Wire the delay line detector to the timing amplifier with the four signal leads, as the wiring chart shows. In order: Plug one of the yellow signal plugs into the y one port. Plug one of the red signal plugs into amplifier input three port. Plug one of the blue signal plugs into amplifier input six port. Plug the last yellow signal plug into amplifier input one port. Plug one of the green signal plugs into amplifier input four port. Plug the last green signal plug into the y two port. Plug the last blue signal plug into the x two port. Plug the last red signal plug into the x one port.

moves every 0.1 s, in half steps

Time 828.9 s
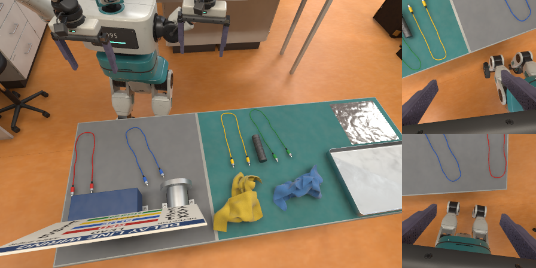C558 R416636401500600500400500507128e352584438 L508628418500600500400500507128e534591482

hold
B502500495
B506500481
B512500464
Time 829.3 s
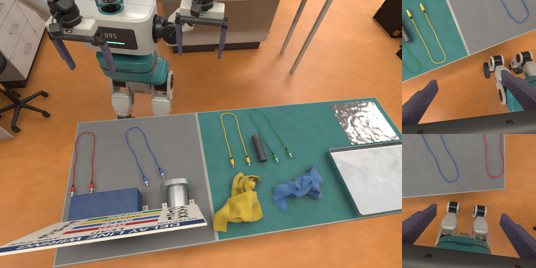C558 R412636399500600500401500511128e351584439 L506628413500600500401500511128e533591478

L497500497 B517499449
R497502497 B520499440
R496500499 L497500497 B521499436
B520499439
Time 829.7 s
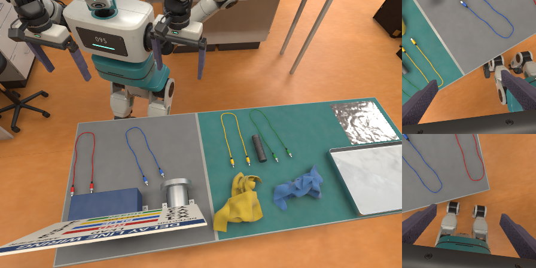C558 R396636394500600500404500526128e341584443 L490628392500600500404500526128e527591450

B517499447
B512499461
B507499478
R504500502 L504500504
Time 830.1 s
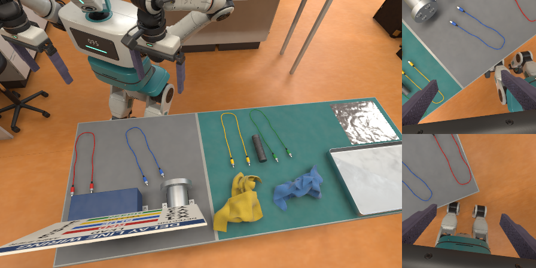C558 R382636391500600500408500538128e334584447 L475628378500600500408500538128e520591431

hold
L504500502
hold
hold
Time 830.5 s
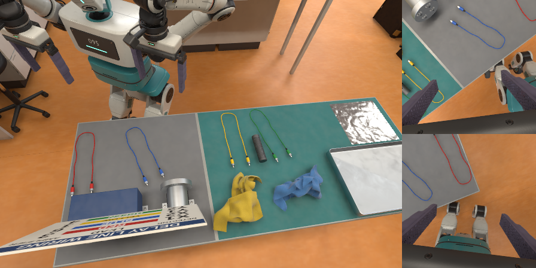C558 R383636392500600500408500538128e335584447 L476628379500600500407500538128e521591432

hold
hold
R487500509 L511512495498498500460
R468500517 L523526488496494500460
R447500529 L540544480494490501460
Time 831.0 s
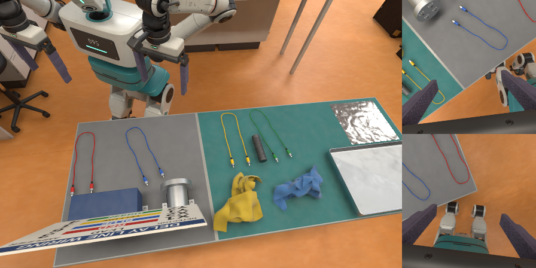C558 R380636393500600500408500538128e331584449 L479631378500600499407501536128e523594432

R430500539e437500544 L553558473492488501500e534536519
R421498544e434502554 L559568470492486501460e527526535
R415498548e434510554 L563568470490484499460e525528535
R413500548e434516556 L565568468490484499460e530540523
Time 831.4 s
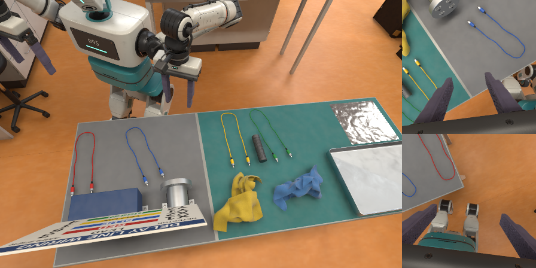C558 R363636403501600499408501538128e316585460 L491645371499600492403501526054e530601437

R415500546e438518556 L568570466490484499478e530546517
R415500546e442522555 L568570466490484499500e526544519
R413500548e446528555 L567568468490484499500e520536520
R415500548e450530555 L568566466490484499500e514528521
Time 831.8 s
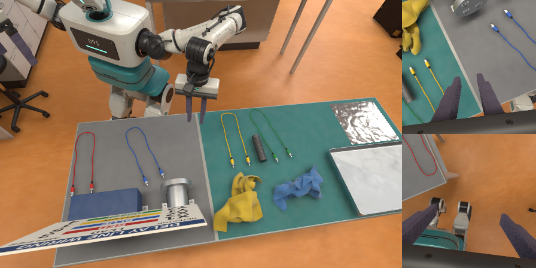C558 R344636413501600499408501538128e303590473 L506661364500599485401502514032e536611441

R415498548e455532554 L568566466490484499500
R417498546e461534552 L570566467490484499500
R423500543e467534547 L570564467490484499500
R443500533e477526534 L572564465488484499500
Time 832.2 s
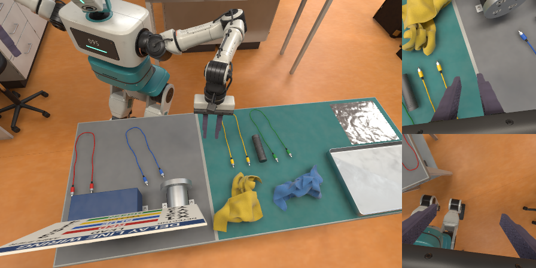C558 R326636423501600499408501538128e293598485 L521676357501598479400502502032e538616444

R462500520e486516521 L572566465488484499500
R481500510 L572566465490484499500
L572564465490484501500
L570562467490484501500
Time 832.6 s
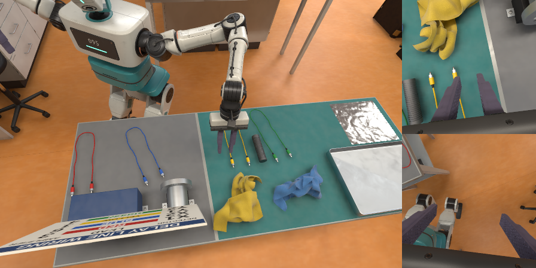C558 R320636426501600500408501538128e291600488 L534689350503596473400501492032e540620443

L565558468490486499500
L551544475492488497500
L536528483494492499500
L519512494
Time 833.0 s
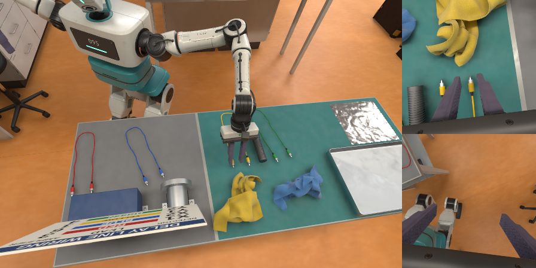C558 R320636426500600500408500538128e291600488 L546700344506594467401500483032e540623440

L506502499498498498500
hold
hold
hold
hold
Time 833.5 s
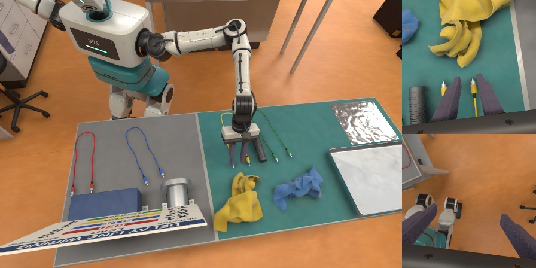C558 R320636426500600500408500538128e291600488 L548701343507594466402500482032e540623440

L495502514500502500500
L489508525500506500500
L489526525500506500500
L492540517
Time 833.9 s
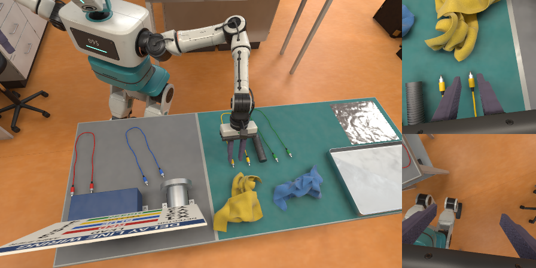C558 R320636426500600500408500538128e291600488 L546704347506594466401501485032e540621443

L495540508502502502500
L498528504
L500514500500500500500
L500504500
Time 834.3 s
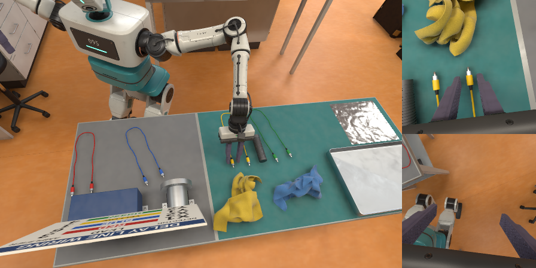C558 R320636426500600500408500538128e291600488 L545710348505594466401500485032e540622442

hold
L500500500500500500468
hold
hold
hold
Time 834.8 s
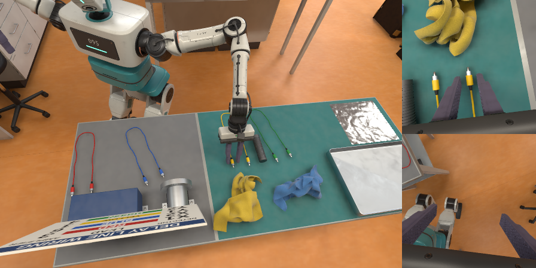C558 R320636426500600500408500538128e291600488 L545710348505594466401500485022e540622442

hold
hold
hold
hold
L494484497
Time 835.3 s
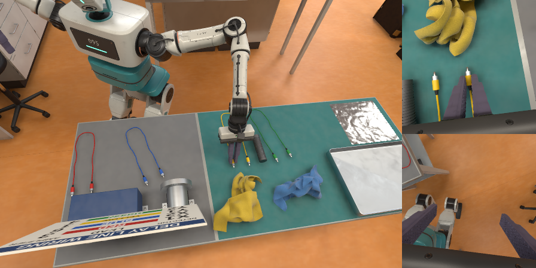C558 R320636426500600500408500538128e291600488 L545710348505594466401500485011e540622442

L485466492
L467452485
L448448477
L431462469
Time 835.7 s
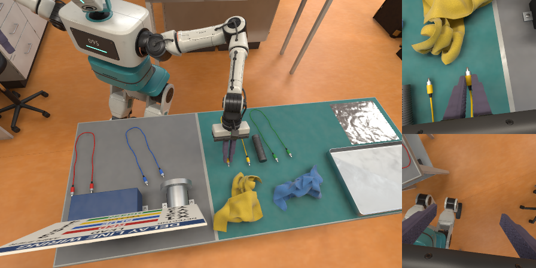C558 R320636426500600500408500538128e291600488 L537699344505594466401500485011e540621441

L419480464500502500500
L410496459
L408502459
L405504461
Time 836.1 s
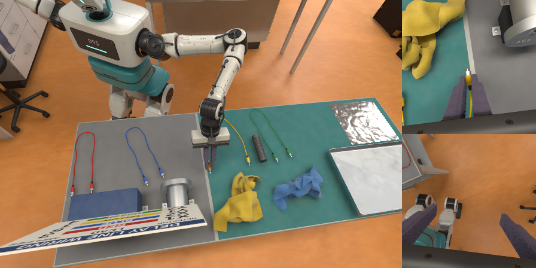C558 R320636426500600500408500538128e291600488 L517698336505594467401500486011e540626430

L405502463
L409502465
L415502467
L436508472
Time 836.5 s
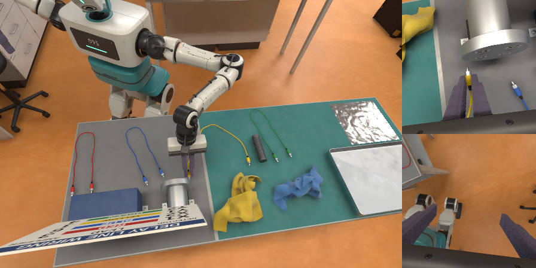C558 R320636426500600500408500538128e291600488 L497699328505594466401500486011e537640414

L462510478
L483508488
L494502495
R500500500
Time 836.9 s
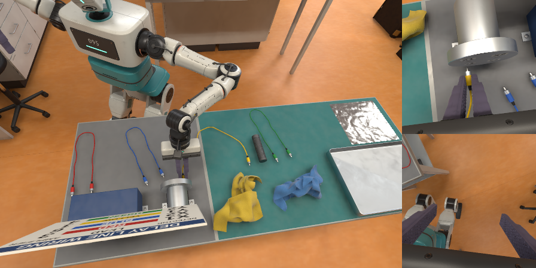C558 R320636426500600500408500538128e291600488 L494700326505594466401500486011e535647409

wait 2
L500498502
L497496506
L493494507
L493492507
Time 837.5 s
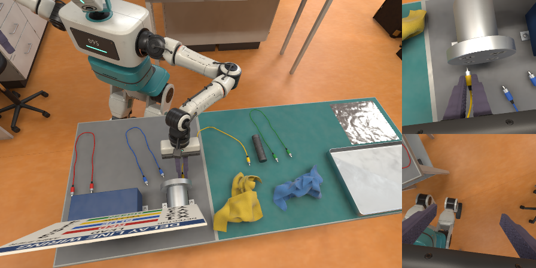C558 R320636426500600500408500538128e291600488 L493700327505594466401500486011e535646409

L493492505
L495494506
L496496502
L500498496
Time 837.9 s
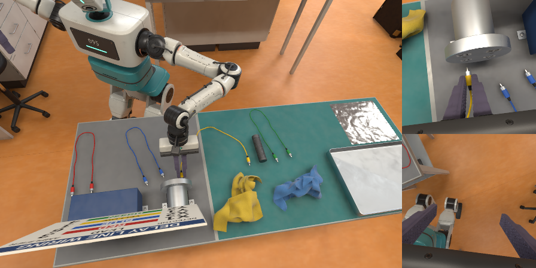C558 R320636426500600500408500538128e291600488 L492698328505594466401500486011e535646409

L501500492
L501500490
L501500488
L501500488
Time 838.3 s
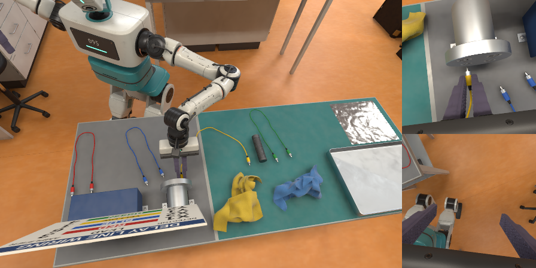C558 R320636426500600500408500538128e291600488 L493698326505594466401500486011e534648407

L503500488
L503500488
L503500486
L504500484
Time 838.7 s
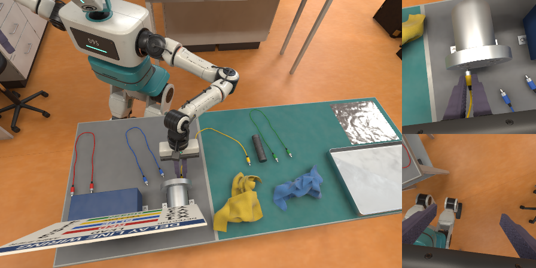C558 R320636426500600500408500538128e291600488 L493698324505594467401500486011e533650405

L504500482
L504500480
L504500480
L504500482
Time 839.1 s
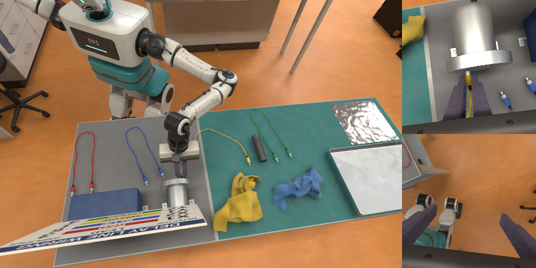C558 R320636426500600500408500538128e291600488 L493698322505595468401500486011e532652404

hold
hold
L503500492
L502500496
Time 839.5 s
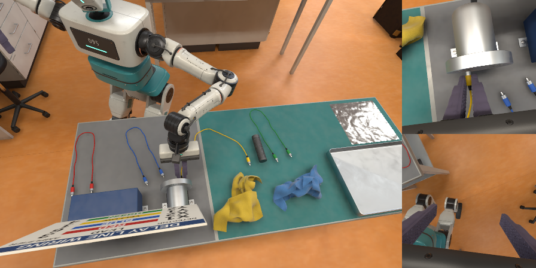C558 R320636426500600500408500538128e291600488 L493698322505595468401500486011e532651404

L500500500
L500500502
hold
L500500502
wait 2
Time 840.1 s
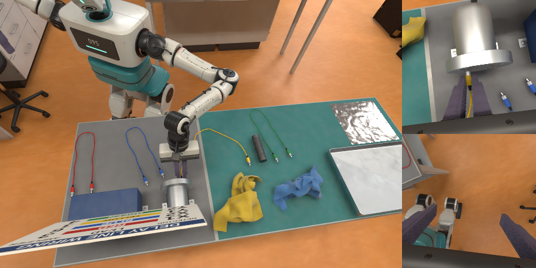C558 R320636426500600500408500538128e291600488 L493698322505594466401500486011e533650405

L500500502500500500510
L500500500
hold
hold
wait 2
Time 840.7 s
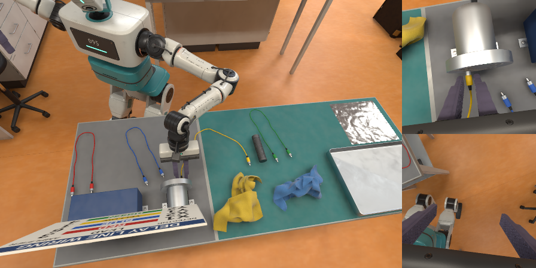C558 R320636426500600500408500538128e291600488 L493698323505594466401500486021e533650405

hold
L500486502
L496472504
L476474504
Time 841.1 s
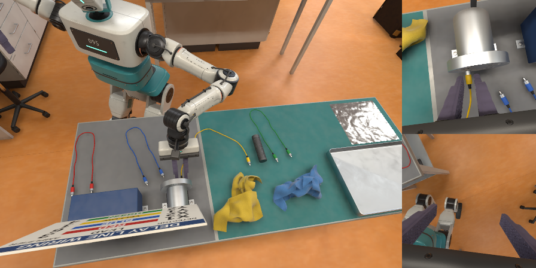C558 R320636426500600500408500538128e291600488 L492694323505594466401500486021e533650405

L451486503502498500511
L428498501
L410506499
L400510498e441536442
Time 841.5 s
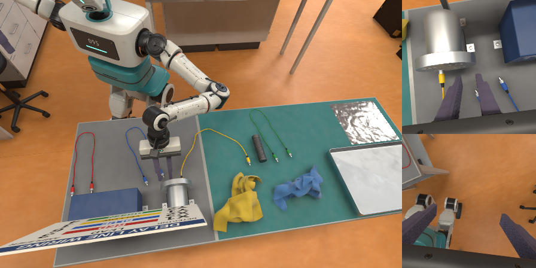C558 R320636426500600500408500538128e291600488 L475694323505594467401500485032e524659395

L398512496498498500500
L400512494
L400512492e431508449
L398508490500498500500e430490451
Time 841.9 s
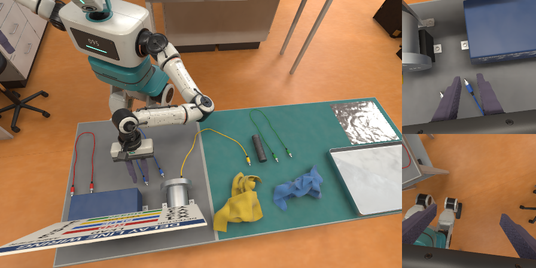C558 R320636426500600500408500538128e291600488 L455697322506594466401500484032e509663382

L398504490e428488455
L398506492e424488458
L398506490500500502500e425486464
L398504490e421490470
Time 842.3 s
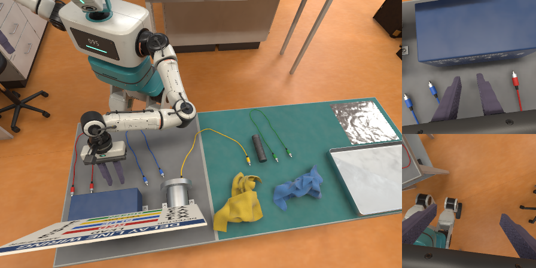C558 R320636426500600500408500538128e291600488 L430698319506594467401500483032e492660373

L400506492
L402506492500498500500
L408504493
L428502495
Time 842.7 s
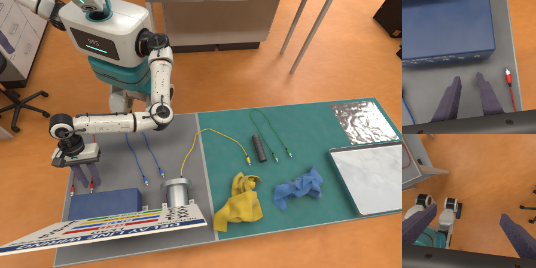C558 R320636426500600500408500538128e291600488 L409699318507594467402501482032e472659368

L454502497498500502500
L478500500
L494500499
hold
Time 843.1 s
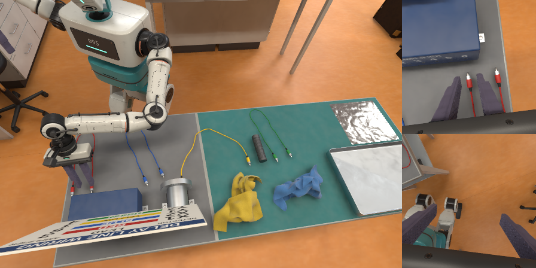C558 R320636426500600500408500538128e291600488 L405699318507594466402500481032e466659368

hold
hold
L499512506
L501524510500498500500
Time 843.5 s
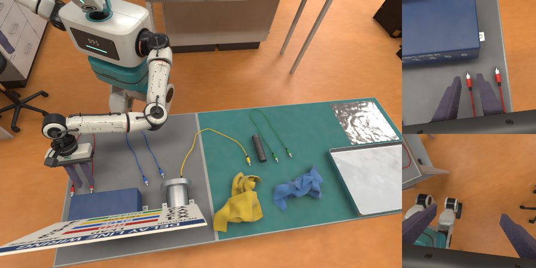C558 R320636426500600500408500538128e291600488 L405701318506594466402500481032e467660368

L501538510500496500500
L501544508
L502538504500498500500
L502524502
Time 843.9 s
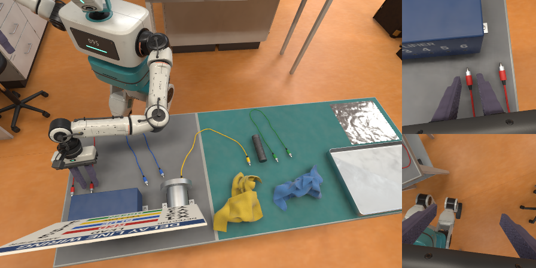C558 R320636426500600500408500538128e291600488 L405709320507594466402500479032e468665369

L500512502
hold
hold
L500500500500500500468
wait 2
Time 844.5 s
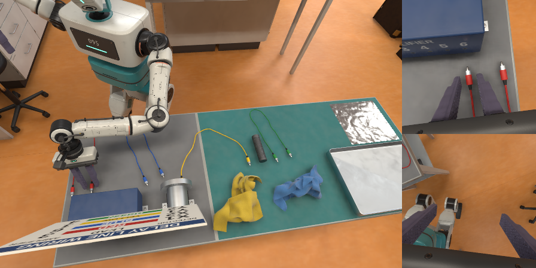C558 R320636426500600500408500538128e291600488 L405710320507594466402500479032e468665370

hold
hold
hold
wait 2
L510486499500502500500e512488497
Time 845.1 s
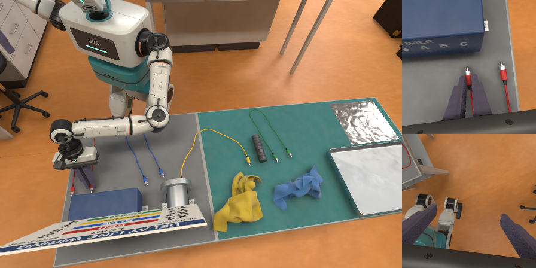C558 R320636426500600500408500538128e291600488 L405710320507594467402500479011e468665370

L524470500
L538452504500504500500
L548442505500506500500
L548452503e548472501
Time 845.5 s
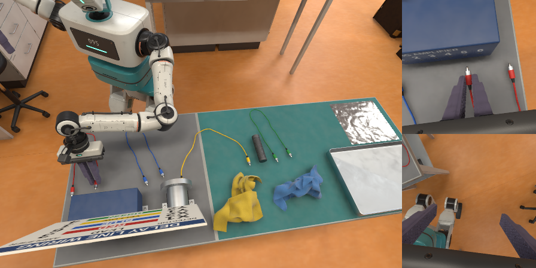C558 R320636426500600500408500538128e291600488 L414699321505594465401499483013e476661369

L548478501502504500500e550472503
L556506500502504498500e557488510
L564524498500504498500e563504516
L555528495500504500500
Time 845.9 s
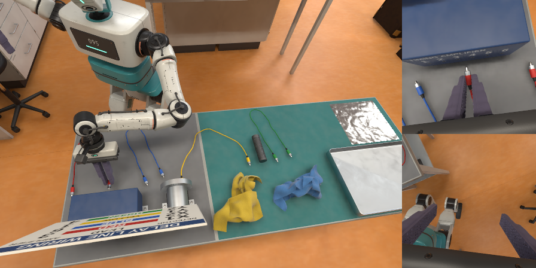C558 R320636426500600500408500538128e291600488 L427701320505594466401500486011e488658371

L537522492
L519512494
hold
hold
hold
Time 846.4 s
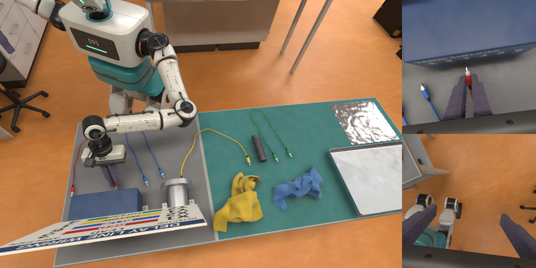C558 R320636426500600500408500538128e291600488 L430703319505594466401500486011e493659373

L498498500506500501500
L498496500518500502500
L498496498524500504500
L498498496518500504500
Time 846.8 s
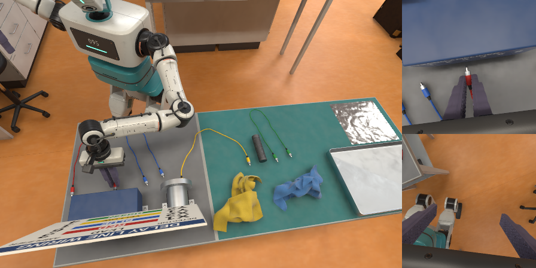C558 R320636426500600500408500538128e291600488 L430703319503597477401500486011e490658372

L500498496
L501498492
L503500490500498498500
L501502488
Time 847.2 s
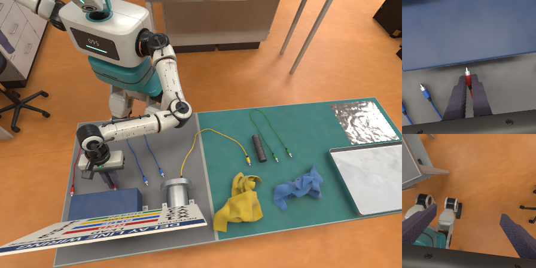C558 R320636426500600500408500538128e291600488 L430702318503598480401500486011e488658371

L501500488500500500500
L501500490
L501500490
L503500486
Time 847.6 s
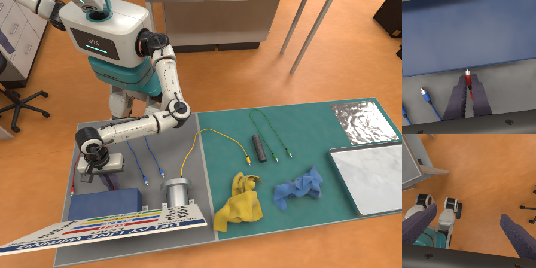C558 R320636426500600500408500538128e291600488 L430702316503598481401500486011e487657371

L504500484
L504500482
L504500480
L504502478
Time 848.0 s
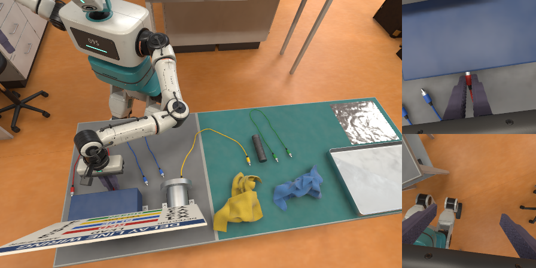C558 R320636427500600500408500538128e291600488 L431702315503598482401500486011e486657370

hold
hold
L501500490
L500500496
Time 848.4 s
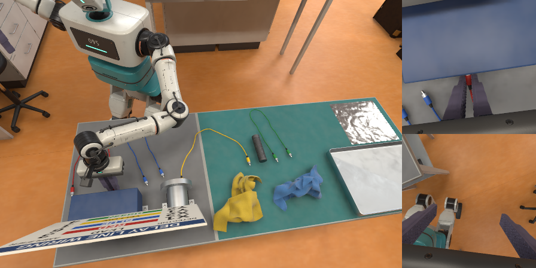C558 R320636426500600500408500538128e291600488 L431703314503598482401500486011e486657370

L500500500
L500500502
L500500504
hold
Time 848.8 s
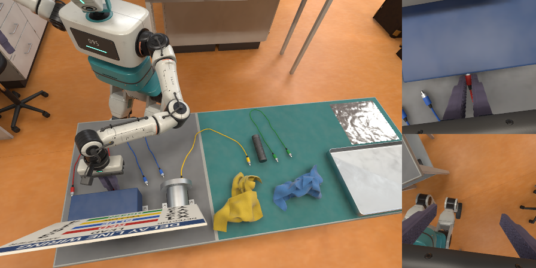C558 R320636426500600500408500538128e291600488 L431703314503598480401500486011e487658371

hold
L500498502500500500510
L500498500
hold
hold
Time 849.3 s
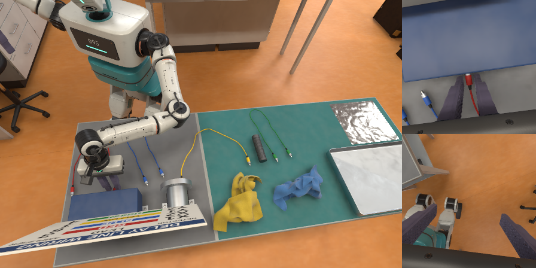C558 R320636426500600500408500538128e291600488 L431702314503598479401500486021e487657371

L500500500
hold
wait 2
L500486502
L503472506
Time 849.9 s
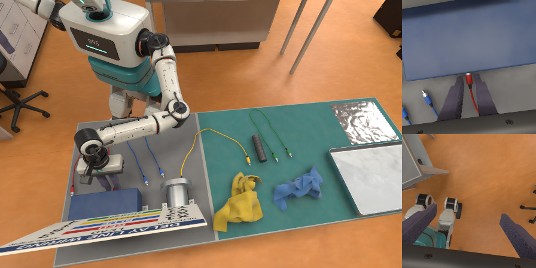C558 R320636426500600500408500538128e291600488 L431700314503598480401500486021e486657370

L521472514500496500500
L544484522498490500511
L567500533494484497500
L586510541492478497500
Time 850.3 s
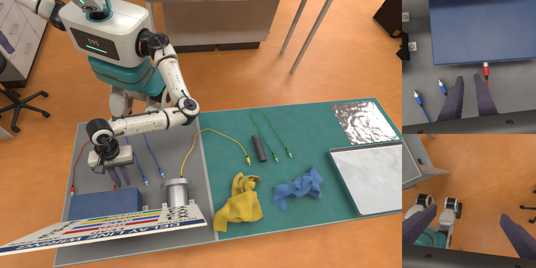C558 R320636426500600500408500538128e291600488 L442698320506597477403500477021e495657373

L596510544490476497500e590498545
L598506544492476495500
L596504546492476495500
L590500543492476497500
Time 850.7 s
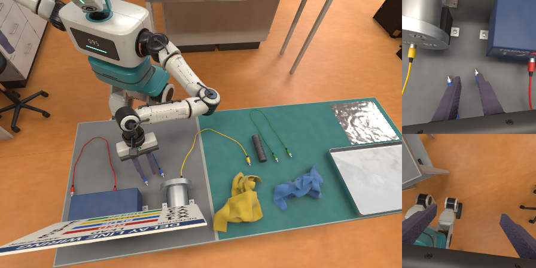C558 R320636426500600500408500538128e291600488 L463699330513595471409500459032e514656385

L571500533496482498500
L546500523498488498500
L523500510
L508500503500498500500
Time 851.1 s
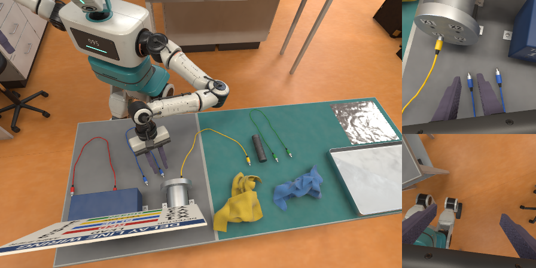C558 R320636426500600500408500538128e291600488 L472699334516594470412500452032e523654392

hold
hold
L498512504
L495526508
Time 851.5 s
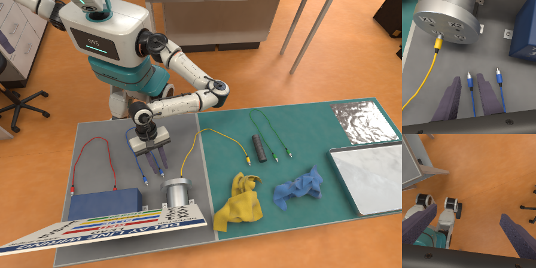C558 R320636426500600500408500538128e291600488 L472701335516594470412500452032e523654393

L495538508
L495544508
L495538506500498500500
L500526502
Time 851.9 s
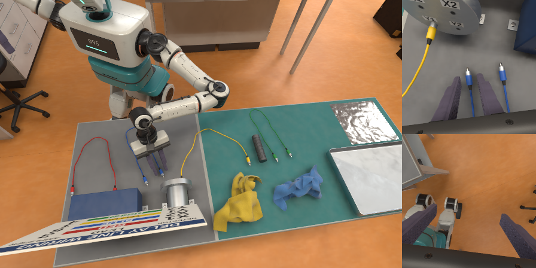C558 R320636426500600500408500538128e291600488 L471709336517594470412500452032e524656393

L500512500
hold
hold
L500500500500500500468
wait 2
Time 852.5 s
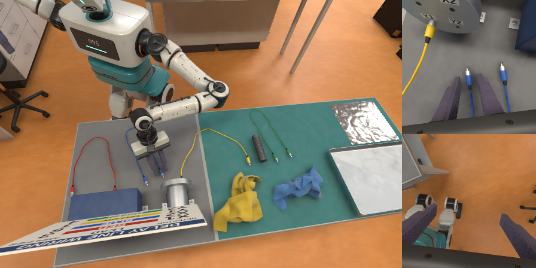C558 R320636426500600500408500538128e291600488 L471710336517594470413500451022e524656394

hold
hold
hold
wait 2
L492484497500502500500
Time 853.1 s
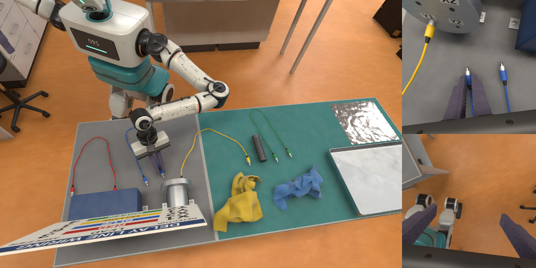C558 R320636426500600500408500538128e291600488 L471710336517594470412500452011e524656394

L482466494500504500500
L465448489500508500500
L445440483500512500500
L426450477500514500500e437498446
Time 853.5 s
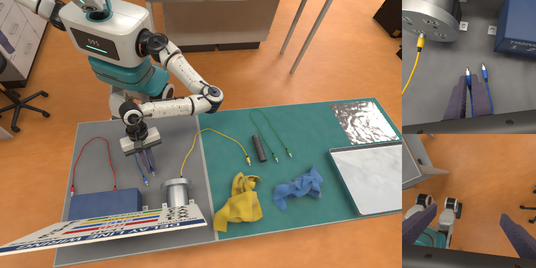C558 R320636426500600500408500538128e291600488 L461699333514594469409500458011e518656387

L412466471500516500500e429496445
L404480470500516500500e427488449
L402492470498516500500e426486455
L401498468498516500500
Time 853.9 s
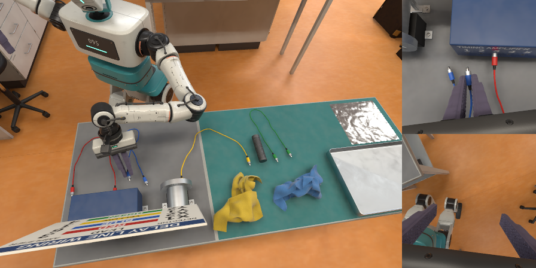C558 R320636426500600500408500538128e291600488 L440695326511594468405501469011e501654376

L400504470498516502500
L400510472498516502500
L402516474498516502500
L406522475500514502500
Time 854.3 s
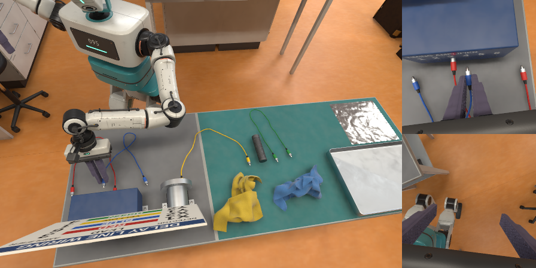C558 R320636426500600500408500538128e291600488 L418698320507594467402500481011e483655369

L414528473500514502500
L440528478
L465526485498504500500
L485516490
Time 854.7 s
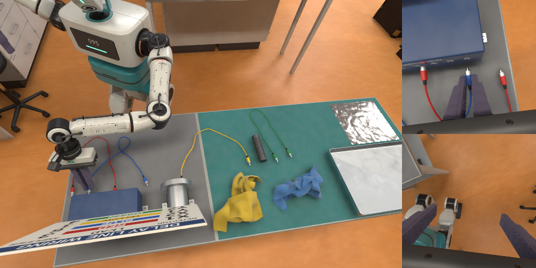C558 R320636426500600500408500538128e291600488 L407703316506594467401501486011e470656368

hold
L502500500500500502500
L502500500
hold
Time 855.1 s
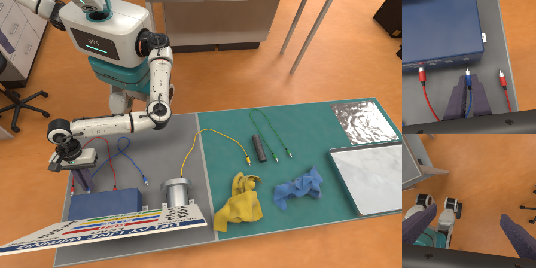C558 R320636426500600500408500538128e291600488 L407703316505594466401500486011e471657368

hold
L498498498
L496496496
L497496494
L501498492
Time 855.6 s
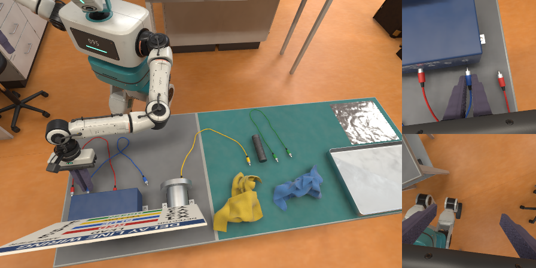C558 R320636426500600500408500538128e291600488 L406703315505594466401500486011e470656368

L503500488
L501500488
L501500488
L501500488
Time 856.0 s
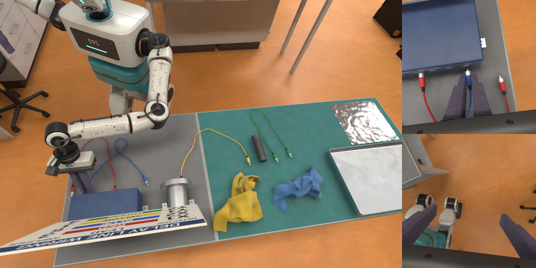C558 R320636426500600500408500538128e291600488 L407703312505594467401500486011e469656368

L501500488
L501500486
L502500482
L502500480
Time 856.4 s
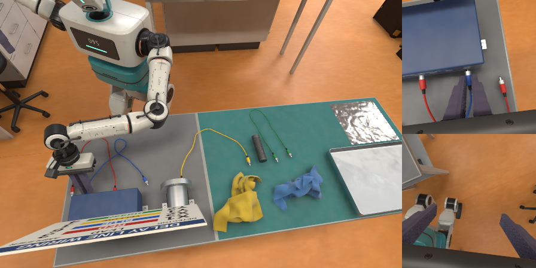C558 R320636426500600500408500538128e291600488 L407703311505595468401500486011e468656368

L502500478
L502500478
hold
hold
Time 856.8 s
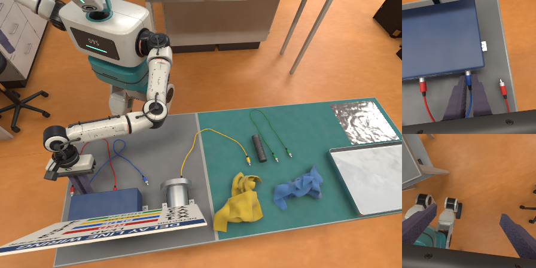C558 R320636426500600500408500538128e291600488 L407703310505595468401501486011e467655368

L501500490
L501500494
L498500500
L498500502e504492498
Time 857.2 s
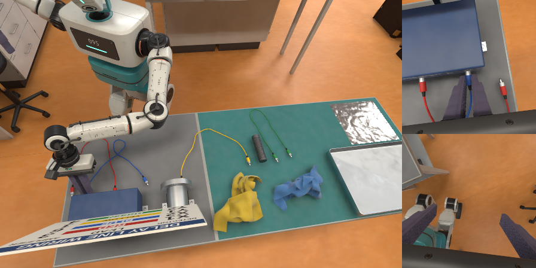C558 R320636426500600500408500538128e291600488 L407703310505594467401500486011e468656368

Le506496501
hold
hold
L498500500500500500510
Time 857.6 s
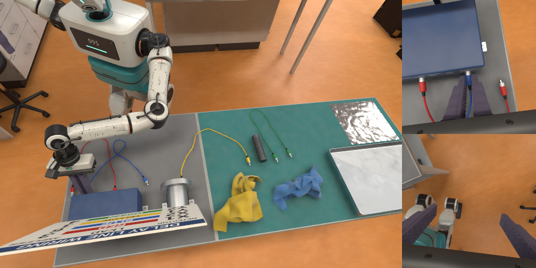C558 R320636426500600500408500538128e291600488 L407703310505594466401500486011e469655368

hold
hold
L500500498
hold
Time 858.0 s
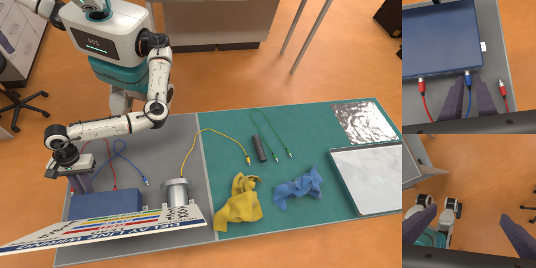C558 R320636426500600500408500538128e291600488 L407703310505594466401500486021e468655368

hold
hold
hold
L502484502
L505472507
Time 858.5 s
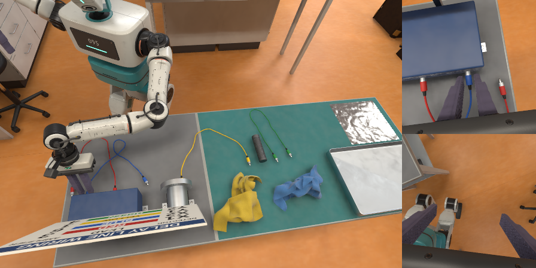C558 R320636426500600500408500538128e291600488 L407701310505594466401500486021e468655367

L527470513
L552480519500498500511
L576486526
L591490531502496500500
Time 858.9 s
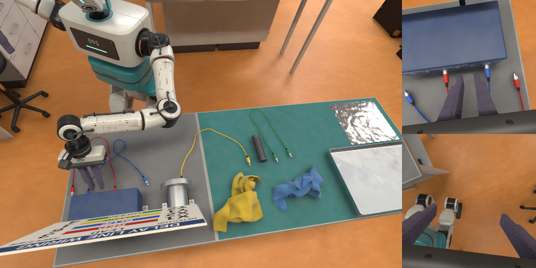C558 R320636426500600500408500538128e291600488 L420696315505594466401499485021e479654368

L599494532502496500500e594500523
L604496530500496498500e594494529
L604498530502496498500
L602498530502496500500
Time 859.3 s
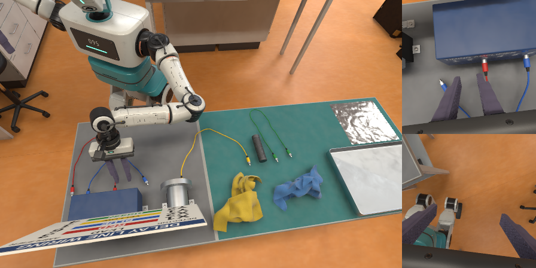C558 R320636426500600500408500538128e291600488 L442695322506594466402500482032e500654375

L602498530502496500500
L602498528502496498500
L602498526502496498500
L602500526502494500500
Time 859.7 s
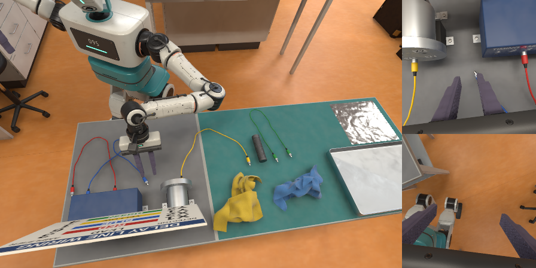C558 R320636426500600500408500538128e291600488 L465695328507594466402500479032e519652388

L602500526
L602498524500496500500
L602498524500496498500
L602500524502496498500
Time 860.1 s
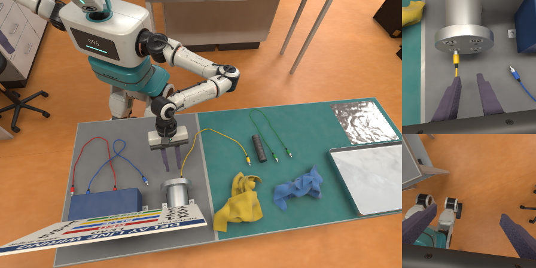C558 R320636426500600500408500538128e291600488 L487694334508594467403500476032e533646406

L602500522500496500500
L604502522500496500500
L604502522500496500500
L602504522500496500500e517480570
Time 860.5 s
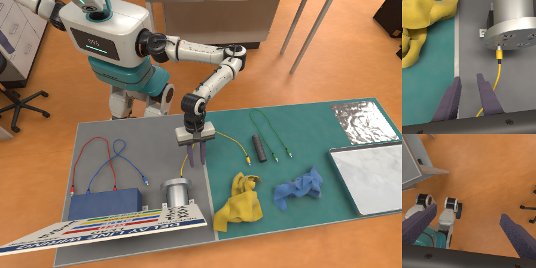C558 R320636426500600500408500538128e291600488 L510695339509594467404500473032e541638424

L602506522500496500500e512486563
L603506520500494500500e508484559
L602508522
L602508522500496498500
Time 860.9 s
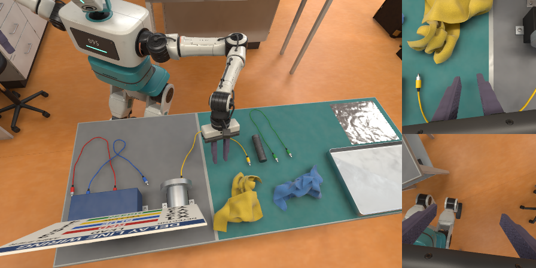C558 R320636426500600500408500538128e291600488 L533696344510594467404499470032e543635438

L602510522500496498500
L602510522500496498500
L598510522500496500500
L592508521500496500500
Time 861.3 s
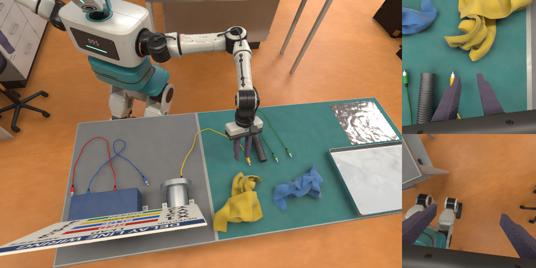C558 R320636426500600500408500538128e291600488 L555699349510594467405499468032e543633445

L572504519500496498500
L549502513
L523502506
hold
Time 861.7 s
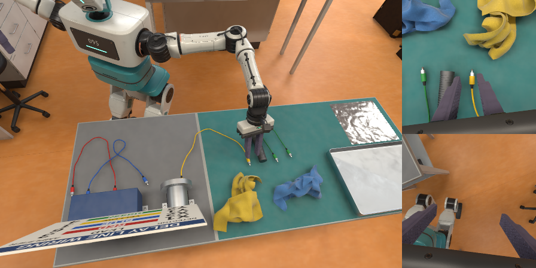C558 R320636426500600500408500538128e291600488 L564699351511594468406500467032e543633447

hold
hold
L498508500500506500493
L494518499500512500500
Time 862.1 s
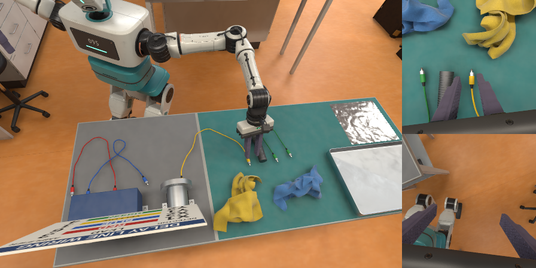C558 R320636426500600500408500538128e291600488 L564700351511594467405500468032e543633447

L492532499500518500500
L492542499500520500500
L496540500500512500500
L498530500
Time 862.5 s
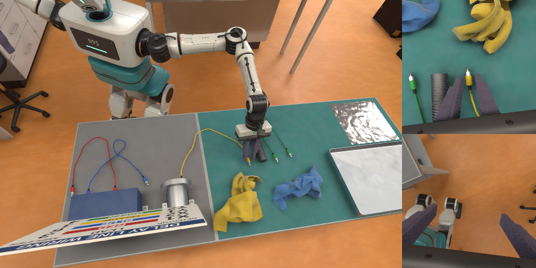C558 R320636426500600500408500538128e291600488 L562709351507594466402500480025e543635447

L500516502
hold
hold
L500500500500500500475
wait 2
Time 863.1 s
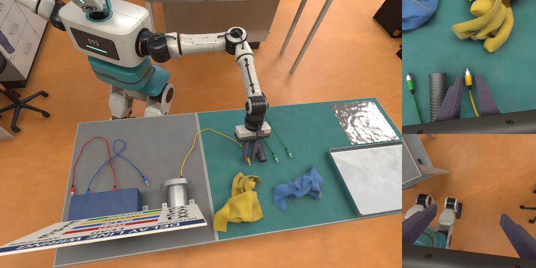C558 R320636426500600500408500538128e291600488 L562710351507594466402500480025e543635447

hold
hold
hold
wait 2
L493486493
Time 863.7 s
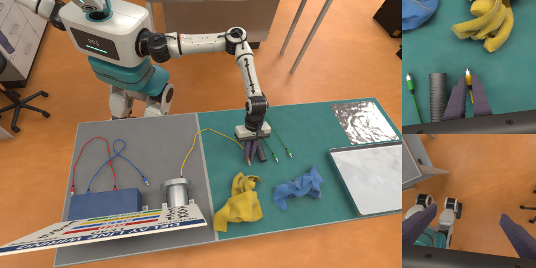C558 R320636426500600500408500538128e291600488 L562710351507594466402500480012e543635447

L483470486e501504492
L470448479
L459430472500502500500
L453420469
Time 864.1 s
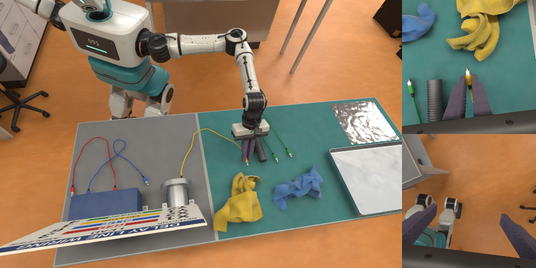C558 R320636426500600500408500538128e291600488 L556699347507594466402500480012e543635444

L451418469
L449420469
L445420468500502500500
L441422470
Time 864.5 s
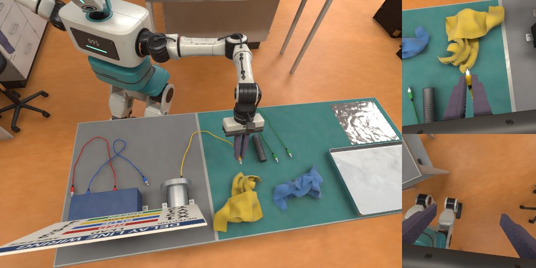C558 R320636426500600500408500538128e291600488 L545681340507594466402501481012e543635436

L436428474
L428436475
L420444476500502502500
L414454475
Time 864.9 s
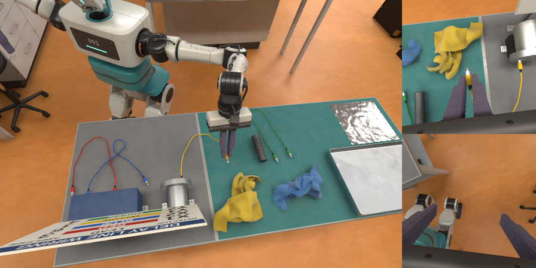C558 R320636426500600500408500538128e291600488 L529666334506594466402500482012e540638421

L410464477500502500500
L404476478
L400484478e458522419
Re500498502 L399494480e458508436
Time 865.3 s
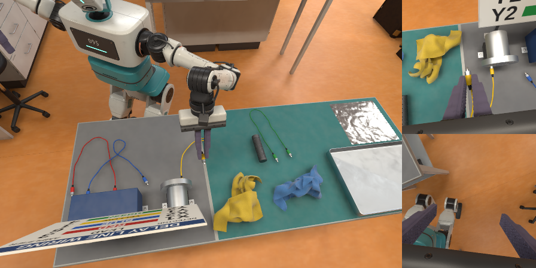C558 R320636426500600500408500538128e291600488 L508660329506594466402500482012e532645403

Re502500502 L399502484500502500500e463496448
L401508486e462496456
L401514486e460496458
Re502498500 L401524488500502502500e466492462
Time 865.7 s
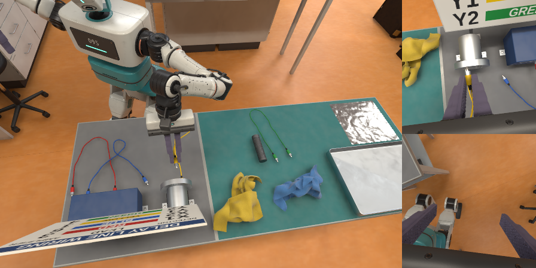C558 R320636426500600500408500538128e292599488 L486662326507594466401501483012e523644392

L402532492e469488471
L408540495e469498471
L412548495500502502500e463506468
L418560496
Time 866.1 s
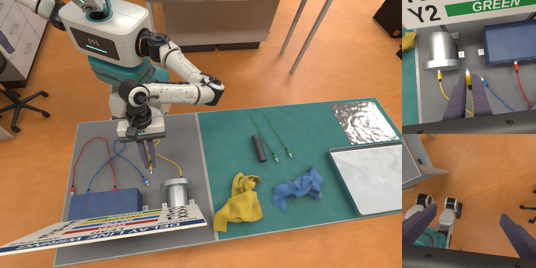C558 R320636426500600500408500538128e292600488 L465670324506594466401500484012e515643384

L426568497500502500500
L436576494
L446584493500502502500
L461588490
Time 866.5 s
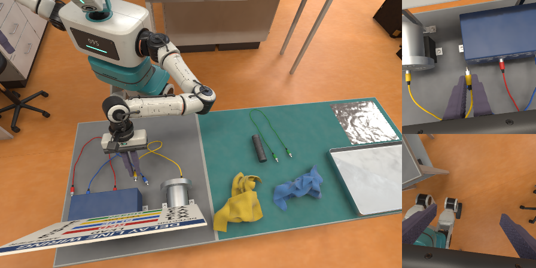C558 R320636426500600500408500538128e292600488 L451687323506594466401501485012e509649380

L471586489
L483568492500502500500
L492546495
L498522498
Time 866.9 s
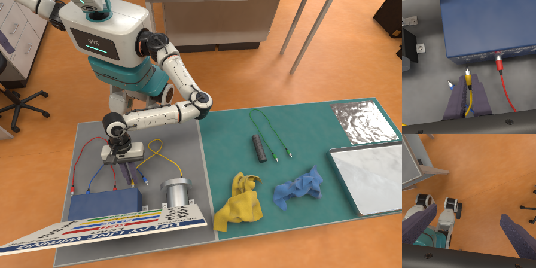C558 R320636426500600500408500538128e292600488 L446702321505594466401501486012e507655379

hold
hold
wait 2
L498498498
L498496496
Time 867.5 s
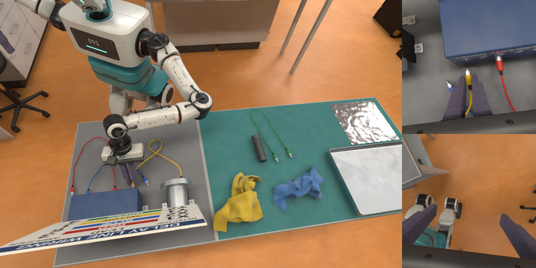C558 R320636426500600500408500538128e292600488 L446703321505594466401500486012e507655379

L499496494
L501496490
L501498488
L501500490
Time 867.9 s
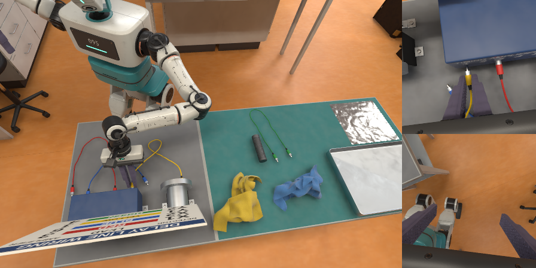C558 R320636426500600500408500538128e292600488 L446702319505594466401500486012e506655379

L501500490
L501500488
L501498486
L504498484
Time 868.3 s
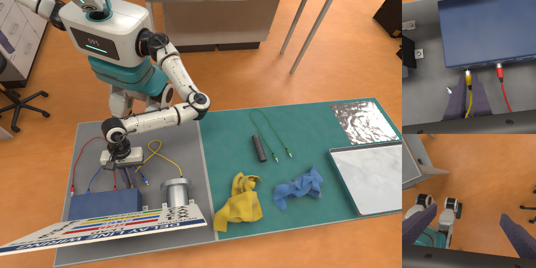C558 R320636426500600500408500538128e292600488 L446702317505594468401501486012e505655378

L504500482
L504500480
L504500478
L504500478
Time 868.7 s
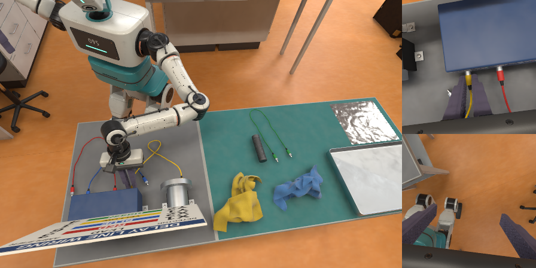C558 R320636426500600500408500538128e292600489 L447703316505595468401501486012e504655378

Le502494500
hold
hold
L501498490
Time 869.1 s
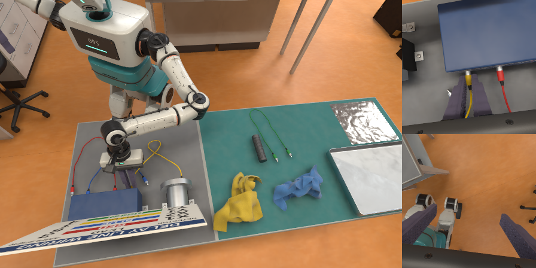C558 R320636426500600500408500538128e292600488 L447703316505595468401501486012e504654378

L501500494
L500500498
L500500502
hold
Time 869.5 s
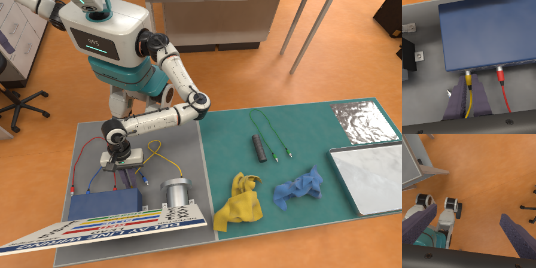C558 R320636426500600500408500538128e292600488 L447703316505594466401500486012e505654378

hold
hold
L500498500500500500510
L500498498
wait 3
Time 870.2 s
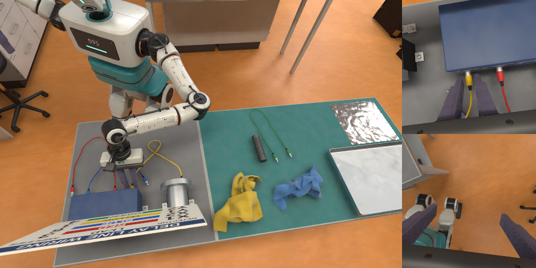C558 R320636426500600500408500538128e292600488 L447702316505594466401500486022e505654378

hold
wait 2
L500486502
L503472506
L525470514
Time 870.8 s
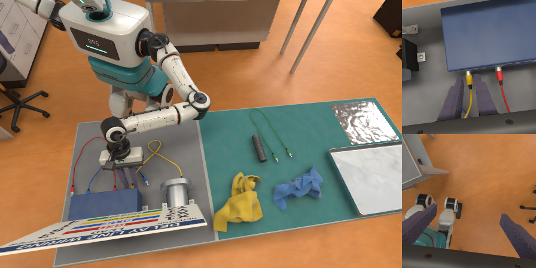C558 R320636426500600500408500538128e292600488 L447699316505594466401500486022e505653378

L550476521500498500503
L575482530500496500500
L591486535500496500500
L599490536500496500500
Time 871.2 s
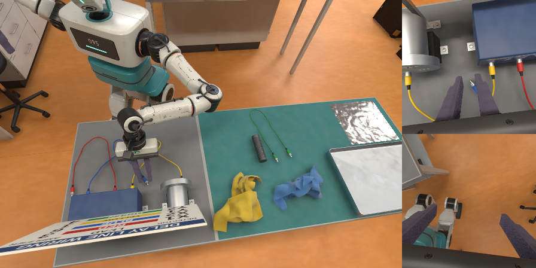C558 R320636426500600500408500538128e292600488 L462695323506594466401500484025e518651387

L599494536502494500500
L599496534502494500500
L601496532502496500500
L602498530500496500500
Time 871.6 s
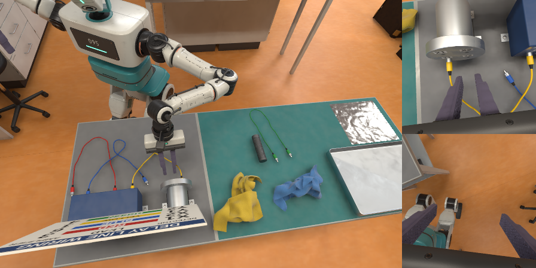C558 R320636426500600500408500538128e292600488 L484694330507594466402500480025e533646404

L602498528500496500500
L602500528502496500500
L602500526502494500500e528478579
L602502526500494498500e519482570
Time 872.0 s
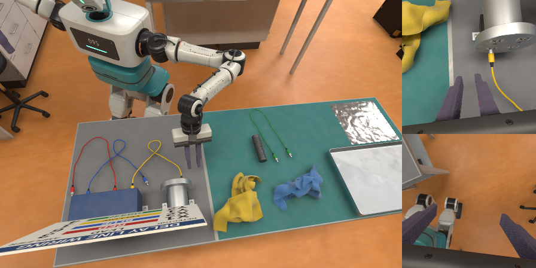C558 R320636426500600500408500538128e292600488 L507694336507594467403499477025e541640423

L602502524500496498500e515486568
L604502522500496500500
L604502522500494500500
L604504522
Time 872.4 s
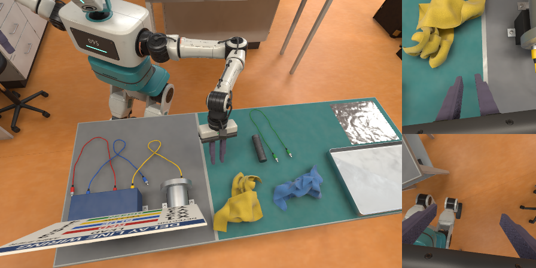C558 R320636426500600500408500538128e292600488 L530694342509594467404499474025e543637437

L603504520500496500500
L602504522500494500500
L602504522500494498500
L605504520500496498500
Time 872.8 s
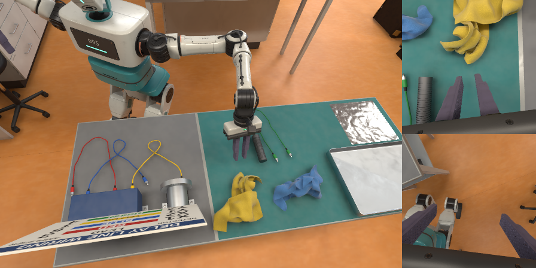C558 R320636426500600500408500538128e292600488 L553695346510594467405499470025e543635444

L604504522500496498500e501508508
L602506522500494500500
L602508522500494500500
L600510522500496498500
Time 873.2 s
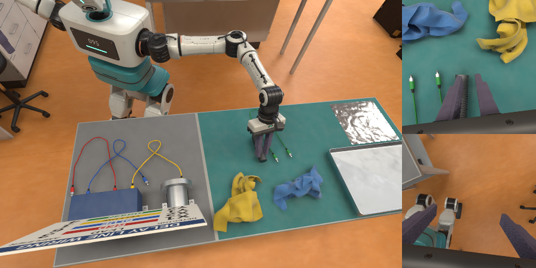C558 R320636426500600500408500538128e292600488 L575696351510594468406499467025e543637444

L592510521500496498500
L571510517500496498500
L547510513
L524506504500498498500
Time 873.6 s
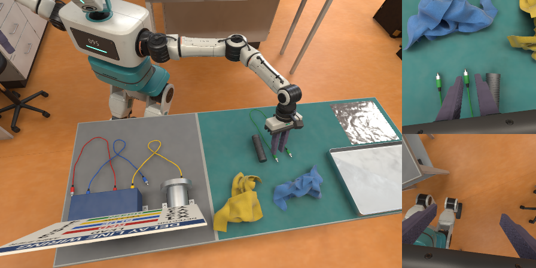C558 R320636426500600500408500538128e292600488 L591699355511594468406499465025e543638440

hold
L500500500
hold
hold
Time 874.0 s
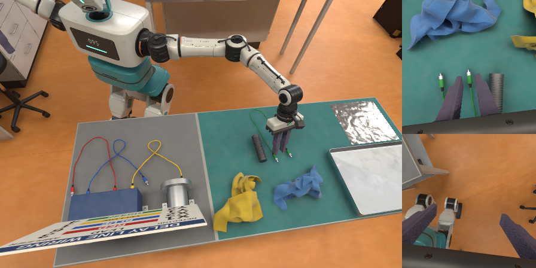C558 R320636426500600500408500538128e292600488 L592699356512594468406500465025e543638440

hold
L500514500
L500528500
L500538498
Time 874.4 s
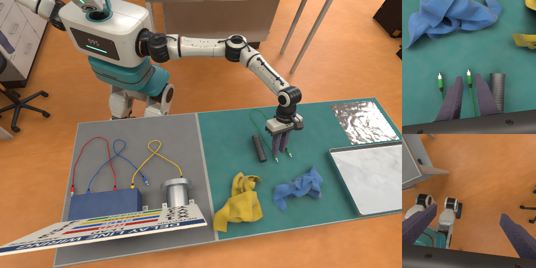C558 R320636426500600500408500538128e292600488 L592702356512594468407500465025e543639440

L500544498500502500500
L500538500
L500524500
L500512500
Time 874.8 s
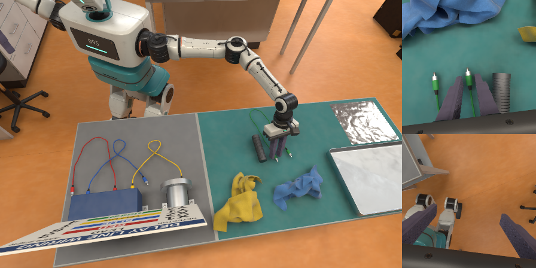C558 R320636426500600500408500538128e292600488 L593709355512594468406500465025e544640440

hold
hold
L500498500498500500475
hold
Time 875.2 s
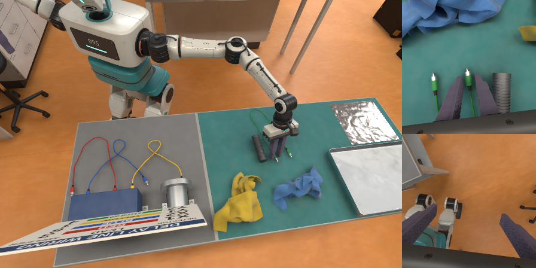C558 R320636426500600500408500538128e292600488 L592710355512594468406500465025e544641440

L500500500500500500500
L500500500
hold
hold
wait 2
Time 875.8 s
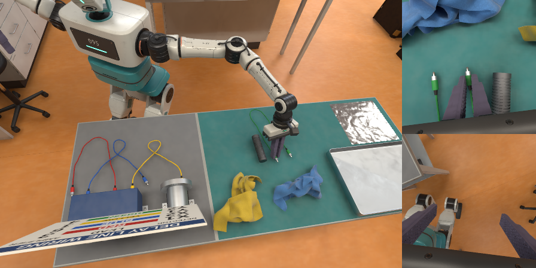C558 R320636426500600500408500538128e292600488 L592710355512594468406500465011e544641440

L502482504
L503460508
L507434515
L510412517500502500500
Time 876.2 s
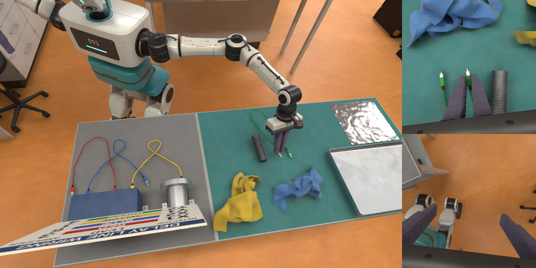C558 R320636426500600500408500538128e292600488 L594699358512594468406500466011e544639442

L512402523
L512400525500502498500
L512398525495502491500
L512396525490502483500
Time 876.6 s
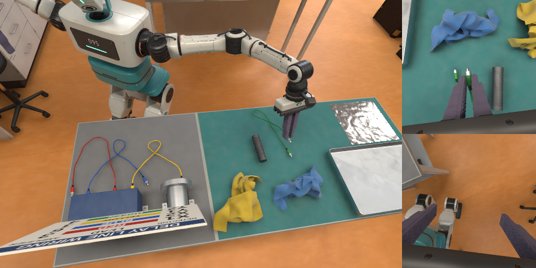C558 R320636426500600500408500538128e292600488 L596676363516592465406503467011e543634444

L513396529486502477500
L513396531483502470500
L511396529483502468500
L511396529485500470500
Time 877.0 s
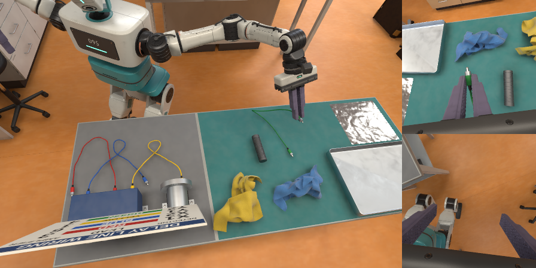C558 R320636426500600500408500538128e292600488 L598656369533583455407519467011e541629459

L511396531485500470500
L511394533487502471500
L511394533489502471500e489494533
L509396531489502471500e496510520
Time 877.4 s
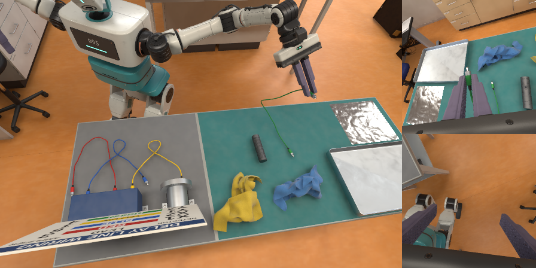C558 R320636426500600500408500538128e292599488 L601630377552567447414538465011e538626468

L507396531491500471500e504520502
L507394533493500473500e505516494
L505394533495500473500e503500492
L503394532495498473500e498488496
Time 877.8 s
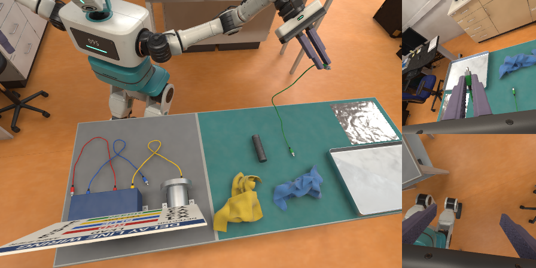C558 R320636426500600500408500538128e292600488 L602606385564552443424553463012e538628468

L499394530494498475500e499484490
L495394530494500477500
L485396527496500480500e493466491
L476396524496498481500e491464489
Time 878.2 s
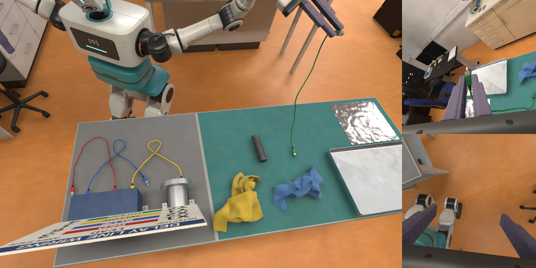C558 R320636426500600500408500538128e292600488 L600583391571539442433563461012e537622466

L458404514493500485500e489462493
L441414508493502487500e489466489
L422434496493504493500e489468491
L409456483492506501500e488472497
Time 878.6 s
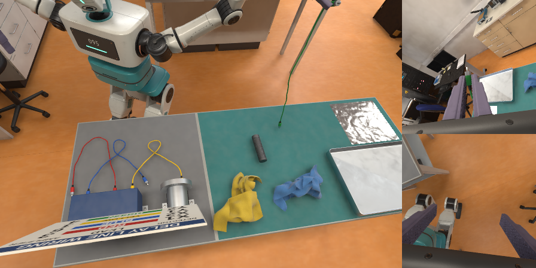C558 R320636426500600500408500538128e292600488 L585566391573531439437565458012e535614464

L400476476491508507500
L396492472491510511500
L397506468491510513500
L397516466490512517500
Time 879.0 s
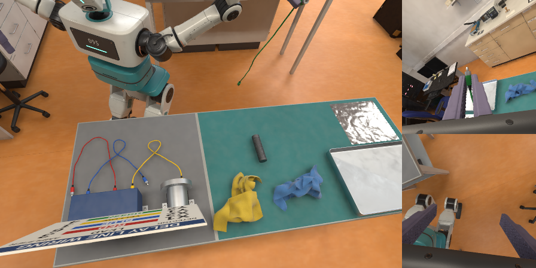C558 R320636426500600500408500538128e292600488 L562565385566532432429557458012e533610463

L397526464492512519500
L399532462494512520500e497492492
L401538462494512522500e496492498
L401542462494512523500e499494494
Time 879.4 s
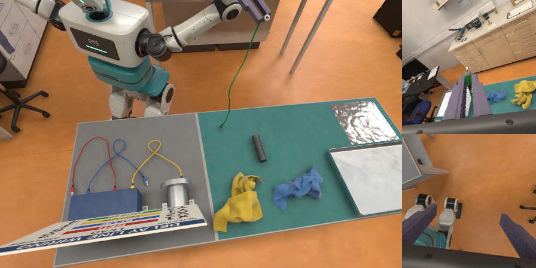C558 R320636426500600500408500538128e292600488 L540572377555537425419543461012e532608461

L403548462496514524500
L405552463498514524500
L407556463497512526500
L409560465499512526500
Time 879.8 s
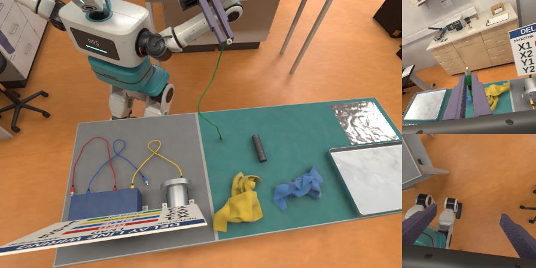C558 R320636426500600500408500538128e292600488 L519583369541543420409527467012e533607457

L411562465502512524500
L413564465504510524500
L413566465504510522500
L415566465506510523500
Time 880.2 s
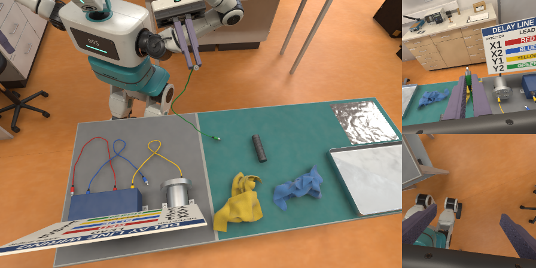C558 R320636426500600500408500538128e292600488 L500597362528551418404511474012e533606451

L419568466508508521500
L419570466508508519500
L419572466510508519500
L421572466512508517500e491488453
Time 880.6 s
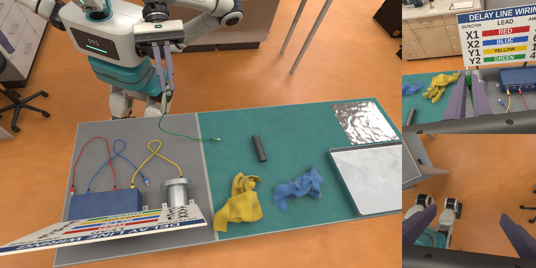C558 R320636426500600500408500538128e292600488 L482613354516560422402499479012e531603444

L423572466513508515500
L425574466513506513500
L427572467513506511500
L427572467515506512500
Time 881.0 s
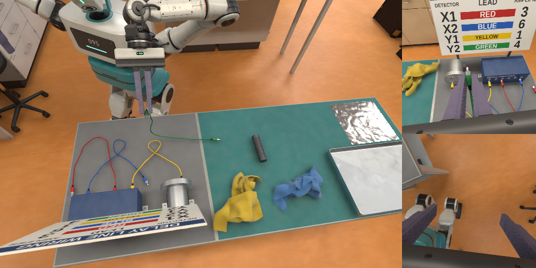C558 R320636426500600500408500538128e292600488 L466629347507569428402492482012e526597434

L429574465517506510500
L429576465518504506500
L431576465518504504500
L433576465518504504500e452492421
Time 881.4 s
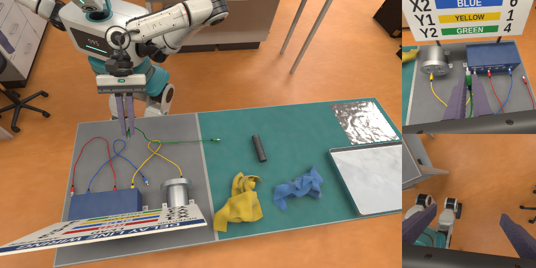C558 R320636426500600500408500538128e292600488 L450647339503579439402491483012e515589421

L435576463520504502500e455510407
L437580462520504500500e451524401
L439580462520504498500e450538401
L443580462522504498500e447550402
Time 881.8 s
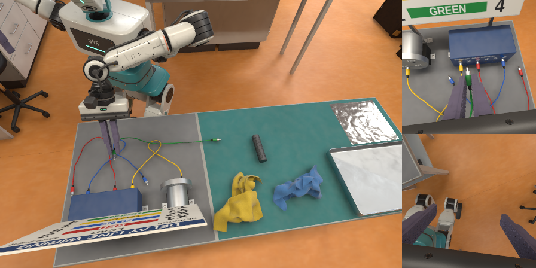C558 R320636426500600500408500538128e292600488 L437664332503588452402494484012e503593400

L447584463522502496500e447558408
L453588463520502496500e441556422
L457590464515504495500e441544442
L462590462506504497500e446538455
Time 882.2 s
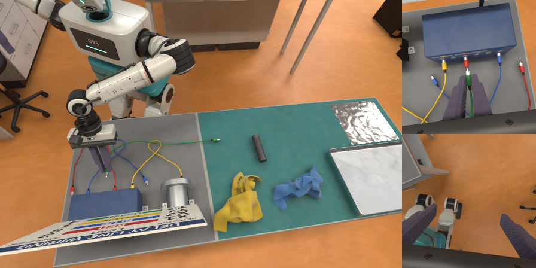C558 R320636426500600500408500538128e292600489 L426684324505594466401500485012e490605383

L471592463
L481588468500502500500
L488570475
L496546481
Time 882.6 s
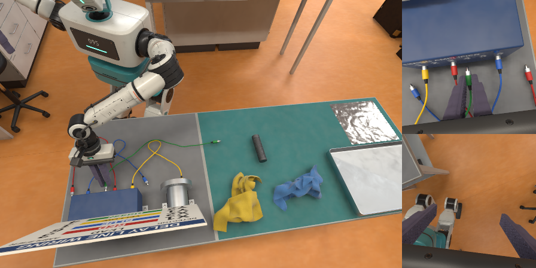C558 R320636426500600500408500538128e292600488 L422702318505594467401500485012e481612376

L501522490
L500506498
hold
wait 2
L500498498
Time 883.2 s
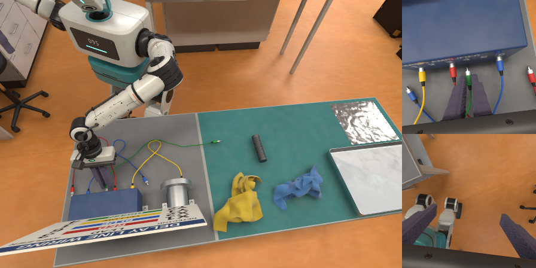C558 R320636426500600500408500538128e292600488 L423703318505594466401500486012e481614375

L498496496
L497496494
L499498492
L501500490
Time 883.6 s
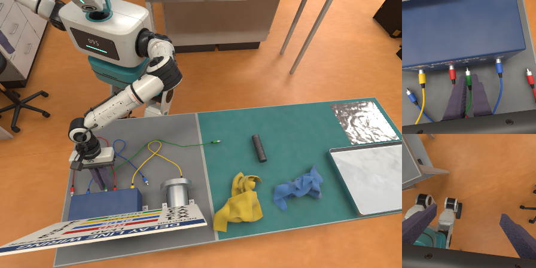C558 R320636426500600500408500538128e292600488 L422703316505594466401500486012e480614375

L501500488
L501500488
L501498488
L501498486
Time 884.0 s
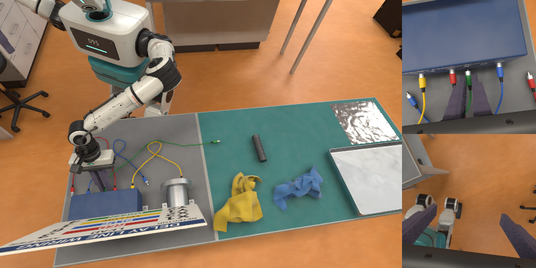C558 R320636426500600500408500538128e292600488 L422703314505594467401500486012e479615374

L504498484
L504498482
L504498478e504510496
L504500476
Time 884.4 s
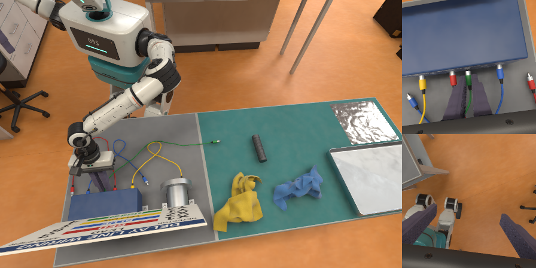C558 R320636426500600500408500538128e292599489 L423703314505595468401501486012e479616374

hold
hold
L501498490
L501498494
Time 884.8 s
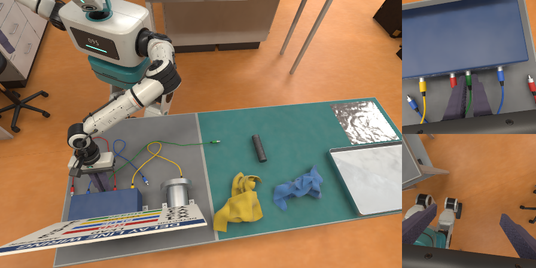C558 R320636426500600500408500538128e292599489 L423703313505595468401500486012e479616373

L500498498
L500498500
L500498502
hold
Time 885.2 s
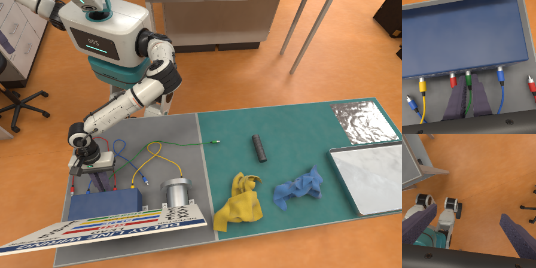C558 R320636426500600500408500538128e292599488 L423703313505594466401500486012e480616374

hold
L500498500500500500510
L500498498
hold
hold
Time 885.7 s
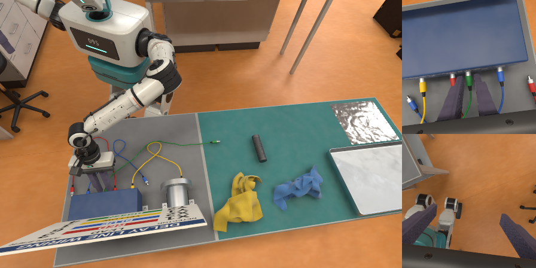C558 R320636426500600500408500538128e292599488 L423703312505594466401500486022e480616374

hold
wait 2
L500486502
L503472506
L523472516500494500500
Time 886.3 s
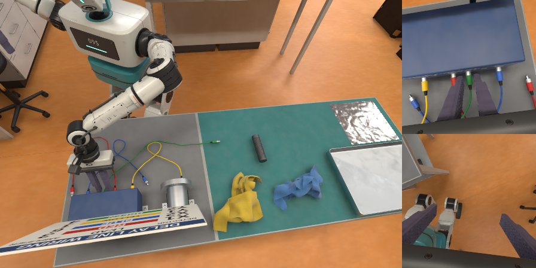C558 R320636426500600500408500538128e292599488 L423699313505594466401500486022e480614374

L540482526500486500500
L528492519e519482514
L510498505e497480510
L500500500500498500511e485476509
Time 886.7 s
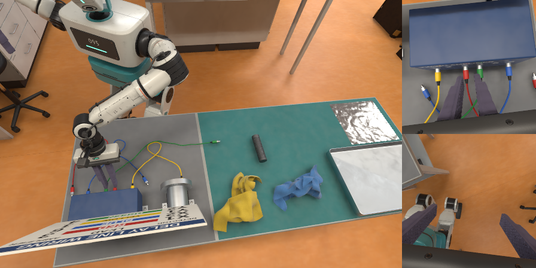C558 R320636426500600500408500538128e292600488 L428697317507594466402500480022e484610377

L527500515500488500500e500468518
L563500536500474500500e529470527
L584502548500466500500
L587506551502464500500
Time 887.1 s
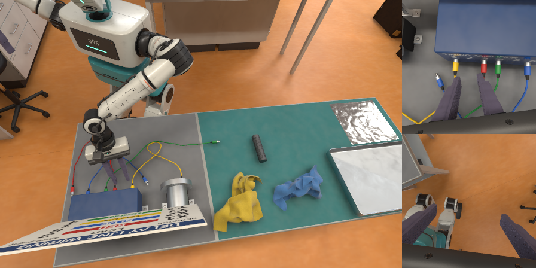C558 R320636426500600500408500538128e292600488 L437697322511594467406499467033e490604383

L587506551502462500500
L587506551502462498500
L587504551500462498500
L587504551500462498500
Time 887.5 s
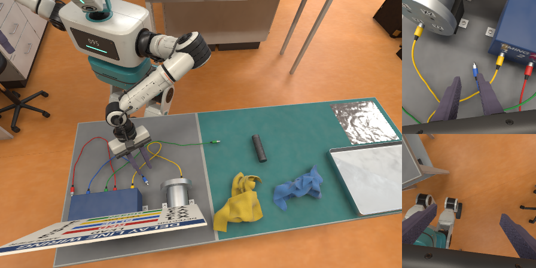C558 R320636426500600500408500538128e292600488 L459698334520594472421499439033e503604390

L587502551502464500500
L587500551502464500500
L589500551500462498500
L589500551500462498500
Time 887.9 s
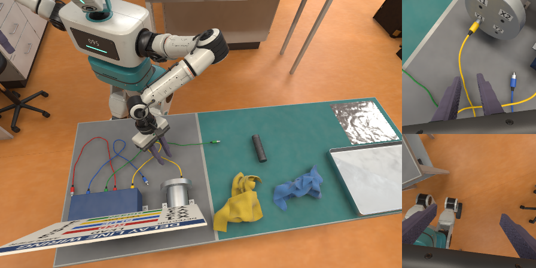C558 R320636426500600500408500538128e292600488 L478699346527594479441499419033e517607400

L587498551502462498500
L587498551502462498500
L587498551502464498500
L585500551502464498500
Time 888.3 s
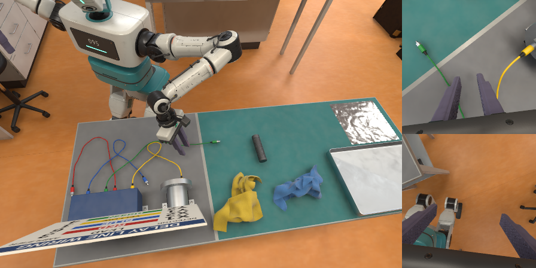C558 R320636426500600500408500538128e292600488 L497699357531594488466499406033e531617413

L587498551500464496500
L589498551502464496500
L587498551502464498500
L586500549500464498500
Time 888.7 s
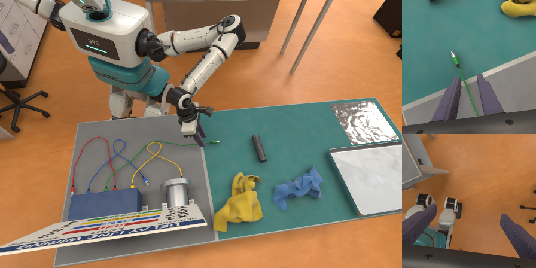C558 R320636426500600500408500538128e292600488 L516699368533594497492500400033e534610428

L573502539500470498500
L552502527502478498500
L531502513502488498500
L512502505500496500500
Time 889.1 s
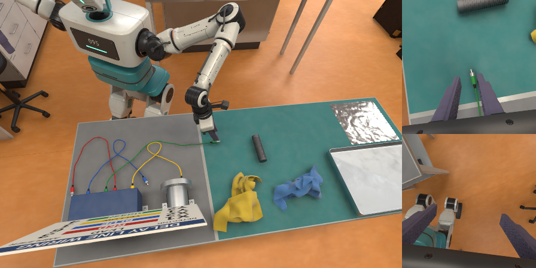C558 R320636426500600500408500538128e292600488 L527699374534594503509500400033e533606435

hold
hold
L500500498
L499510494500496498500
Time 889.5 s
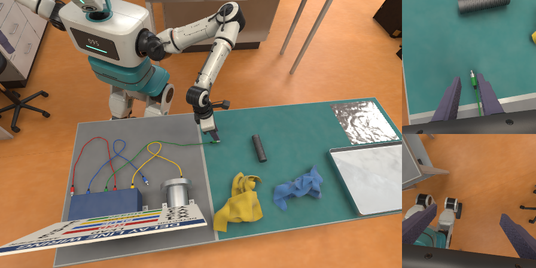C558 R320636426500600500408500538128e292600488 L528699375534594503510500400033e533606436

L495524489500492498500
L495538487500490500500
L495544487500492500500
L499536492500496500500
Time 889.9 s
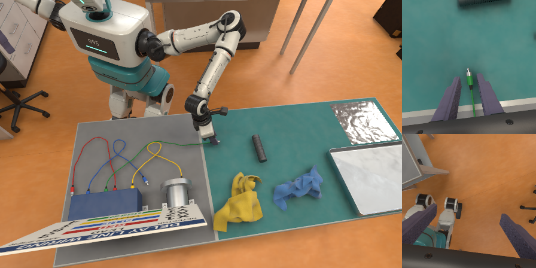C558 R320636426500600500408500538128e292600488 L527707372534594506516500401033e534611429

L498524498
L500512500
hold
hold
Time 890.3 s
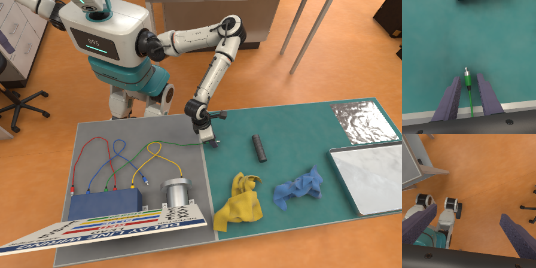C558 R320636426500600500408500538128e292600488 L527710372534594506516500401033e534612427

L500500500500500500468
hold
hold
hold
hold
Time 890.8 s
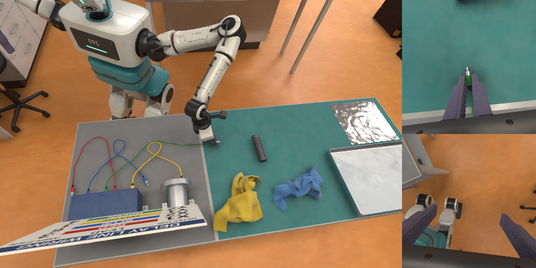C558 R320636426500600500408500538128e292600488 L527710372534594506516500401012e534612427

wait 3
L498492498500504500500
L498484496500510500500
L498480496500520500500
L501482494500530500500
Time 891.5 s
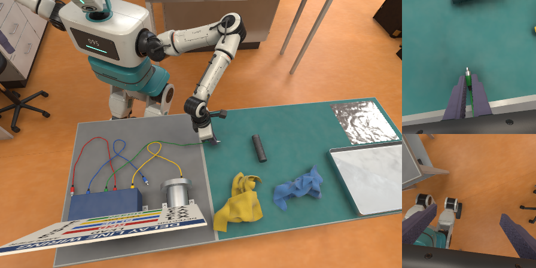C558 R320636426500600500408500538128e292600488 L526707371534594503508500400012e534611429

L501482490500534500500
L499482488500536500500
L501482486500536500500
L502484484500536500500
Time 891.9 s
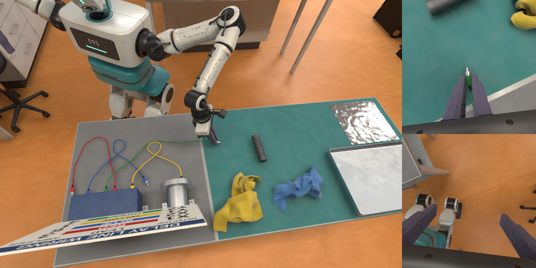C558 R320636426500600500408500538128e292600488 L527703368534594493481500402012e534608434

L500484482500536500500
L500484480500536500500
L500484478500536500500
L500486476500536500500
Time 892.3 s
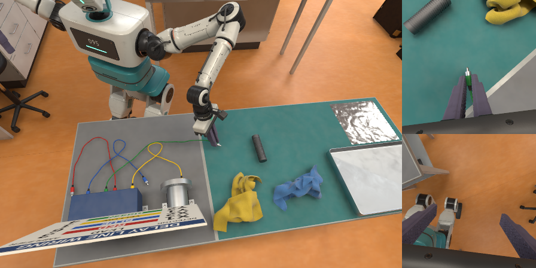C558 R320636426500600500408500538128e292600488 L527700364531594484454500411012e534607438

L498486476500536500500
L497486472498536500500
L495488469500536500500
L493488467500536500500
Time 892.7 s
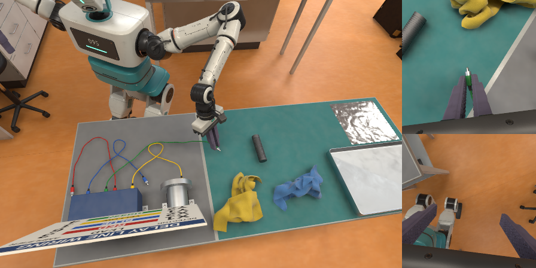C558 R320636426500600500408500538128e292600488 L526697358525594477432500427012e534608440

L489488467500536500500
L485486464498536500500
L478486462498536500500
L470488461500536500500
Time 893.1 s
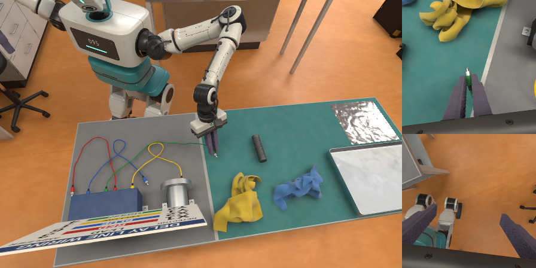C558 R320636426500600500408500538128e292600488 L523694350518594470414500449012e536611438

L458490460500536500500
L444492458500536500500
L426494459500534500500
L412496459498530500500
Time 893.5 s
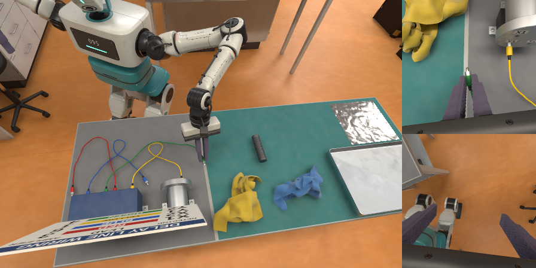C558 R320636426500600500408500538128e292600488 L510692341509594467404500474012e537618430

L403500460498522500500
L403506464500514500500
L429510471
L458512478498502500500e482648438
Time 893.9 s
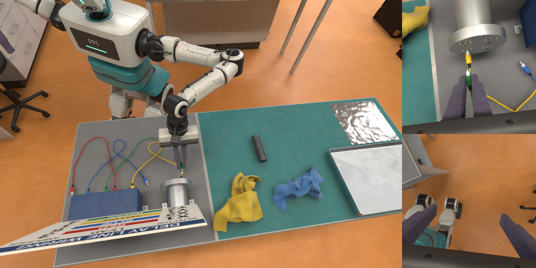C558 R320636426500600500408500538128e292600489 L491693333506594466401501485012e537639412

L468510481e467636447
L466510481e463590452
L468514479500500500500e466550460
L476518476e473534471
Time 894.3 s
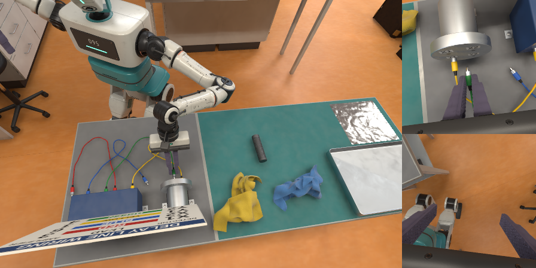C558 R320636426500600500408500538128e292600488 L484696329505594466401500486012e530660402

L484520478e480520480
L493512487e491508491
L498502496
hold
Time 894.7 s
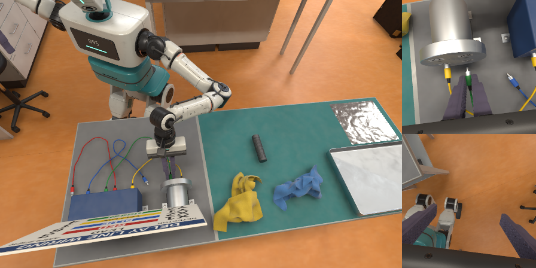C558 R320636426500600500408500538128e292600488 L482699326505594466401500486012e527663400

hold
hold
L498498498
L496498496
L497498494
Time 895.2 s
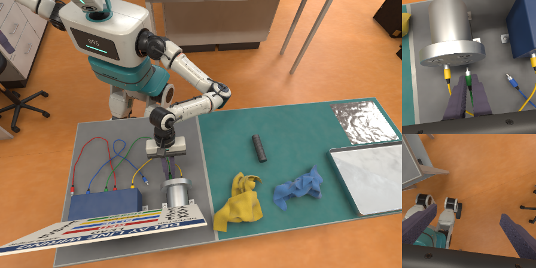C558 R320636426500600500408500538128e292600488 L482698326505594466401500486012e526664399

L499498490
L501500488
L501500488
L501500490
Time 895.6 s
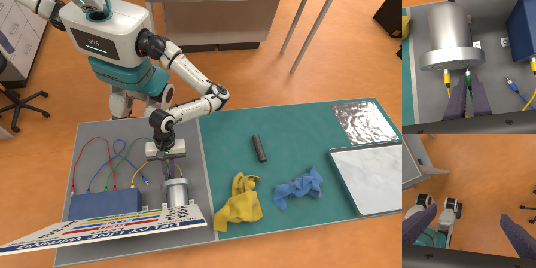C558 R320636426500600500408500538128e292600488 L482698323505594466401500486012e525665397

L501500490
L503500486
L504500484
L504500482
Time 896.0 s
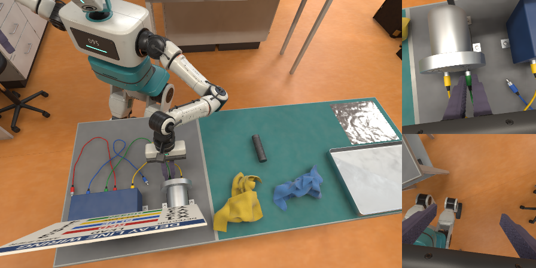C558 R320636426500600500408500538128e292600488 L482698322505594467401500486012e523665396

L504500478
L504500478
hold
hold
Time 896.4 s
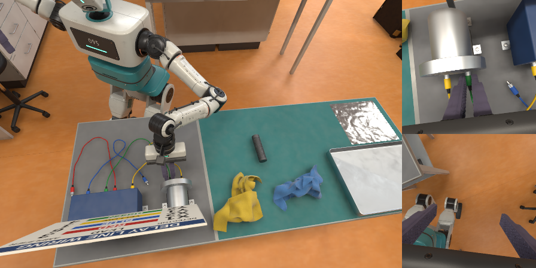C558 R320636426500600500408500538128e292600488 L482698321505595468401500486012e522666395

L501500490
L501500494
L500500498
L500500502
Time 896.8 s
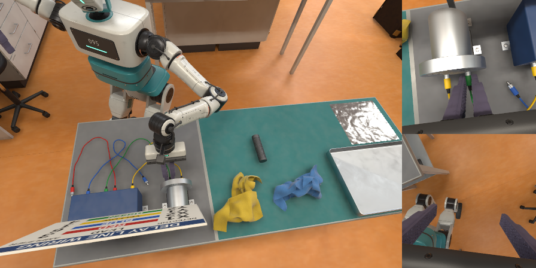C558 R320636426500600500408500538128e292600488 L482698321505594466401500486012e523666396

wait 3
L500500500500500500510
hold
L500500498
hold
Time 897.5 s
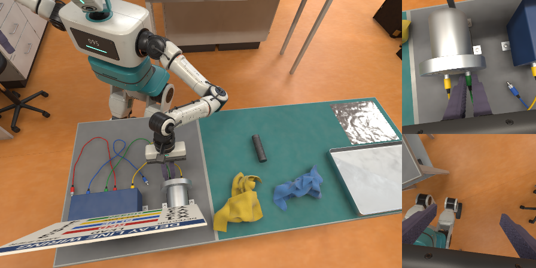C558 R320636426500600500408500538128e292600488 L482698321505594466401500486013e523665396

hold
hold
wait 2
L500486502
L497472506
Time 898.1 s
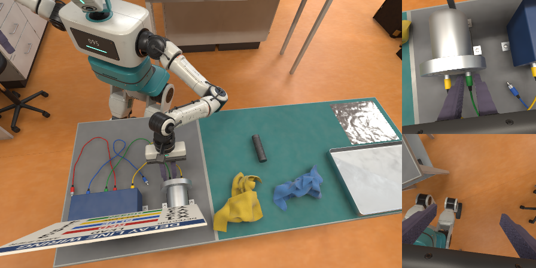C558 R320636426500600500408500538128e292600488 L482697321505594466401500486022e523665396

L487474509500496500500e491490487
L473486509500490500500e488490483
L459502510500480500500e476494474
L449514511502470500500e471498469
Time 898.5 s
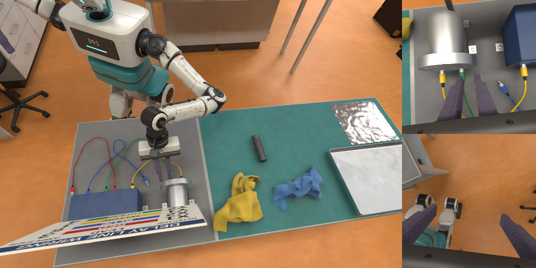C558 R320636426500600500408500538128e292600488 L477694323508594466403500477022e520664392

L441516512500466500500e463498464
L438514514500466500500e458496462
L438514514500468500500e454494461
L443514512500470502500e455492465
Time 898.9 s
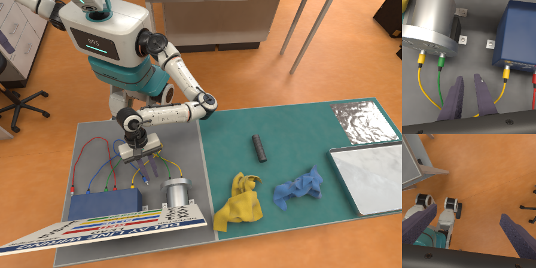C558 R320636426500600500408500538128e292600488 L465697325516594469410500456022e511663383

L457510510500476502500e464492474
L473506507500484500500e475496484
L486502503e485498490
Le498498498
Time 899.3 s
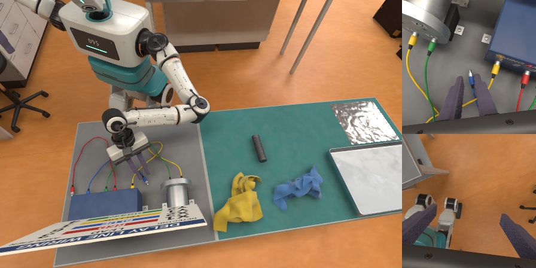C558 R320636426500600500408500538128e292600488 L456699327521594472418501442022e505662379

L500500500500500502500
hold
L500502500
L500512500502500500500e506496503
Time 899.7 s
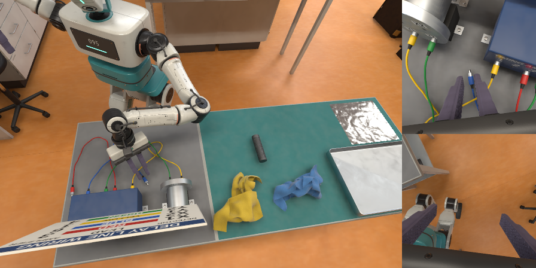C558 R320636426500600500408500538128e292600488 L456699327520594472418500442022e505661379

L498526500e508492503
L498538500500498500500e512492505
L498544502500496500500e510496505
L498536502e508502505
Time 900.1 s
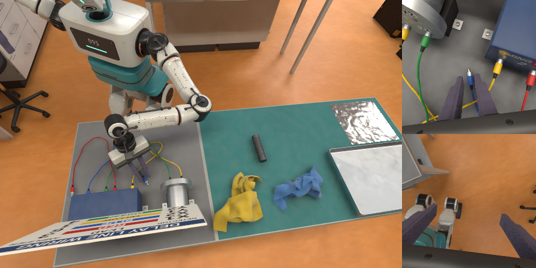C558 R320636426500600500408500538128e292600488 L456707327520594473419500441022e507660380

L500526500e502504502
hold
L500504500
hold
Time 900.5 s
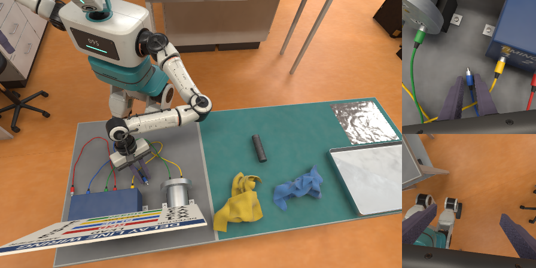C558 R320636426500600500408500538128e292600488 L456710327520594473420500441022e507661380

L500500500500500500479
hold
hold
hold
hold
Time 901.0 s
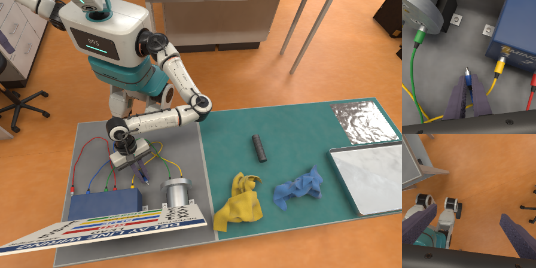C558 R320636426500600500408500538128e292600488 L456710327520594473420500441012e507661380

hold
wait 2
L506490499500504500500
L516478500500508500500
L528464499500516500500
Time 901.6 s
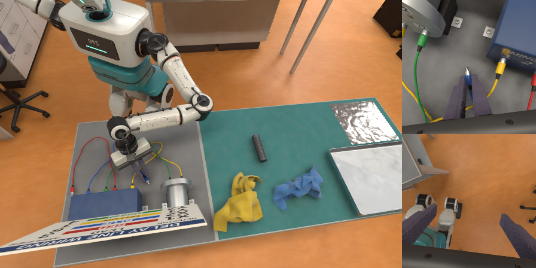C558 R320636426500600500408500538128e292600488 L457709327520594472418500442012e509660381

L536454498500526500500
L543450496500532500500
L548450499500534500500
L556454500502532500500
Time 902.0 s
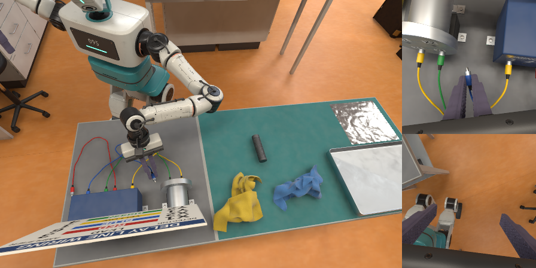C558 R320636426500600500408500538128e292600488 L467697327513594468407500463012e519654388

L558462500502532500500
L550468499500528500500
L542474502500522500500
L534480499500514500500
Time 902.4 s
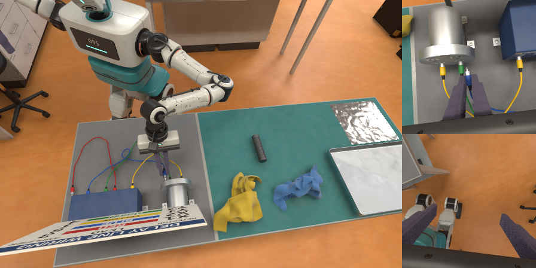C558 R320636426500600500408500538128e292600488 L478690327505594467401500484012e528649397

L529484495
L517490496
hold
hold
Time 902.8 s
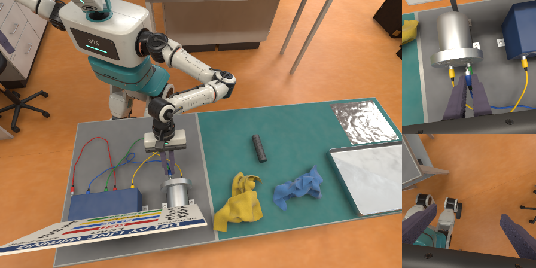C558 R320636426500600500408500538128e292600488 L482688326504594467401500486012e529648399

hold
hold
L500500498
L498498496
L499496492
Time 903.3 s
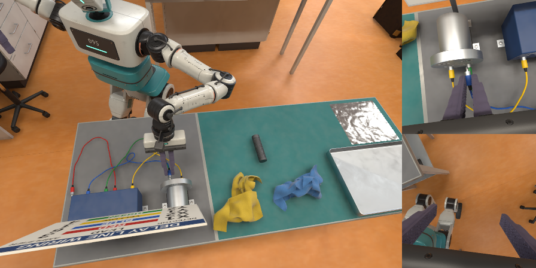C558 R320636426500600500408500538128e292600488 L482688326505594467401500486012e529648399

L499498490
L501500488
L503500488
L501500488
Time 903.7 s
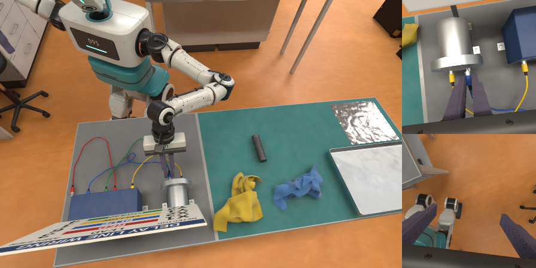C558 R320636426500600500408500538128e292600488 L482687323505594467401500486012e528649397

L501500490
L503500488
L504500484
L504500482
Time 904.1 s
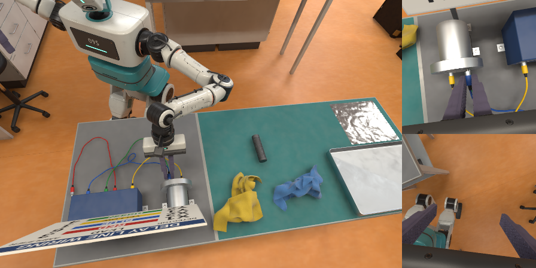C558 R320636426500600500408500538128e292600488 L482687322504595468401500486012e526649396

L504500480
L504500478
hold
L503500486
hold
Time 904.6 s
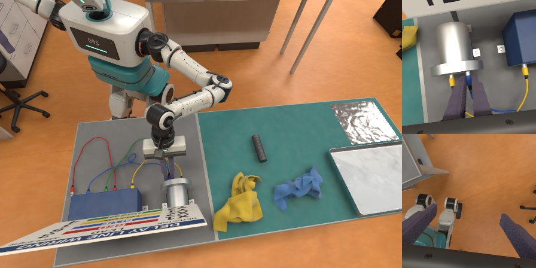C558 R320636426500600500408500538128e292600488 L482687321504595469401500486012e526650395

hold
L503500490
L501502494
L500502498
L500502502
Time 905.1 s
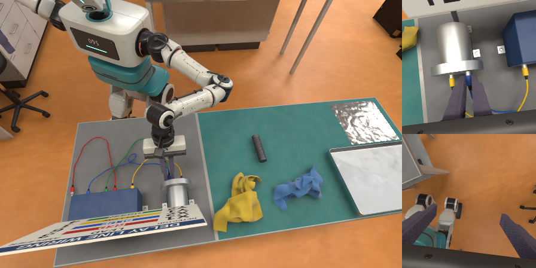C558 R320636426500600500408500538128e292600488 L482687321505594467401500486012e526649395

hold
hold
L500500502
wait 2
L500500500500500500510
L500500498
hold
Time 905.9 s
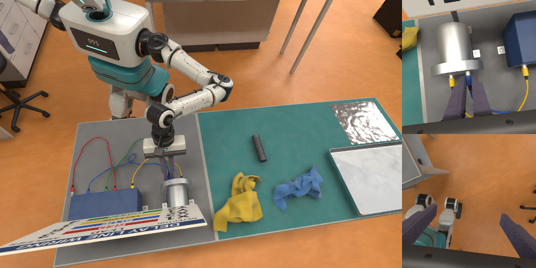C558 R320636426500600500408500538128e292600488 L482687321505594466401500486012e527649396

hold
hold
hold
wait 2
L498486502
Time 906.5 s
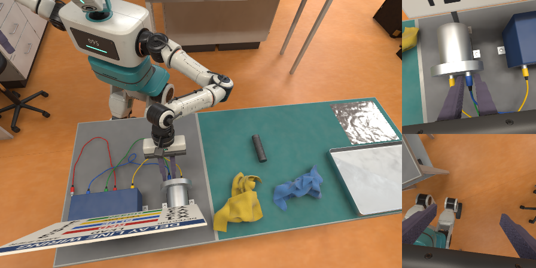C558 R320636426500600500408500538128e292600488 L482687321505594466401500486022e527649396

L493470505
L471470505
L444482500500498500510
L418494496e449504449
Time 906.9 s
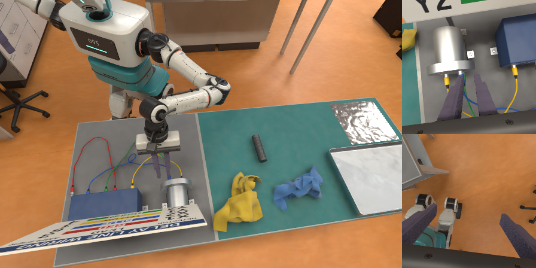C558 R320636426500600500408500538128e292600488 L476682321505594466401500485022e522650391

L400504496500498500500e437506444
L394508496500496500500e427510443
L392512495e423506446
L392514495500498500500e428490455
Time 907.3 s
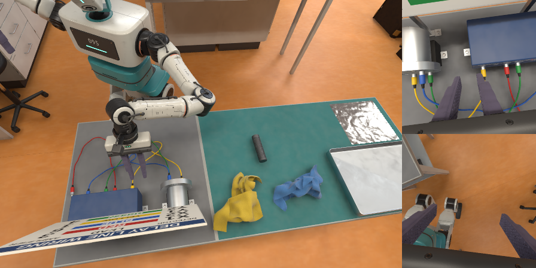C558 R320636426500600500408500538128e292600488 L453684320506594467401500483032e507651379

L394516496500496500500e422490458
L394518496e421490464
L392520495500498502500e421490470
L394520494498498502500e414490473
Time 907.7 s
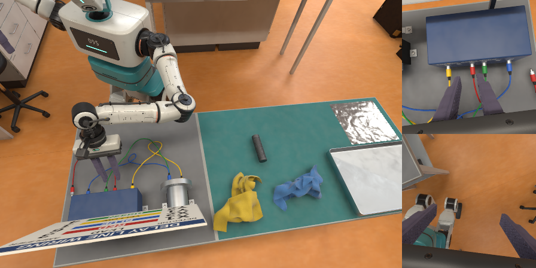C558 R320636426500600500408500538128e292599488 L429688319507594467402500480032e489648370

L394520494498498500500
L394522494500498502500
L396524494500498502500
L400530494498496502500
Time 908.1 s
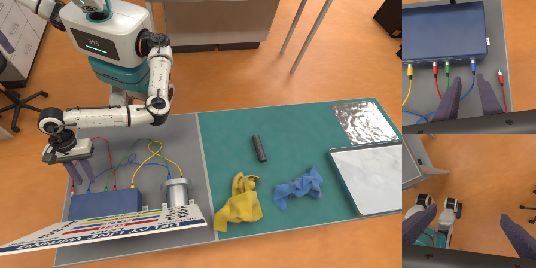C558 R320636426500600500408500538128e292600488 L406693318508594468402501478032e468649367

L406532495
L428528495
L452522495498500500500
L478514496
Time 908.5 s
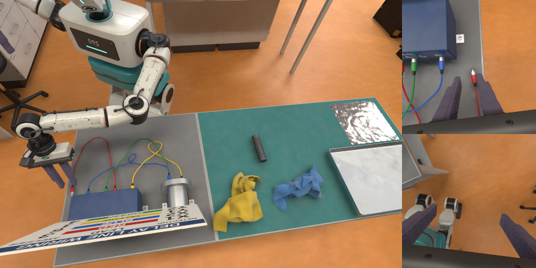C558 R320636426500600500408500538128e292600488 L389699317509594467403501477032e451650368

L494504499500500502500
hold
hold
L498514498500500500496
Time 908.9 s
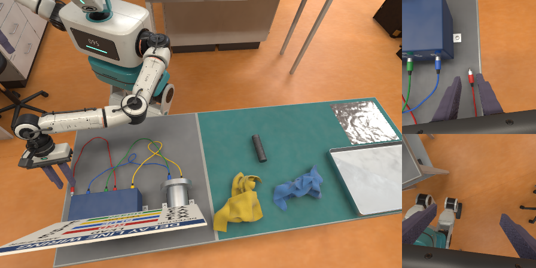C558 R320636426500600500408500538128e292600488 L389699317508594467403500476032e451650368

L498528498
L498540498e500510500
L498544498500498500500e500514502
L498536498
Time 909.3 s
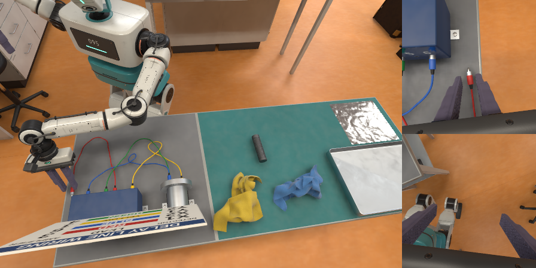C558 R320636426500600500408500538128e292600488 L388707316508594467403500476028e451653369

L498526500
L500512500
hold
hold
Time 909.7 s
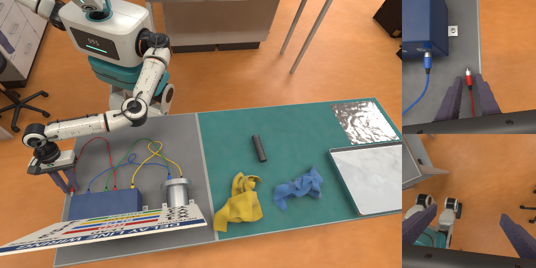C558 R320636426500600500408500538128e292599489 L388710316508594467403500475028e451655369

L500500500500500500472
hold
hold
hold
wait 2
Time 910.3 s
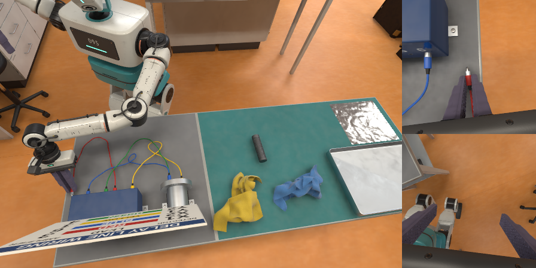C558 R320636426500600500408500538128e292599489 L388710316508594467403500475011e451655369

L506484501
L514466501
L530444503500502500500
L548432507
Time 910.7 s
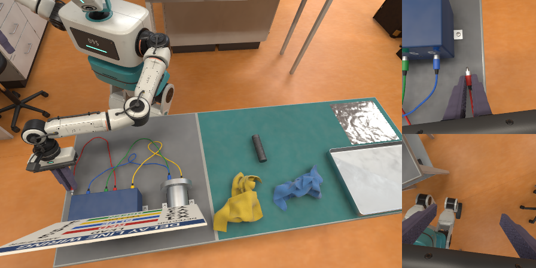C558 R320636426500600500408500538128e292599489 L391703316508594467403500476011e454652368

L565432508500502500500
L579440510
L587452511502502498500e584482500
L594462509502504498500e586480504
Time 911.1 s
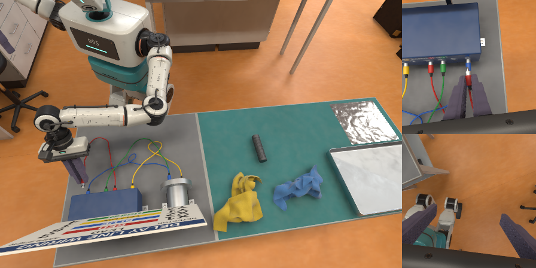C558 R320636426500600500408500538128e292600488 L408690319507594466402499478011e471648367

L598470510e593474511
Re498504498 L597476512502502500500e593476517
L597480512
L599482512502502498500
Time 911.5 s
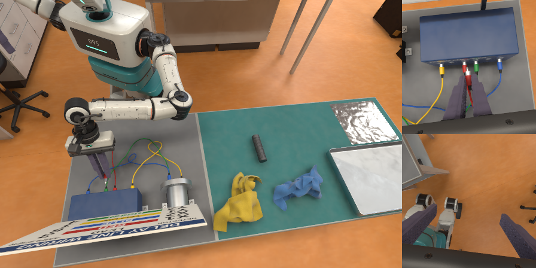C558 R320636426500600500408500538128e292600488 L429684321506594466402499480011e491644371

L600484510
L601490512502502500500
L601492512502502500500
L599492514500502498500
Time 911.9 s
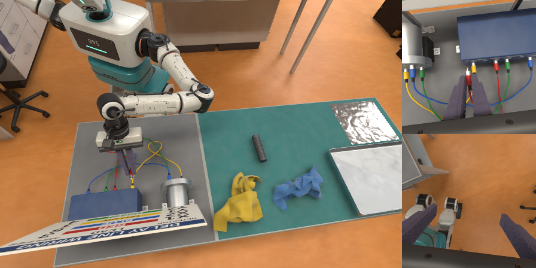C558 R320636426500600500408500538128e292600488 L452681324505594466402499482011e510645380

L597494514500502498500
L599496514
L601500514502502500500
L599508514502504500500
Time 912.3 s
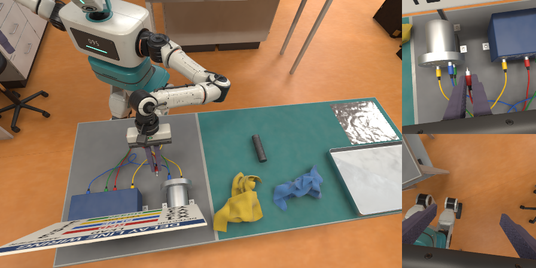C558 R320636426500600500408500538128e292600488 L474681327505594466401500484011e525645393

L594518509
L582526504500502498500
L556530500
L532530497
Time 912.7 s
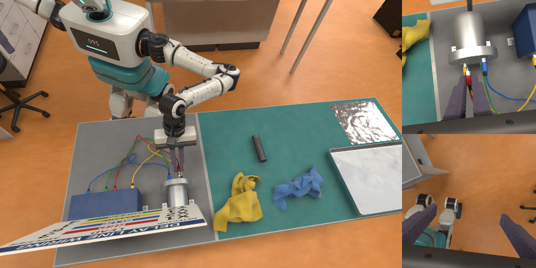C558 R321636426500600500408500538128e292600488 L491686328505594467401500486011e533645406

L514518497
hold
hold
hold
L496498498
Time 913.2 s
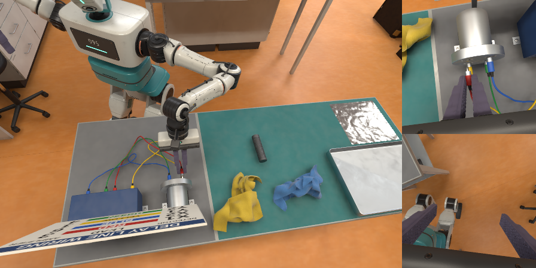C558 R320636426500600500408500538128e292600488 L493688328505594467401500486011e534645407

L497496494
L499496490
L499498490
L501500490
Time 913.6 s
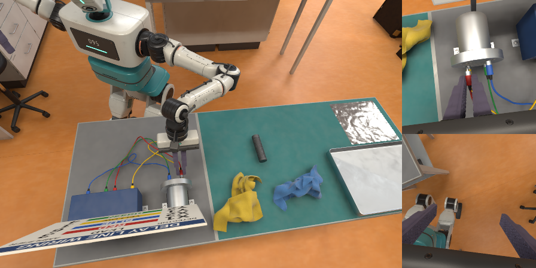C558 R320636426500600500408500538128e292600488 L492687326505594467401500486011e533645405

L503500488
L501500488
L501500488498500500500
L501500486
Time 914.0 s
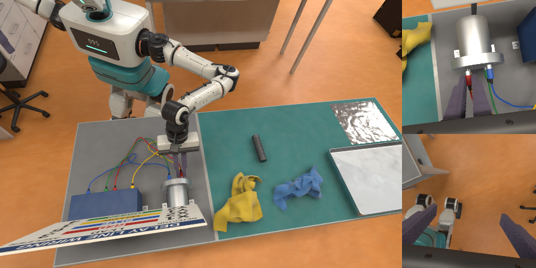C558 R320636426500600500408500538128e292600488 L493687324505594467401501486011e532645404

L502500484
L502500480
L504500478
L504500478
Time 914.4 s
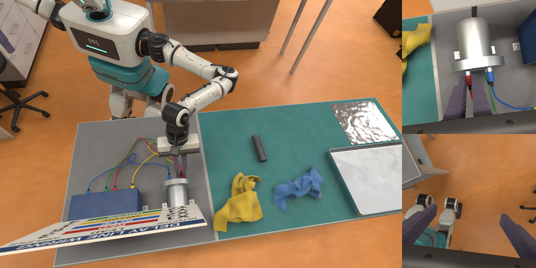C558 R320636426500600500408500538128e292600488 L493687322505595468401500486011e531645402

hold
hold
hold
L501500490
L500500496
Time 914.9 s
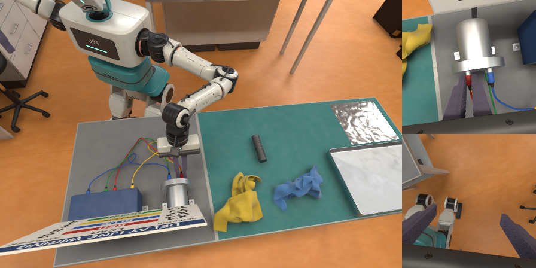C558 R320636426500600500408500538128e292600488 L493687322505595468401501486011e531645402

L500500500
L498500502
hold
L498500502
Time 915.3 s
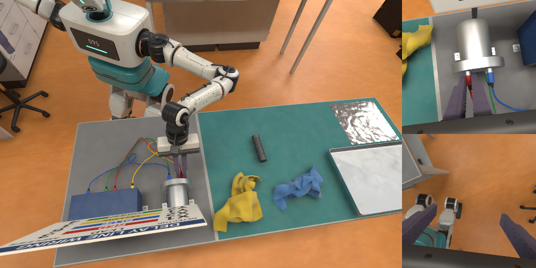C558 R320636426500600500408500538128e292600488 L493687323505594466401500485011e532645403

hold
hold
L500500500502500502510
hold
hold
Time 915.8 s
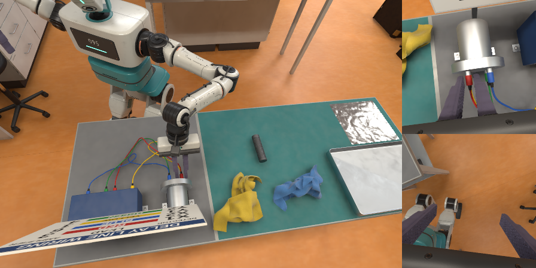C558 R320636426500600500408500538128e292600488 L493687323505594466401500485021e532645403

hold
hold
hold
L500500498
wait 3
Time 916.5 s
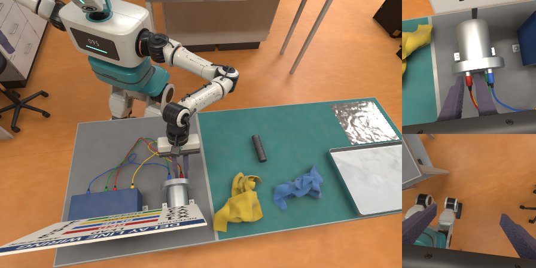C558 R320636426500600500408500538128e292600488 L493688322505594467401500485021e532645403

L500486504
L499470508
L496458522
L494454540500500498540
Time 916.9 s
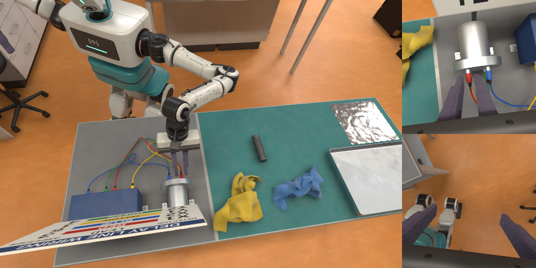C558 R320636426500600500408500538128e292600488 L492682325504594466401500486021e532645403

L494450560500500498540
L491448573500500500540
L491448573500500500540
L492452565502500500540
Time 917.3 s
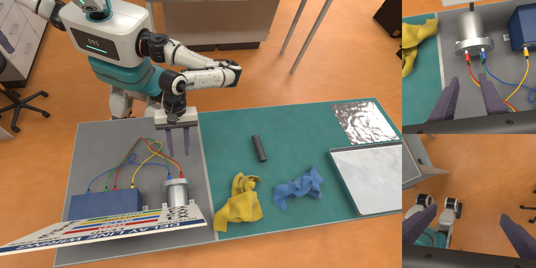C558 R320636426500600500408500538128e292600488 L491670339505594465401500486051e535643408

L493464550502500500529
L495476534
L498488516
L500496504
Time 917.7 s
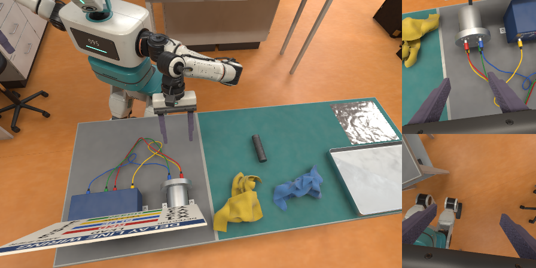C558 R320636426500600500408500538128e292600488 L490664347505594466401500486080e535642409

hold
hold
hold
hold
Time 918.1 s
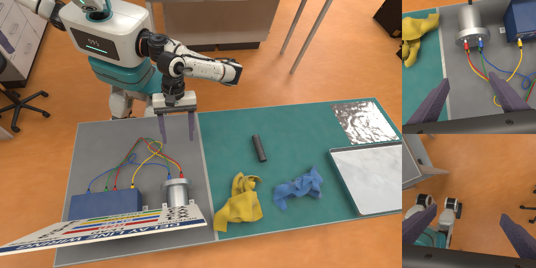C558 R320636426500600500408500538128e292600488 L489664347505594466401500486080e535642409

hold
hold
hold
hold
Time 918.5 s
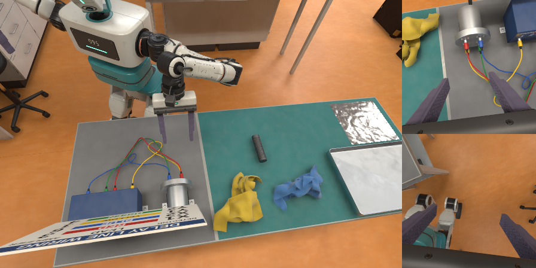C558 R320636426500600500408500538128e292600488 L490664347505594466401500486080e535642409

done
